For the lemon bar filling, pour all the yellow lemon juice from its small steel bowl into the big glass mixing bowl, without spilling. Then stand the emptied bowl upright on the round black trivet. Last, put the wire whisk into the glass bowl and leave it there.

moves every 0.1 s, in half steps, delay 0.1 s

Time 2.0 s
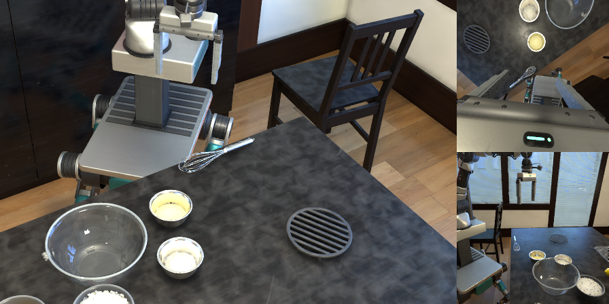C541 R491727585500600500402500519128e463659669

hold
R497512497497498500500
R493530493490492498500
R488558487483484497500
R483584480476478495500
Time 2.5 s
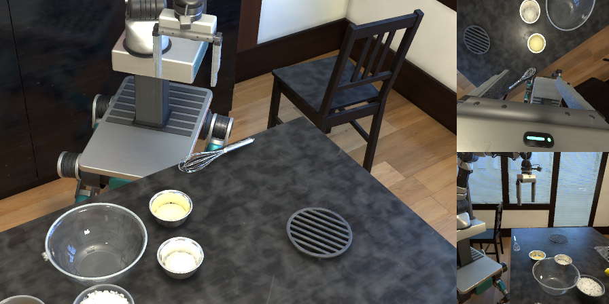C541 R490731584501600496401501515128e462658671

R479604476470474495500
R478612474466472494500
R478614474465470495500
R477614473465470495500
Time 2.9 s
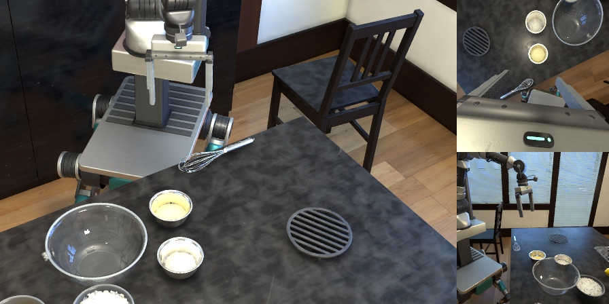C541 R487750580506597478400506498128e460656677

R479614473465470495500
R479612473465470492500
R479612473465470492500
R478614471465472495500
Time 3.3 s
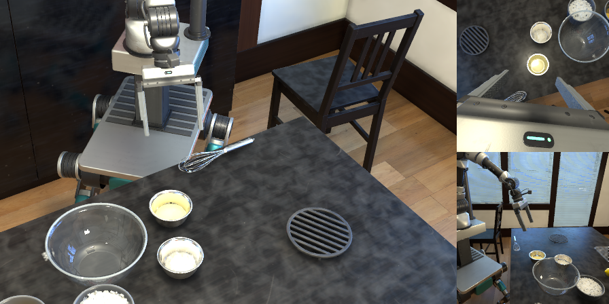C541 R484769575516591462403508479128e456656675

R479614473465472495500
R479614473465472495500
R481610471466472494500
R488606467465472492500
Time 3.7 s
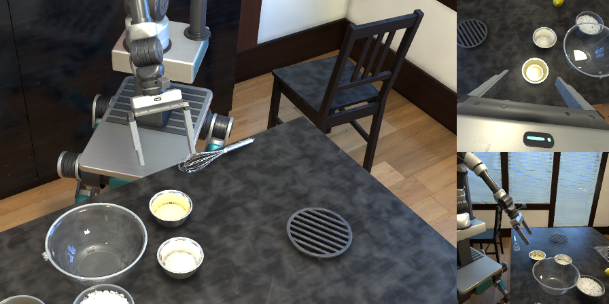C541 R480789571526582448408504461128e440664661

R498590466468474492500
R502570468475480494500
R505546476482486495500
hold
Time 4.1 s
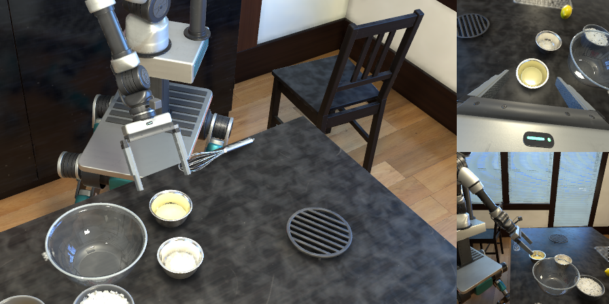C541 R480803566536572440414500449128e419681648

hold
R501502499
hold
hold
R506516489
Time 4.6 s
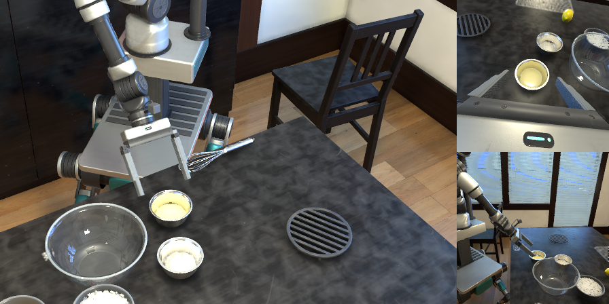C541 R480804565537570439415500448128e417684647

R513534479
R522550465
R525554460
R523550461
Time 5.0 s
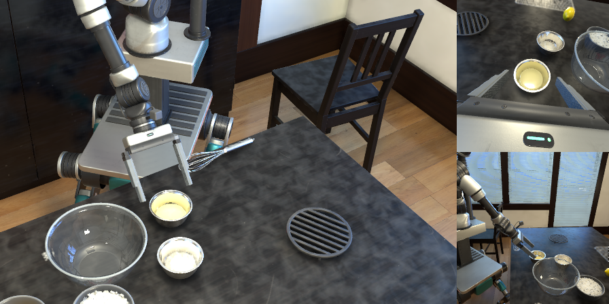C541 R483809561537570439415500448128e419690640

R521542466
R516532473
R513524479
hold
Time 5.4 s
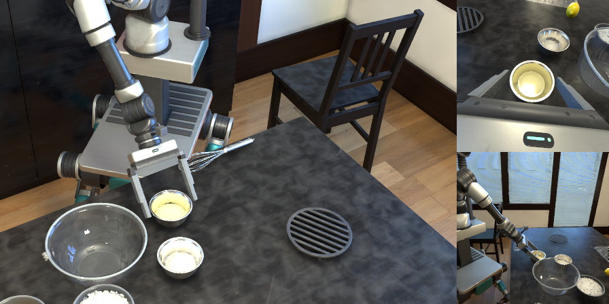C541 R486816556537570439415500448128e422696635

R503506494
hold
R499500499500500500460
R500500500500500500460
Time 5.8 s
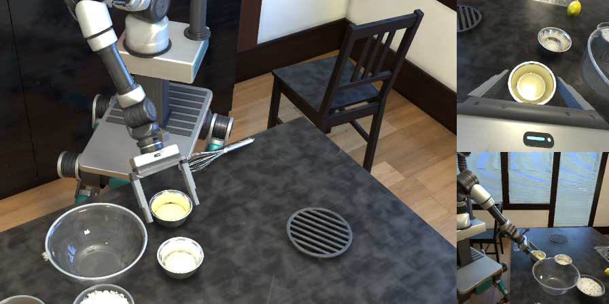C541 R487818554537570439415500448127e423697634

R500500500500500500460
R500500500500500500490
R500500500500500500490
R500500500500500500490
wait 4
R499480499
R496458498
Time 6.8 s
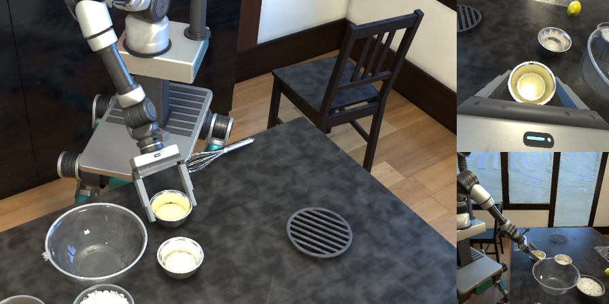C541 R487817555537571439415500448112e423696634

R486428494
R473410490500498500500
R461394482500496500500
R450388476500496500500
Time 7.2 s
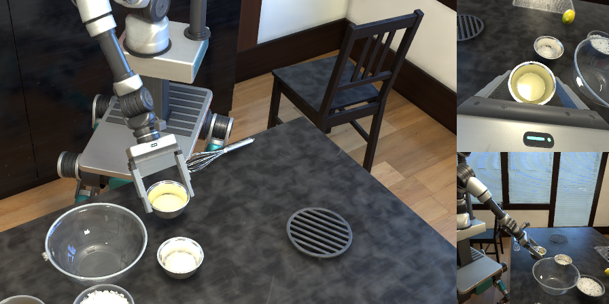C541 R483803553537571440415500447112e422687642

R437392469500496500500
R424402459500494500500
R411422450
R401442440499494499500
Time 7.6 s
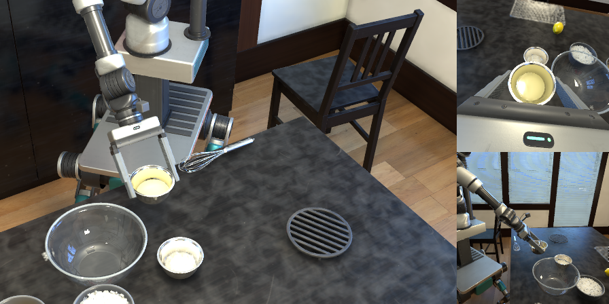C541 R471786546539571441417500445112e414682651

R395466434499494499500
R393482428
R391498427499496499500
R391508427500496503500
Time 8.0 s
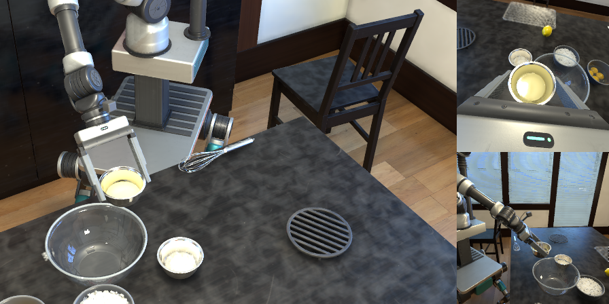C541 R453782535541571442418500442112e404691651

R395514431504492513500
R407514437508488526500
R423512449511488531500
R436510459512490533500
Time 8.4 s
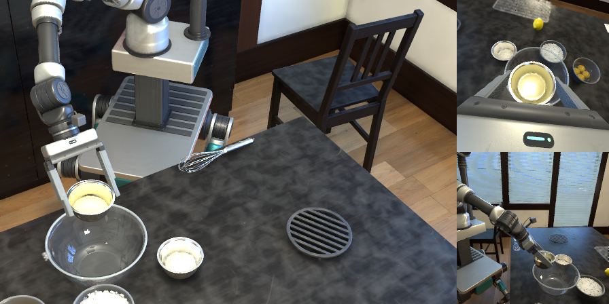C541 R437785524537577448423494437112e404700643

R453506471509492527500
R466502479507494521500
hold
hold
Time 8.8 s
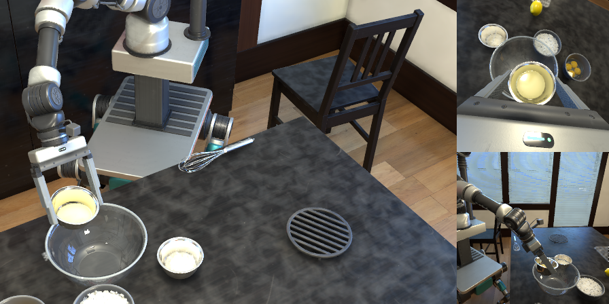C541 R430785520528584453426487433112e410702638

R499500499
hold
hold
hold
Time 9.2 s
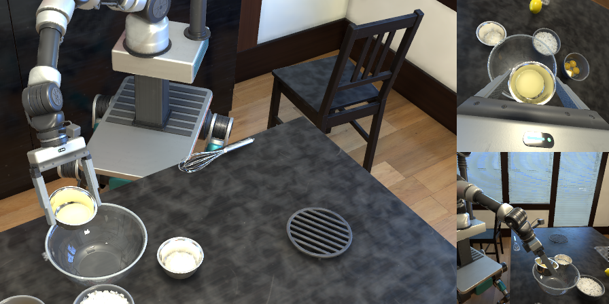C541 R430786519528584453427487433112e411702637

R499500499503498506500
R497502497504494513500
R497506494507492521500
R497508494508490528500
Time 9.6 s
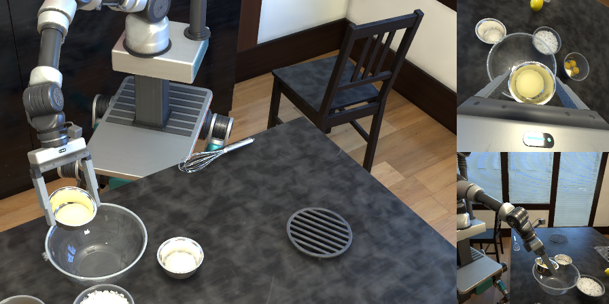C541 R429786519524586456429484431112e413702636

R499508493508488534500
R500508494509488536500
R500506494509488536500
R502506493508488534500
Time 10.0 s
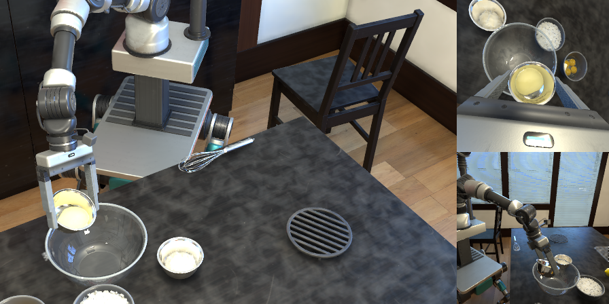C541 R429788518509592461438475425112e423702631

R502506493506490533500
R503508494505490531500
R504508496506490530500
R504506496505490528500
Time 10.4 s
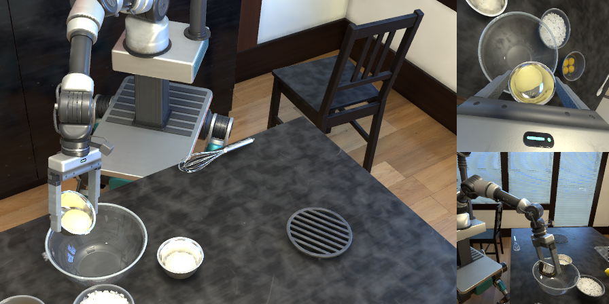C541 R430789517494593465449467421112e431702628

R503504494504490530500
R504504496504490530500
R504502496504490530500
R507502496502490528500
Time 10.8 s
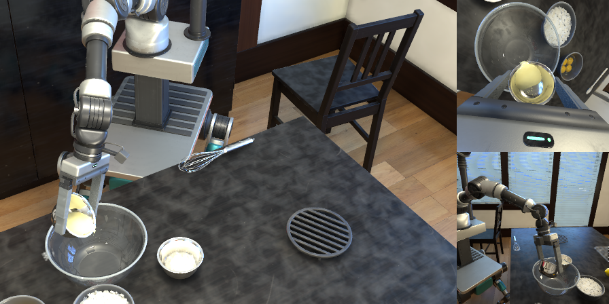C541 R430790516480592466460461417112e439703625

R507502496502490528500
R509500495502490528500
R507500496502490528500
R507500496501490530500
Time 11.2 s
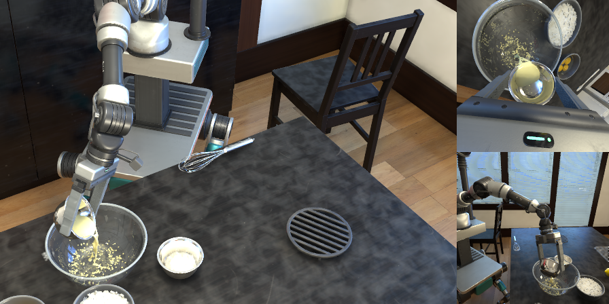C541 R432790515467588466472456414112e446703624

R509498497499492528500
R510498496499492528500
R510496496501490530500
R510496496499490531500
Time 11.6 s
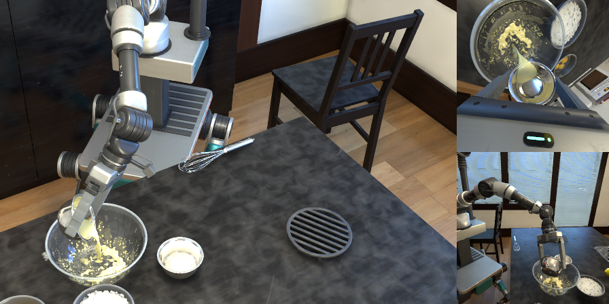C541 R433790515455581464484453413112e454704623

R511494497499488534500
R513494499498488535500
R513492499498488538500
R516492499496486540500
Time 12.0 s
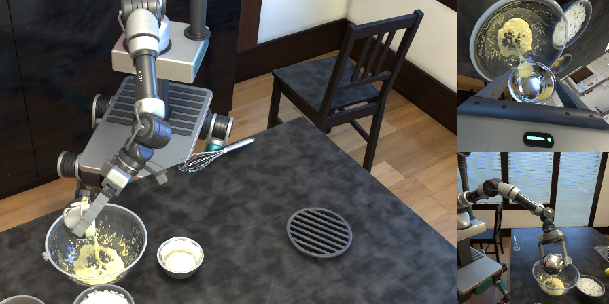C541 R435789514442570459501450413112e463705623

R516490499495486541500
R518490499493486542500
R518486499493486542500
R520486500492486544500
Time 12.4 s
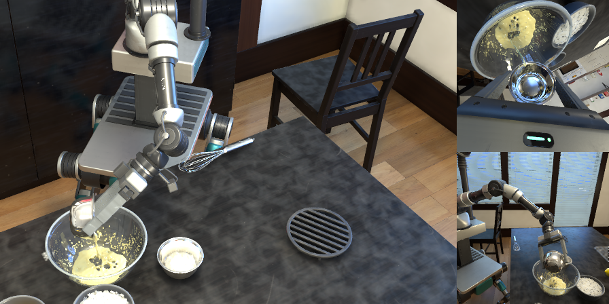C541 R438787514431553452520450416112e473707624

R518484502492486544500
R517486503491486542500
R517486503492488535500
R514488503494490528500
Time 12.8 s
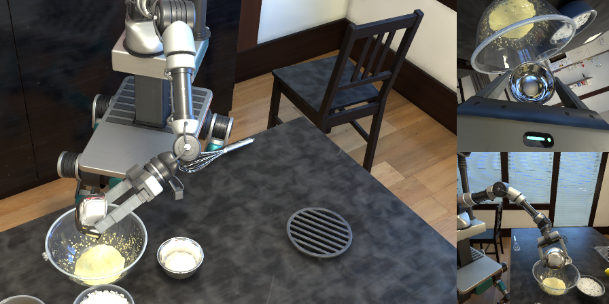C541 R441785514424533443539453421112e483710625

R508492500495494518500
hold
hold
hold
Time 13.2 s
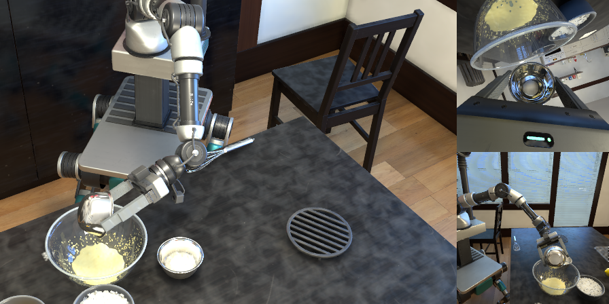C541 R442784514424526441545455423112e486712626

hold
hold
hold
hold
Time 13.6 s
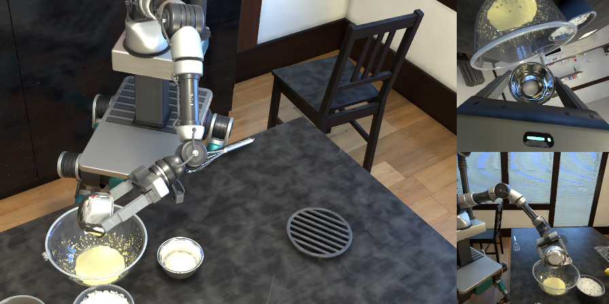C541 R442784514424526441545455423112e486712626

hold
hold
hold
hold
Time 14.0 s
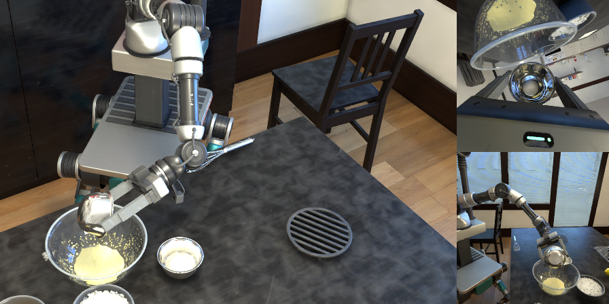C541 R442784514424526441544455423112e486712626

hold
hold
hold
hold
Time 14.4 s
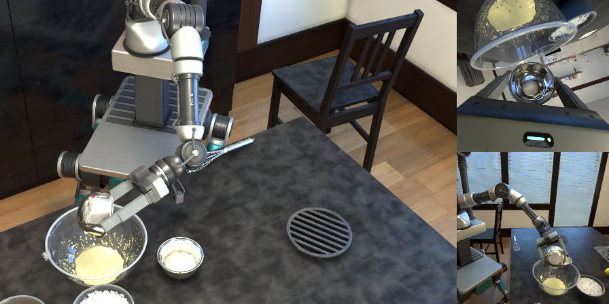C541 R442784514424526441544455423112e486712626

hold
hold
hold
hold
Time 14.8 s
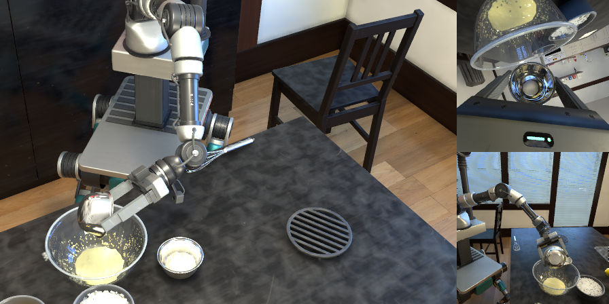C541 R442784514424526441544455423112e486712626

hold
hold
hold
hold
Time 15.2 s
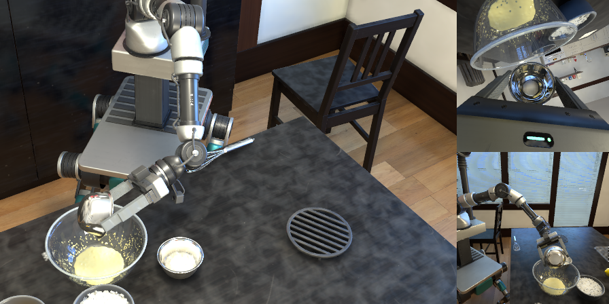C541 R442784514424526441544455423112e486712626

hold
hold
hold
hold
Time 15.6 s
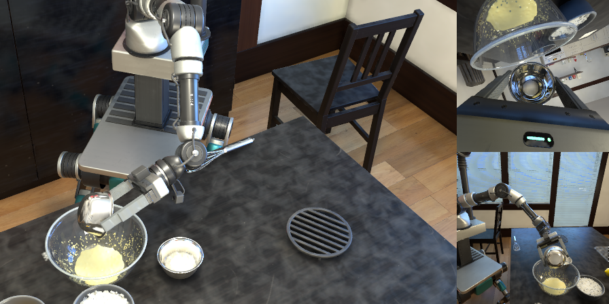C541 R442784514424526441544455423112e486712626

hold
hold
R496502501502502493500
R493502501505504485500
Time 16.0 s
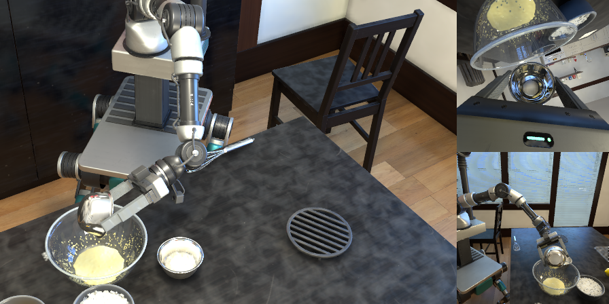C541 R442784514424527441544454423112e486712626

R489504500506508472500
R490504498509510463500
R497504497511510456500
R506504497511508454500
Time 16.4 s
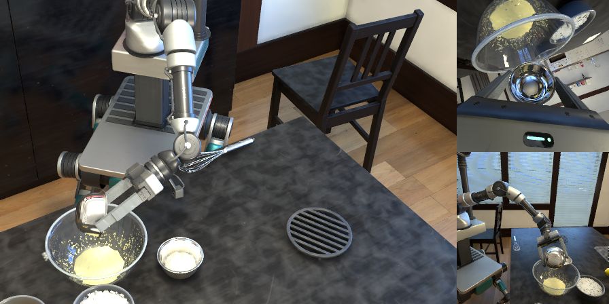C541 R440785514427543447531451418112e479707625

R516506499510506452500
R523506500510504452500
R530506502510502452500
R532502502510502452500
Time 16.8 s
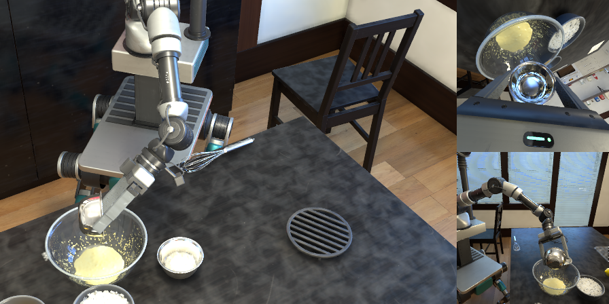C541 R444786515441565452514450415112e469701626

R537502504510500452500
R540502504510500452500
R544502505508500451500
R549498505507500452500
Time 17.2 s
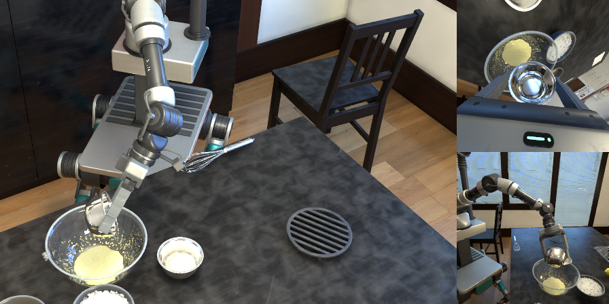C541 R450787515461581457500453412112e459698626

R571490510507500455500e452490505
R594484518507500461500e472490505
R618482525506500466500
R634484530506500469500
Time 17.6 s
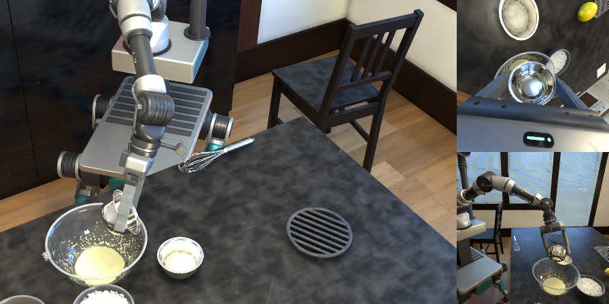C541 R464785518482590460489458410112e454696627

R644494534506500469500
R645506536506500469500
R645516536505500468500
R644520534505500468500
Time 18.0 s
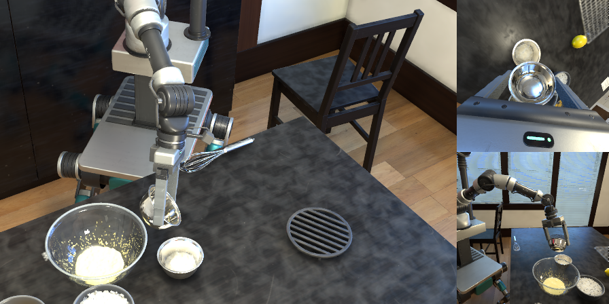C541 R489785524499593463481464409112e457695628

R644522534506500466500
R642524536508500468500
R645526536508500468500
R645526536506500469500
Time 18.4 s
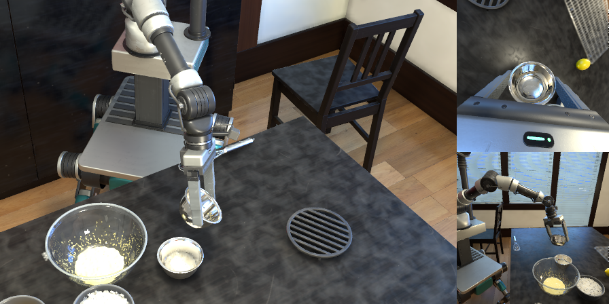C541 R513789530517593467475471407112e461697627

R642524533505500468500
R642522536505500468500
R642524536505500468500
R644522534505500468500
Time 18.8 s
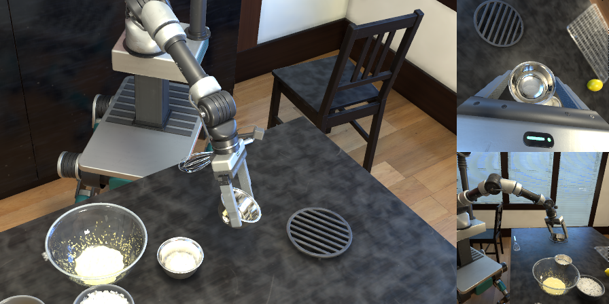C541 R537793536533589470470480407112e465701625

R644524534505500468500
R642522533505500468500
R641524534505500468500
R639526536505500468500
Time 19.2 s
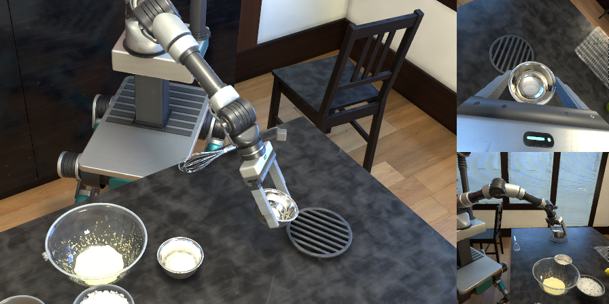C541 R562797541549583473467489406112e472709623

R637530533506500469500
R629532531505500470500
R607534525503500475500
R577532520503500480500
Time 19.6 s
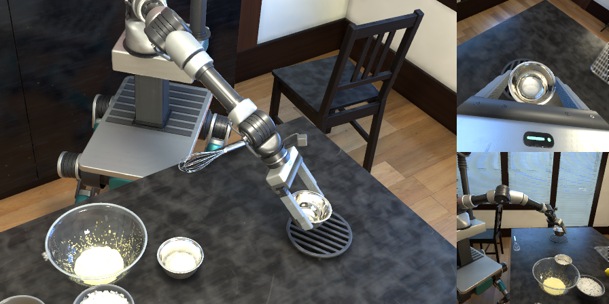C541 R584803547563574475466497406112e479720621

R544522511502500487500
hold
hold
R501500501
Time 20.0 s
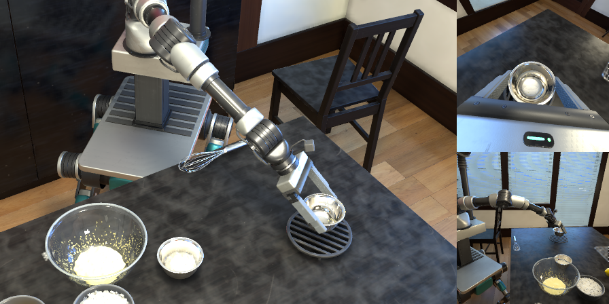C541 R589805548567570476466500406112e480724620

hold
hold
hold
hold
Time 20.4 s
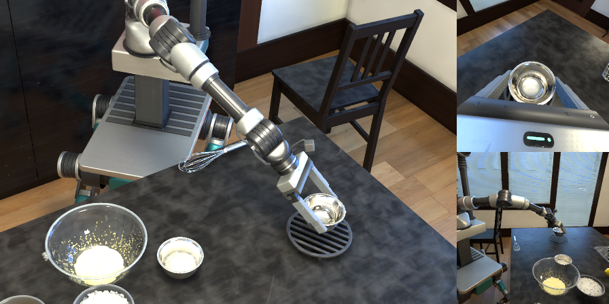C541 R590806548567570476466500406112e480724620

hold
hold
hold
hold
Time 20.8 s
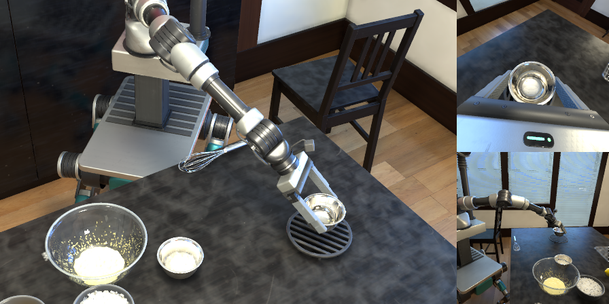C541 R590805548567570476466500406112e480724620

hold
hold
hold
hold
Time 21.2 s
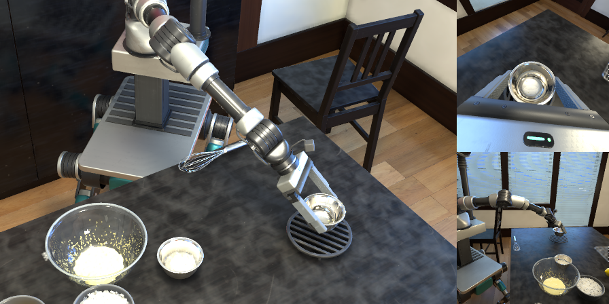C541 R590805548567570476466500406112e480724620

hold
hold
hold
hold
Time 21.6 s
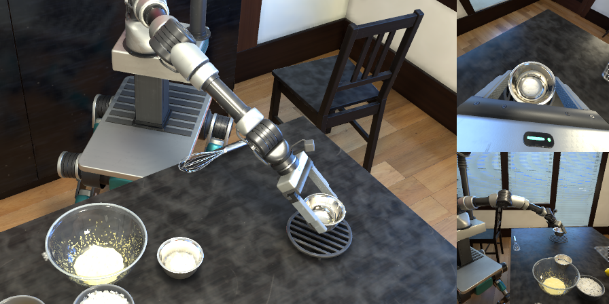C541 R590805548567570476466500406112e480724620

hold
hold
hold
hold
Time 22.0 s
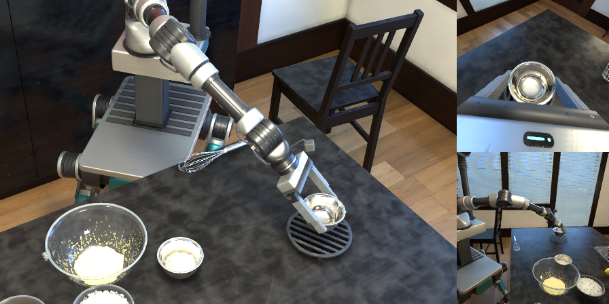C541 R590805548567570476466500406112e480724620

hold
hold
hold
hold
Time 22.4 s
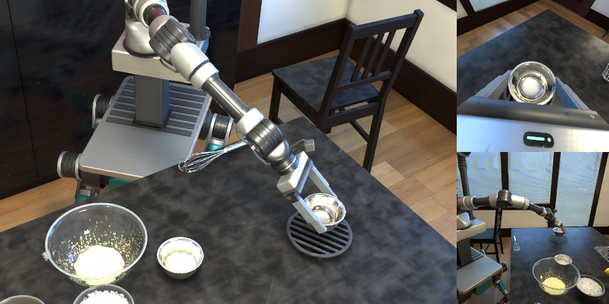C541 R590805548567570476466500406112e480724620

hold
hold
hold
hold
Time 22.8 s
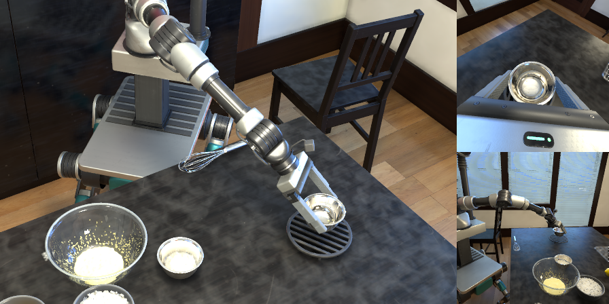C541 R590805548567570476466500406112e480724620

hold
hold
R500502500
R500512500
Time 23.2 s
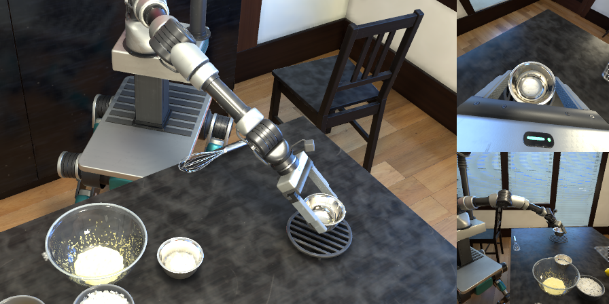C541 R590806548567570476466500406112e480724620

R501524499
R503532500
R503532500
R500526500
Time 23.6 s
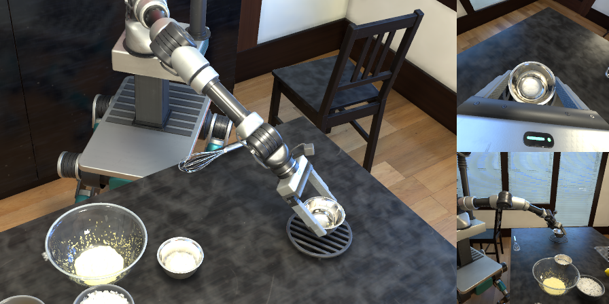C541 R590810548567570476466500406112e481728620

R499520499
R500514500
R500510500500500500516
hold
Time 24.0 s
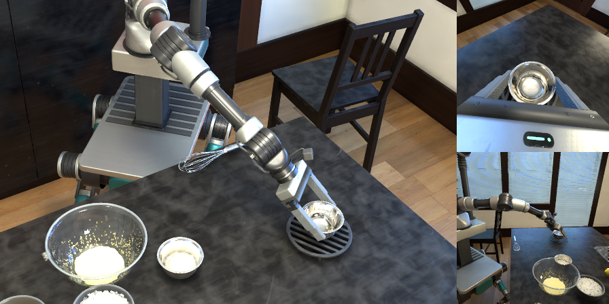C541 R590813548567570476466500406120e482730620

hold
hold
hold
hold
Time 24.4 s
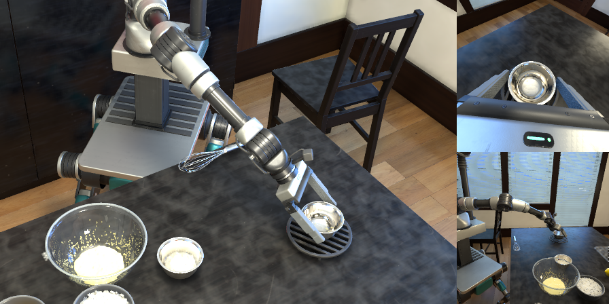C541 R590813548567570476466500406128e482730620

hold
hold
hold
hold
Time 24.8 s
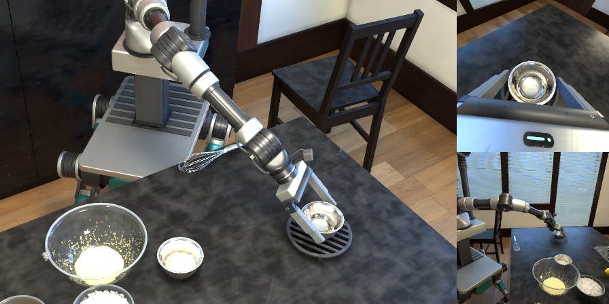C541 R590813548567570476466500406128e481730620

hold
hold
hold
hold
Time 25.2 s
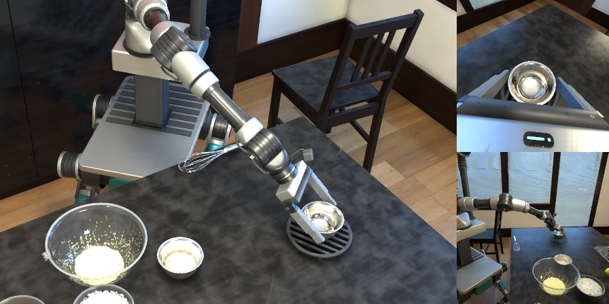C541 R590813548567570476466500406128e482730620

hold
hold
hold
hold
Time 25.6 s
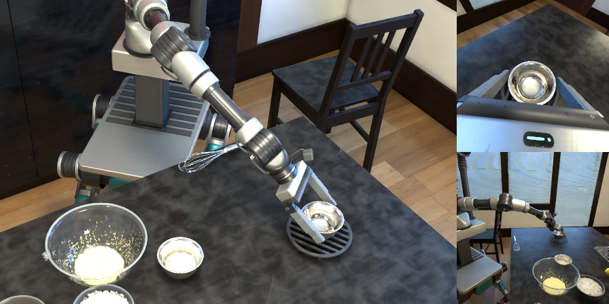C541 R590813548567570476466500406128e481730620

hold
hold
hold
hold
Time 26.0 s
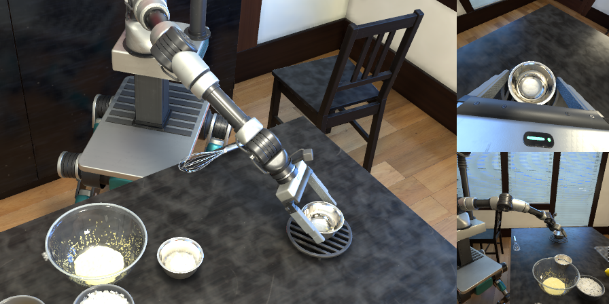C541 R590813548567570476466500406128e481730620

hold
hold
hold
hold
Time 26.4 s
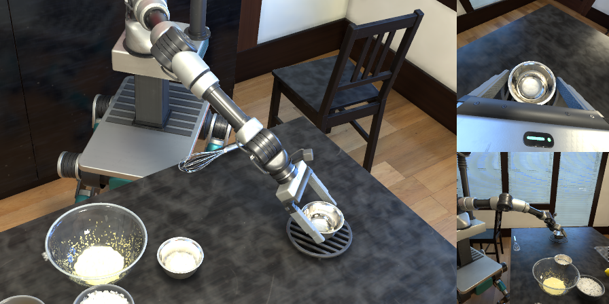C541 R590813548567570476466500406128e481730620

hold
hold
hold
hold
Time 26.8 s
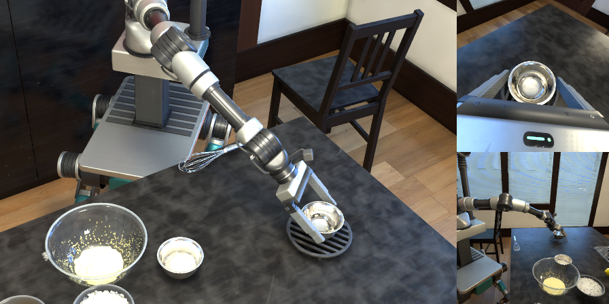C541 R590813548567570476466500406128e482730620

hold
R494480503
R487460507
R471442522498494504500
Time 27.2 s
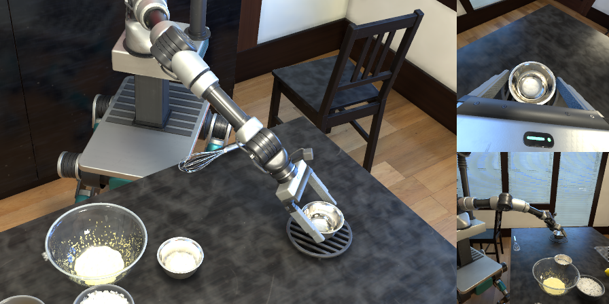C541 R589811549567570476466500406128e480727620

R457438544498484510500e445428503
R440452571498474516500e431424506
R429470593498468518500e428426508
R424488606498464518500e432428513
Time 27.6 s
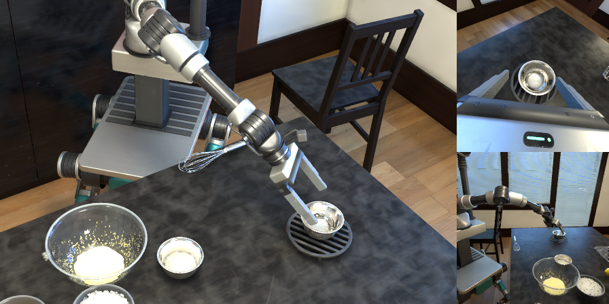C541 R580802559564575482477496403128e470714620

R421498614498464521492e437434516
R423506616498464521500e443440519
R425510619498462521481e450446520
R425514619498462521500
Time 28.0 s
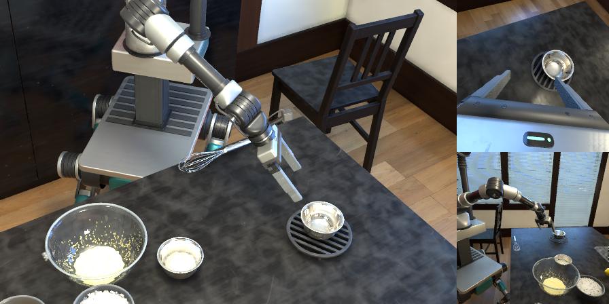C541 R567802578557582493498493400102e460703624

R425514619500462520483
R425516619500462520500
R424518617498462521482
R425518619498462521500
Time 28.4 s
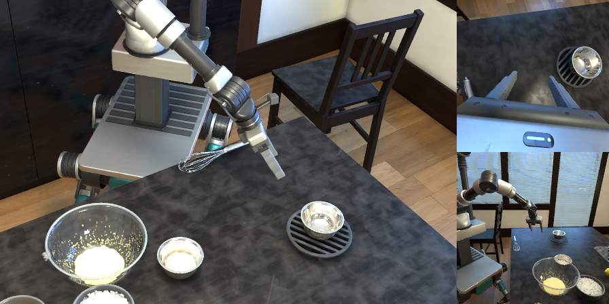C541 R554805598548588504521493402067e454695628

R427518617498462521487
R425518616498462521500
R427520614498462521500
R428526613498462521500
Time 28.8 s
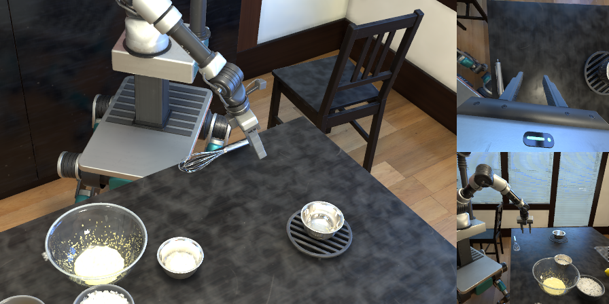C541 R542808617535593511542494410054e452687633

R435532606498464521500
R450534587498470518500
R466532563500476514500
R481524535
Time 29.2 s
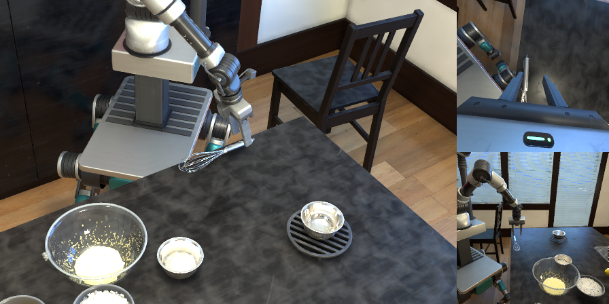C541 R532813633523596515559498419054e455683636

hold
hold
hold
hold
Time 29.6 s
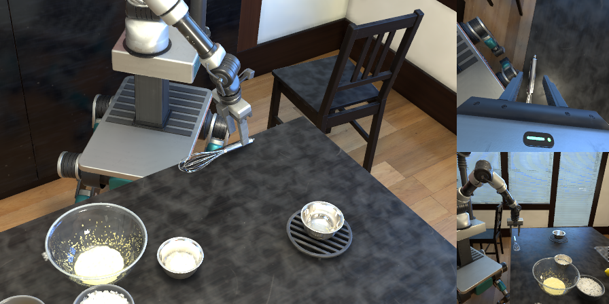C541 R531815635521596516561500421054e456683636

hold
hold
hold
hold
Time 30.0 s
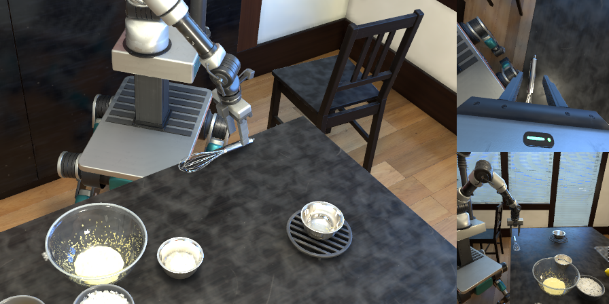C541 R531815635521596516561500421054e456683636

hold
hold
hold
hold
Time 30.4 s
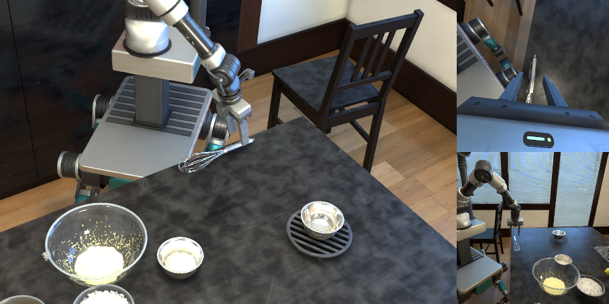C541 R531815635521596516561500421054e456683636

hold
hold
hold
hold
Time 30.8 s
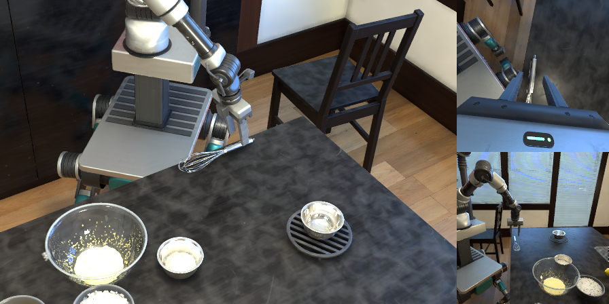C541 R531815635521596516561500421054e456683636

hold
hold
hold
hold
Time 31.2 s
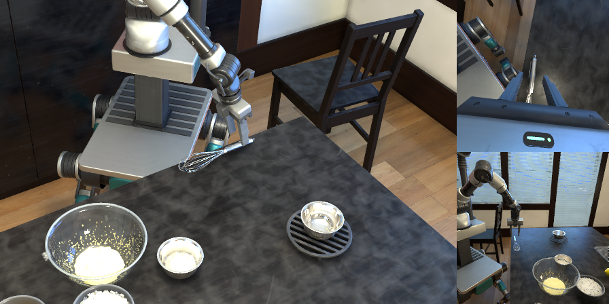C541 R531815635521596516561500421054e456683636

hold
hold
hold
hold
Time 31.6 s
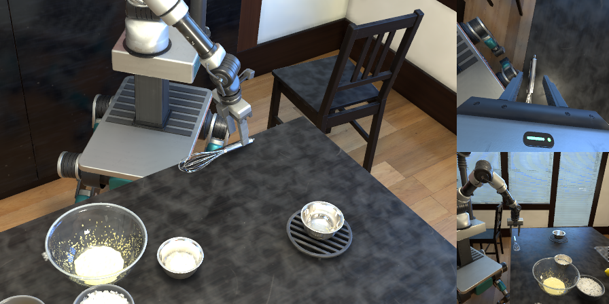C541 R531815635521596516561500421054e456683636

hold
hold
hold
hold
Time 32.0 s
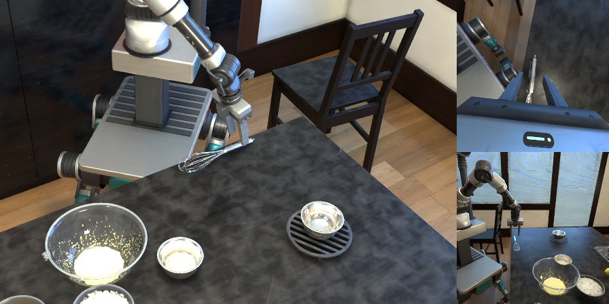C541 R531815635521596516561500421054e456683636

hold
hold
hold
hold
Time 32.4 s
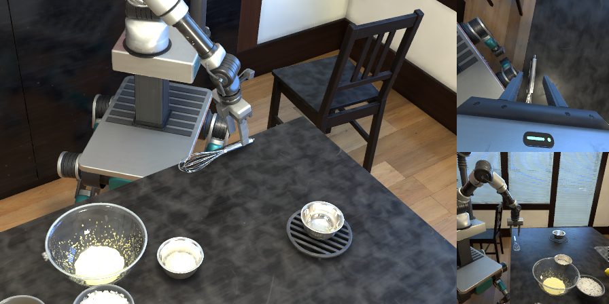C541 R531815635521596516561500421054e456683636

hold
hold
hold
hold
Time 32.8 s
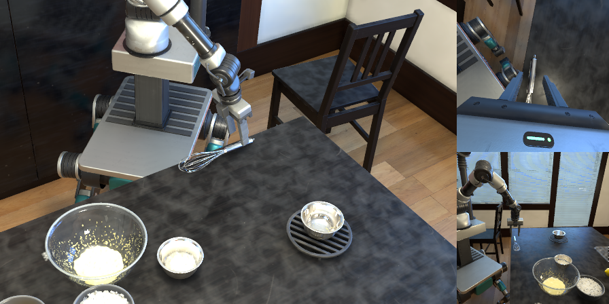C541 R531815635521596516561500421054e456683636

hold
hold
hold
hold
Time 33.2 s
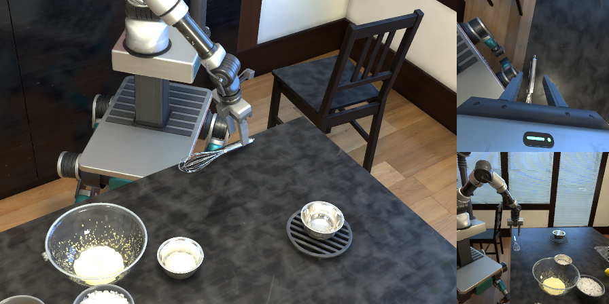C541 R531815635521596516561500421054e456683636

hold
hold
hold
hold
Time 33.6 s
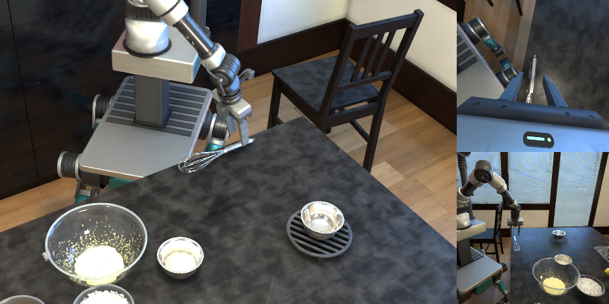C541 R531815635521596516561500421054e456683636

hold
hold
hold
hold
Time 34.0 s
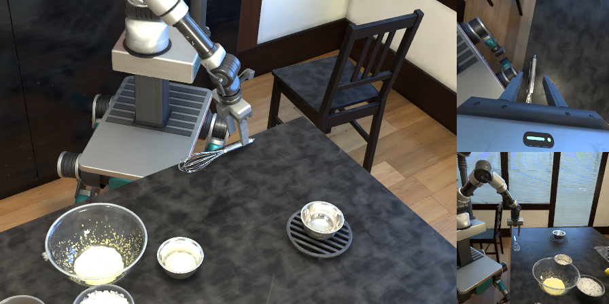C541 R531815635521596516561500421054e456683636

hold
hold
hold
hold
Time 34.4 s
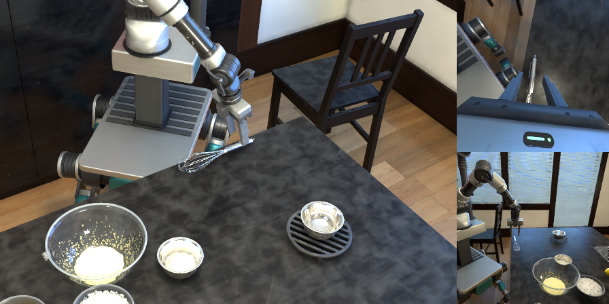C541 R531815635521596516561500421054e456683636

hold
hold
hold
hold
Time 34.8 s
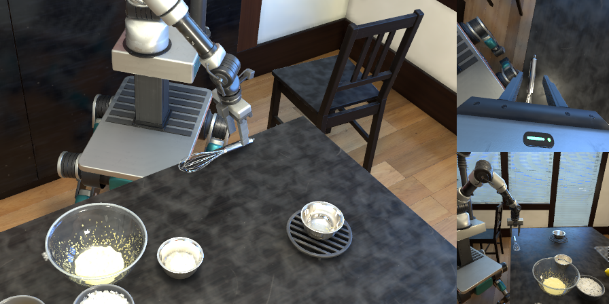C541 R531815635521596516561500421054e456683636

hold
hold
hold
hold
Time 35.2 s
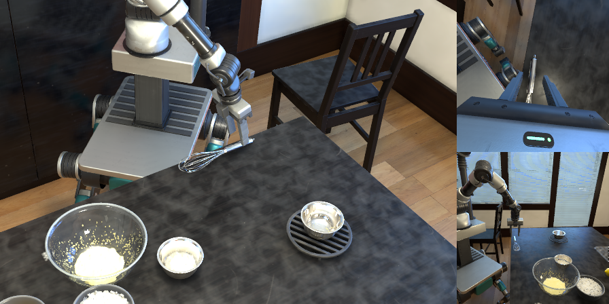C541 R531815635521596516561500421054e456683636

hold
hold
hold
hold
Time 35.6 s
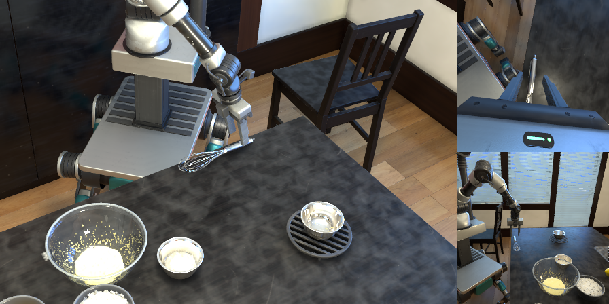C541 R531815635521596516561500421054e456683636

hold
hold
hold
hold
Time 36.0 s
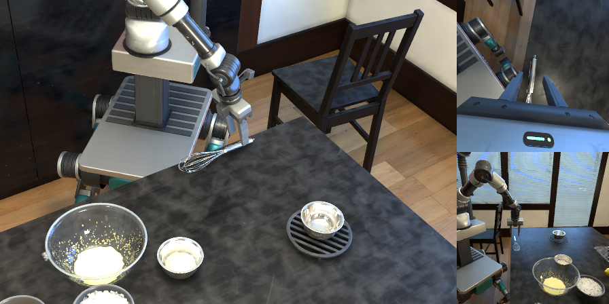C541 R531815635521596516561500421054e456683636

hold
hold
hold
hold
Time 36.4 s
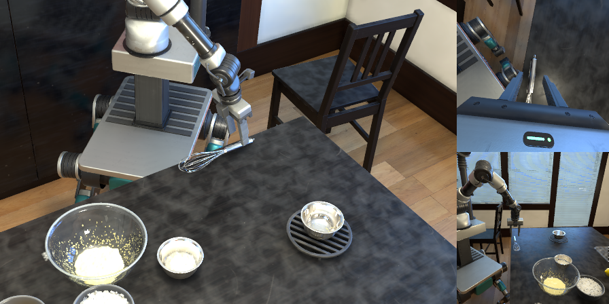C541 R531815635521596516561500421054e456683636

hold
hold
hold
hold
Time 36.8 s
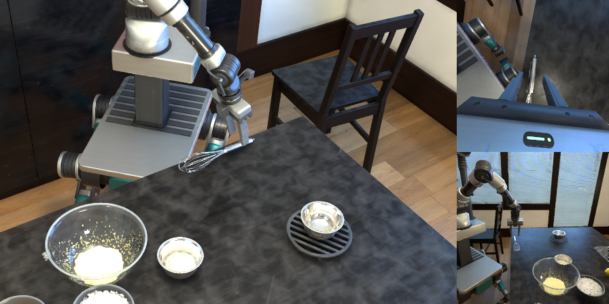C541 R531815635521596516561500421054e456683636

hold
hold
hold
hold
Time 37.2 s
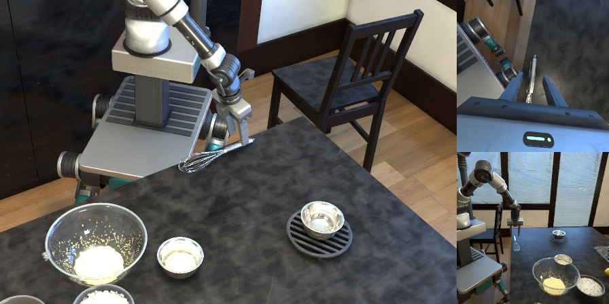C541 R531815635521596516561500421054e456683636

hold
hold
hold
hold
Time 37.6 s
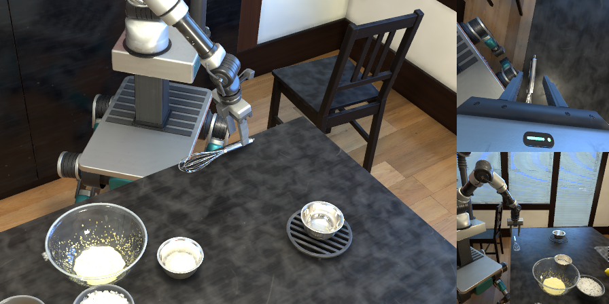C541 R531815635521596516561500421054e456683636

hold
hold
hold
hold
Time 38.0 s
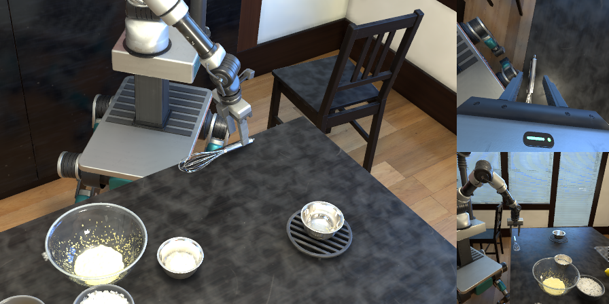C541 R531815635521596516561500421054e456683636

hold
hold
hold
hold
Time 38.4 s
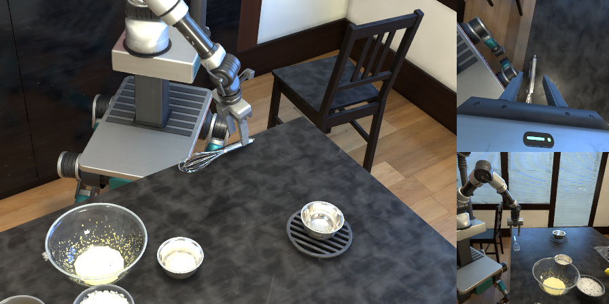C541 R531815635521596516561500421054e456683636

hold
hold
hold
hold
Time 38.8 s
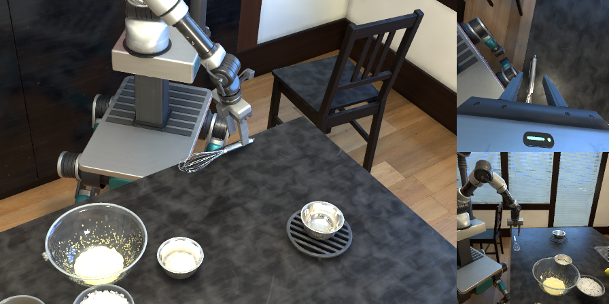C541 R531815635521596516561500421054e456683636

R506518506
R511534509
R515548513
R517548512
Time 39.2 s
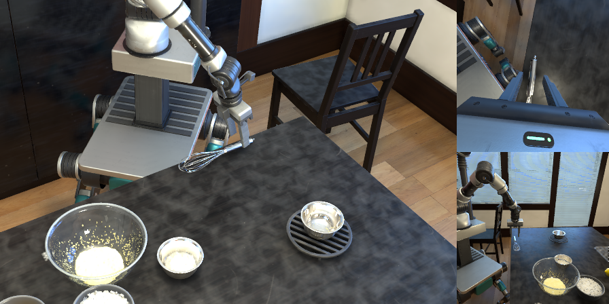C541 R533819636521596516561500421054e459685634

R513542510
R508532506
R503520503
hold
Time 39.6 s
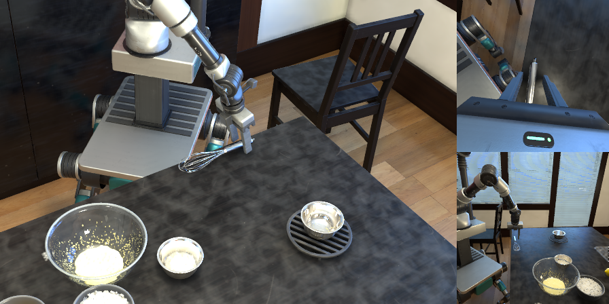C541 R534825637521596516561500421054e464689632

R500502500
R500500500499500501460
R500500500499498501460
R500500500500498500460
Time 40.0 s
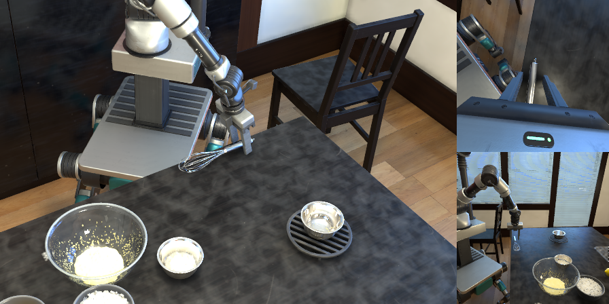C541 R535826637521597516561500421033e465689633

R500500500500500500467
hold
hold
hold
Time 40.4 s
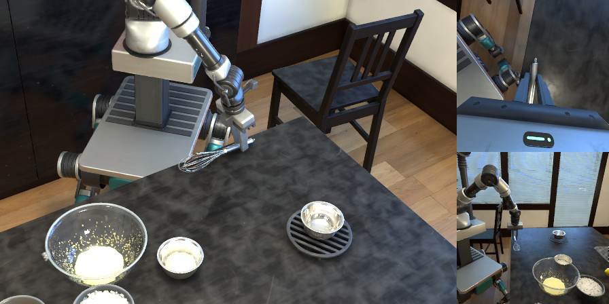C541 R535826637521597516561500421019e465689633

hold
hold
hold
hold
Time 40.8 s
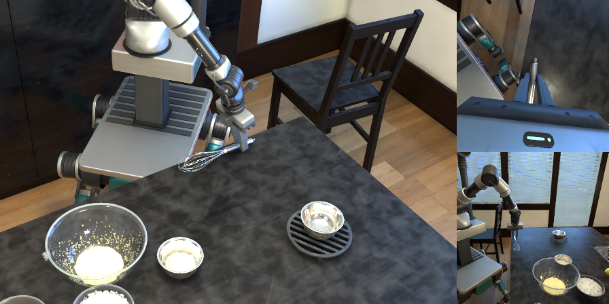C541 R535826637521597516561500421019e465689633

hold
hold
hold
hold
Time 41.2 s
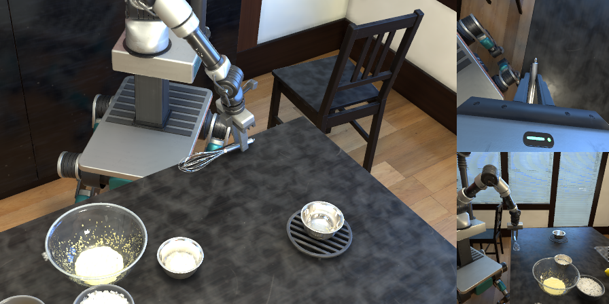C541 R535826637521597516561500421019e465689633

hold
hold
hold
hold
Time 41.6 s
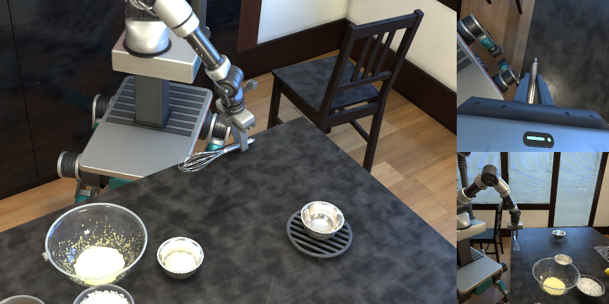C541 R535826637521597516561500421019e465689633

hold
hold
hold
hold
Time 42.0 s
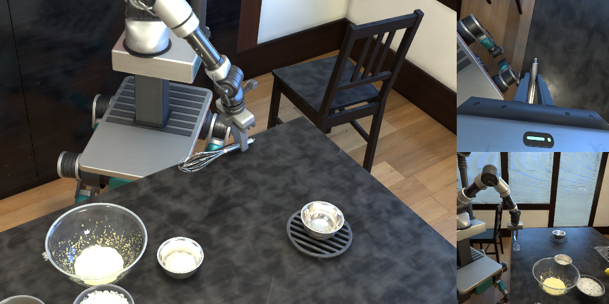C541 R535826637521597516561500421019e465689633

hold
hold
R499478496
R495454489499502499500
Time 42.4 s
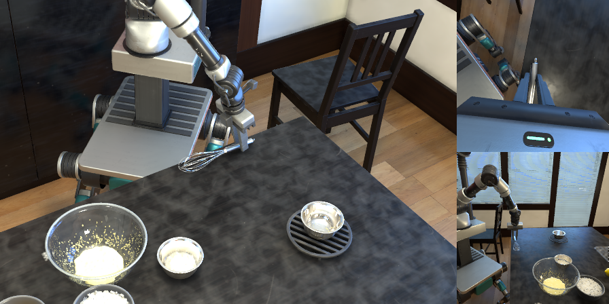C541 R535825637521597516561500421019e464688633

R482432461497508494500
R472424433496516490500
R461428407493520487500
R456432393493524484500
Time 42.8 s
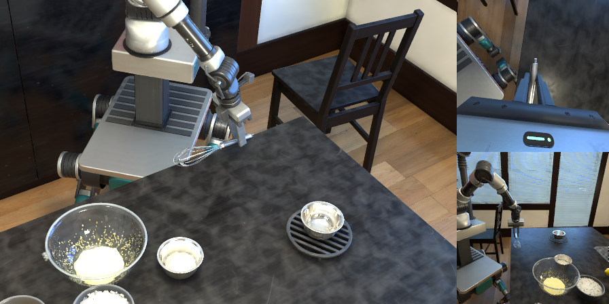C541 R531813628526596512555495417019e453682637

R453440387492524486500
R450444382492524486500
R452446380492524486500
R450448382492524486500
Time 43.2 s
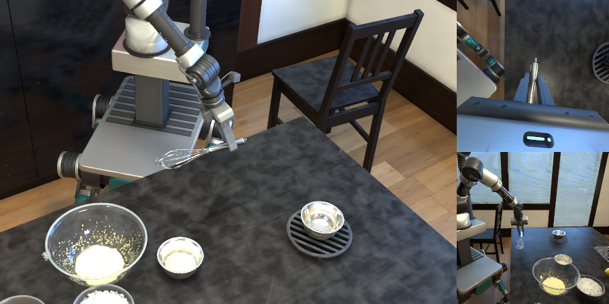C541 R523803608535593503542487410019e438682640

R449448380492524486500
R450448382492524486500
R449448380492524486500
R449448380490524484500
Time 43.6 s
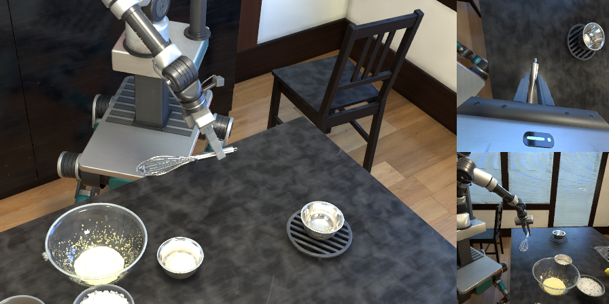C541 R514794588543590494528480406019e427684641

R449448380490524484500
R447448381490524484500e455530499
R447448381492524486500
R446450380492524486500
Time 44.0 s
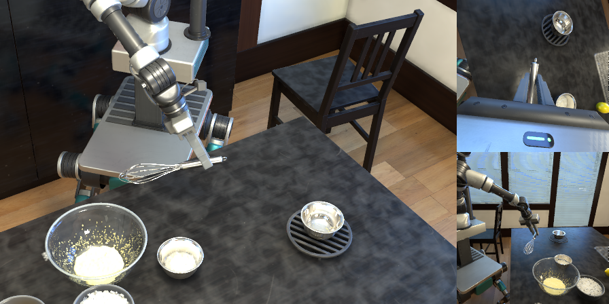C541 R505786568549585483512474404019e419688642

R447450379490524484500
R446452377490524484500
R446456377489526483500
R445462376489526483500
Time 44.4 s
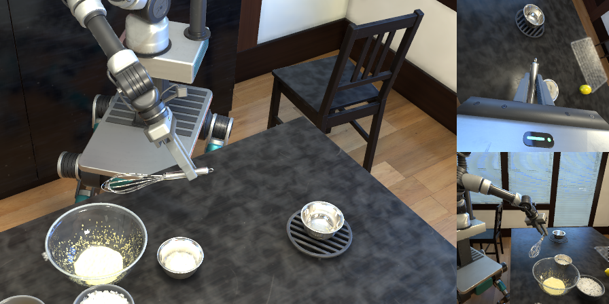C541 R497777547554579472496469405019e415695639

R442478376489528483500
R440494374489528480500
R439512376491528479500
R440526377489528477500
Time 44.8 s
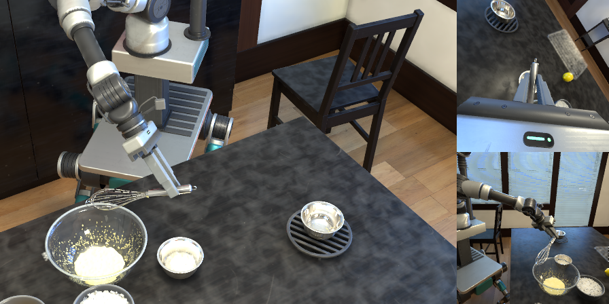C541 R487775526557571459478465409019e413705634

R442540381489530477500
R446548391489530477500
R455552416492524480500
R469546441495518486500
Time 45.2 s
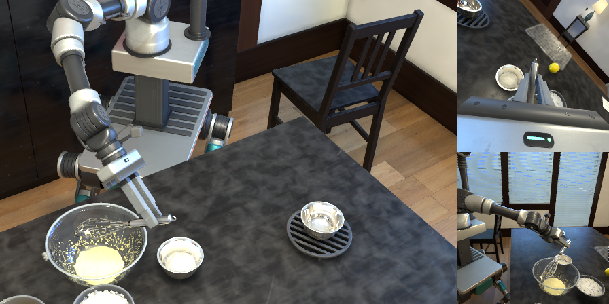C541 R477783507558561446459465416019e413721628

R484530469496512493500
R495514486
hold
R500500500500500500500
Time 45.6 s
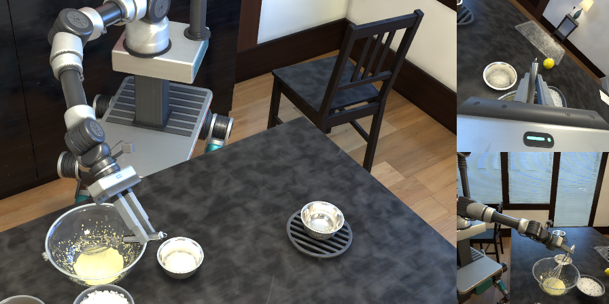C541 R475787503557558442453465419019e413726627

hold
hold
R500500500
hold
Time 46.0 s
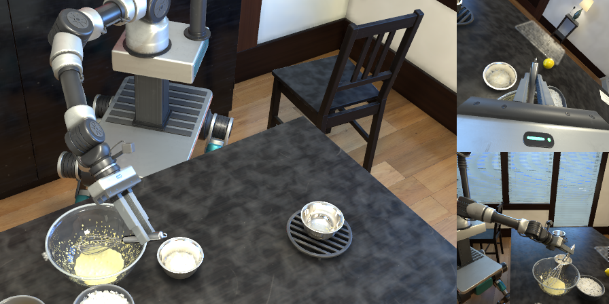C541 R475786503558558442453465419019e413726627

hold
hold
hold
hold
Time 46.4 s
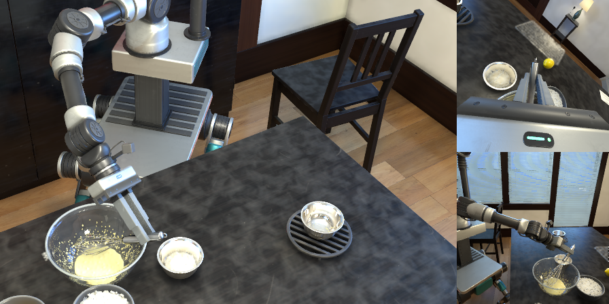C541 R475786503558558442453465419019e413726627

hold
hold
hold
hold
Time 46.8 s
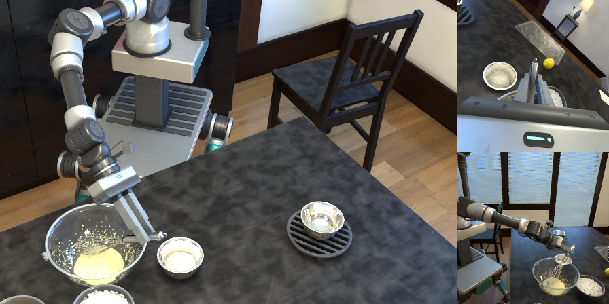C541 R475786503558558442453465419019e413726627

hold
hold
hold
hold
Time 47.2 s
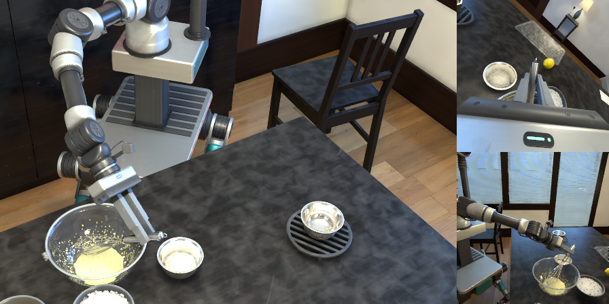C541 R475786503558558442453465419019e413726627

hold
hold
hold
hold
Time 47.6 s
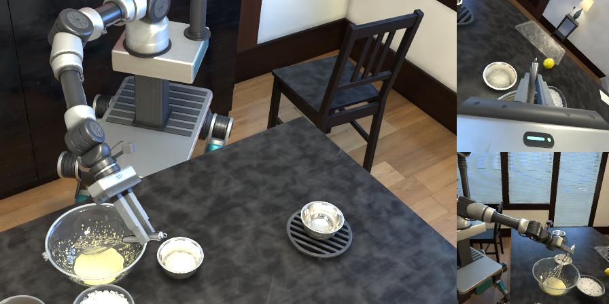C541 R475786503558558442453465419019e413726627

hold
hold
hold
hold
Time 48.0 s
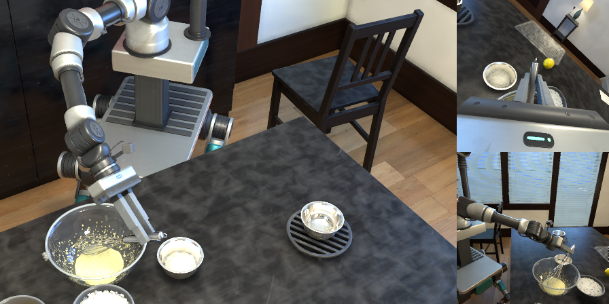C541 R475786503558558442453465419019e413726627

hold
hold
hold
hold
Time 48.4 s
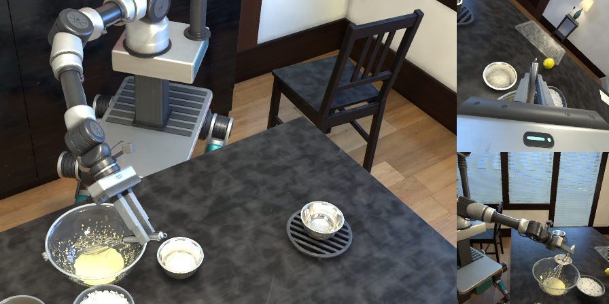C541 R475786503558558442453465419019e413726627

hold
hold
hold
hold
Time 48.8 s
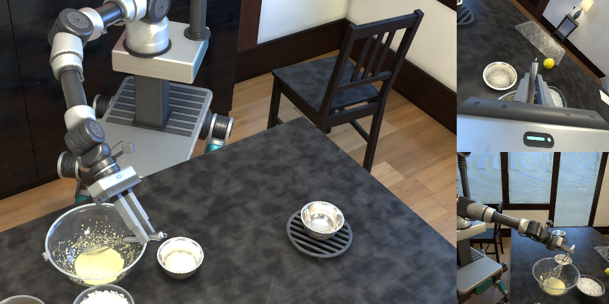C541 R475786503558558442453465419019e413726627

hold
hold
hold
hold
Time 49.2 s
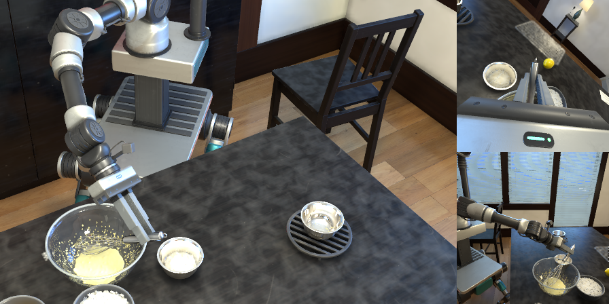C541 R475786503558558442453465419019e413726627

hold
hold
hold
hold
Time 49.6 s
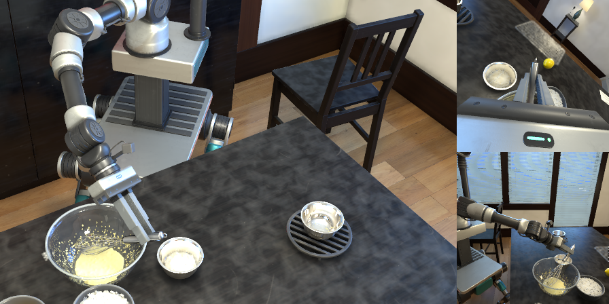C541 R475786503558558442453465419019e413726627

hold
hold
hold
hold
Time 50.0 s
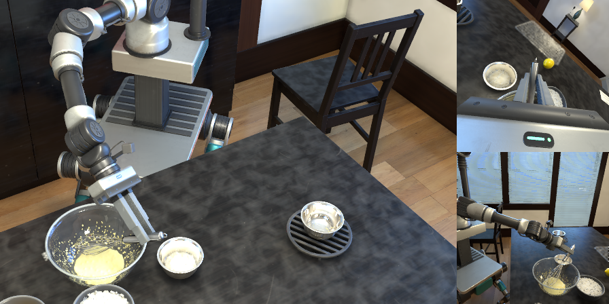C541 R475786503558558442453465419019e413726627

hold
hold
hold
hold
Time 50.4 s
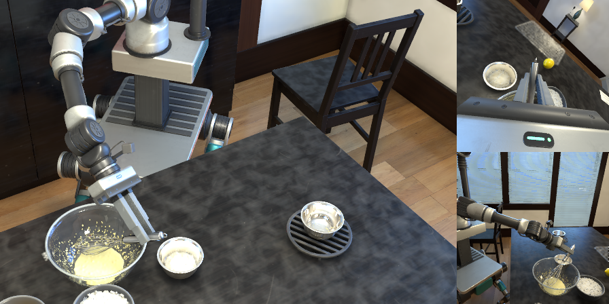C541 R475786503558558442453465419019e413726627

hold
hold
hold
hold
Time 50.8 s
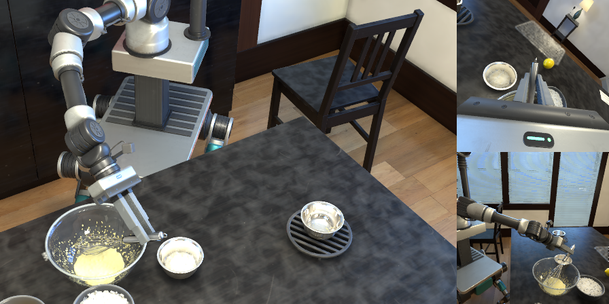C541 R475786503558558442453465419019e413726627

hold
R500512500
R500522500
R500530500
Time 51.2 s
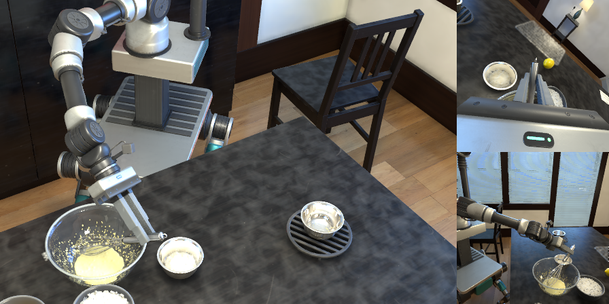C541 R475788503558558442454465419019e413727627

R500530500
R500526500
R500522500
R500514500
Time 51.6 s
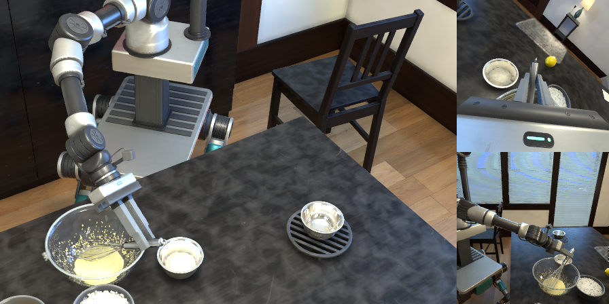C541 R475793503558558442453465419019e413730626

R500510500500500500523
hold
hold
hold
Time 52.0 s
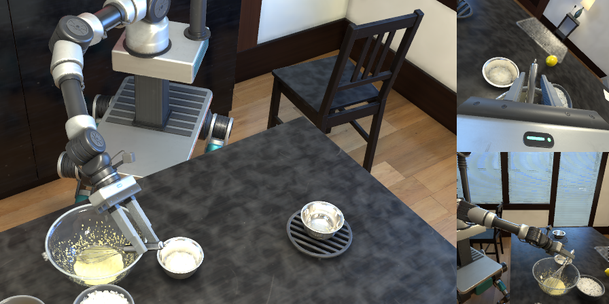C541 R476794503558558442453465419042e413730626

hold
hold
hold
hold
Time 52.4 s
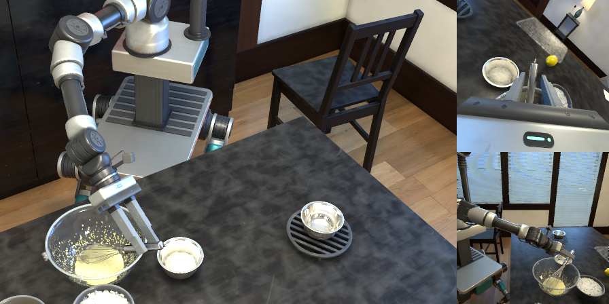C541 R475794503558558442453465419042e413730626

hold
hold
hold
R488490511
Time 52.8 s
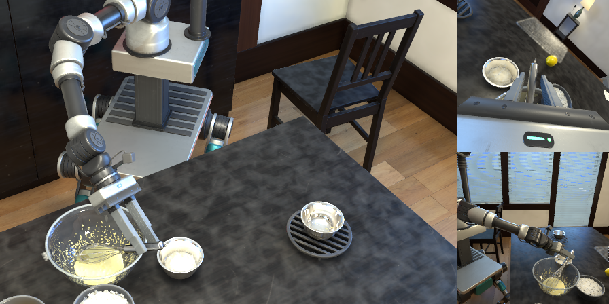C541 R475794503558558442453465419042e413730626

R478476524500500500513
R467456540
R464442552500500500540
R465426561500500500530
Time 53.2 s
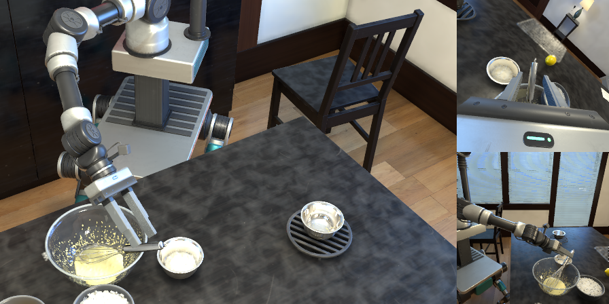C541 R471788508557558442453465419076e406724631

R469414569500500500537
R473410573
R474412572500498500522
R479426559
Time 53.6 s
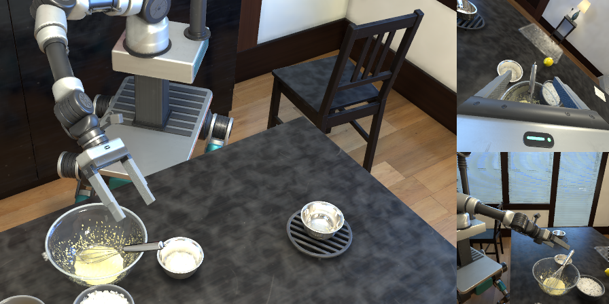C541 R466773520557557441453464419128e398710643

R485442545
R492466527
R495484513
R498496504
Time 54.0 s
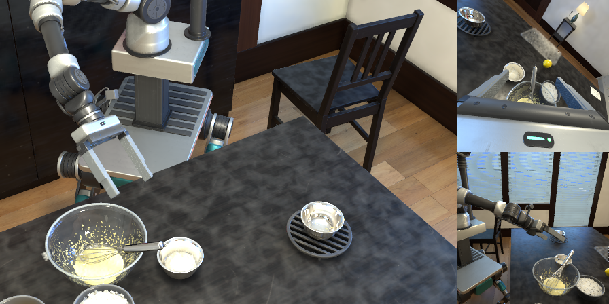C541 R464766526558558442454465419128e396704648

hold
hold
hold
hold
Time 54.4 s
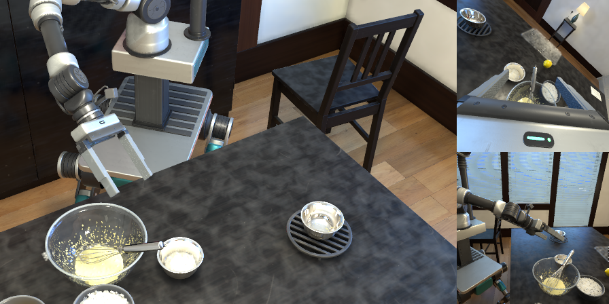C541 R464765526558558442454465419128e396704649

hold
hold
hold
hold
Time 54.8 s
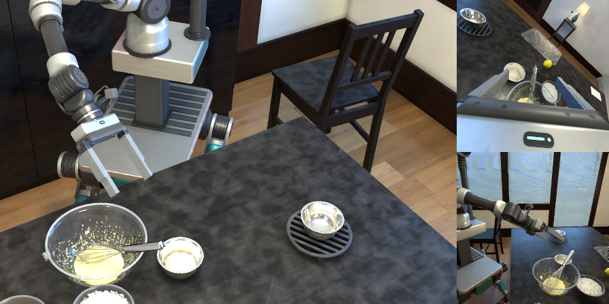C541 R464765526558557442454465419128e396704649

hold
hold
hold
hold
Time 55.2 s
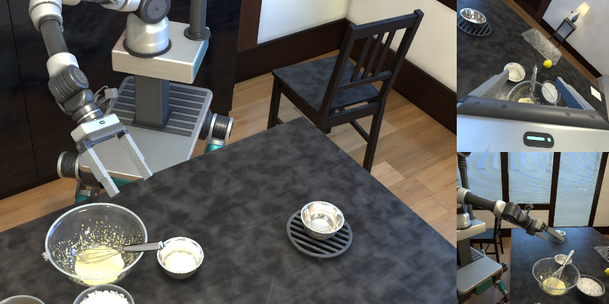C541 R464765526558558442454465419128e396704649

hold
hold
hold
hold
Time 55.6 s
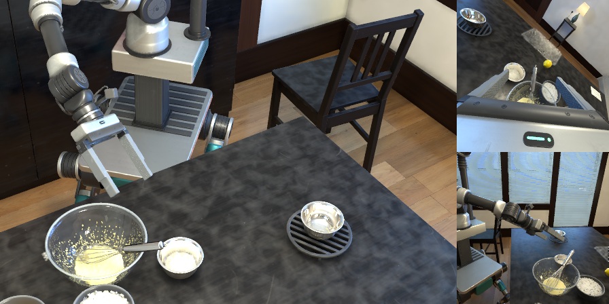C541 R464765526558558442454465419128e396704649

hold
hold
hold
hold
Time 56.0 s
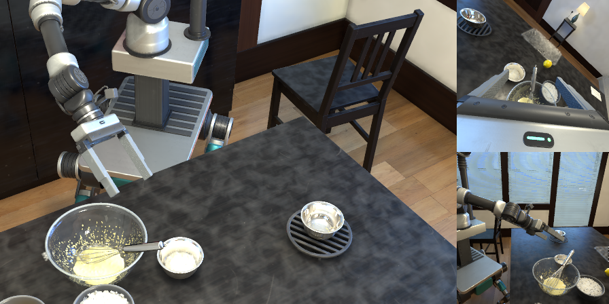C541 R464765526558558442454465419128e396704649

hold
hold
hold
hold
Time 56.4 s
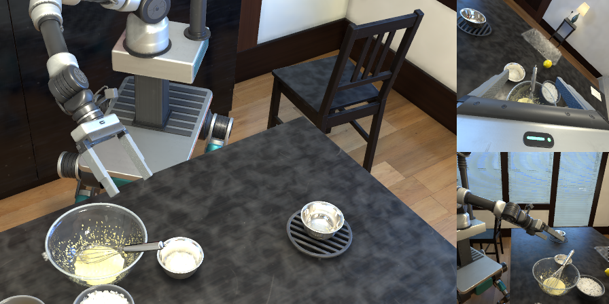C541 R464765526558558442454465419128e396704649

hold
hold
hold
hold
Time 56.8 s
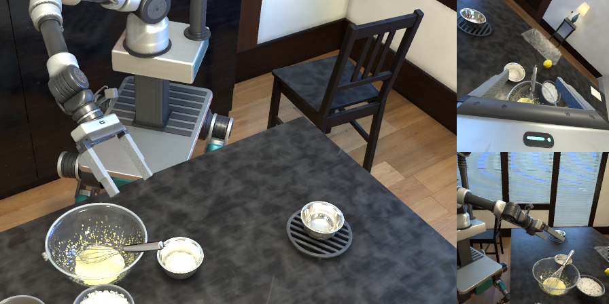C541 R464765526558558442454465419128e396704649

hold
hold
hold
hold
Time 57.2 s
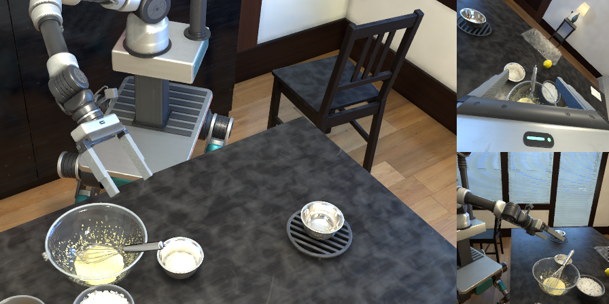C541 R464765526558558442454465419128e396704649

done
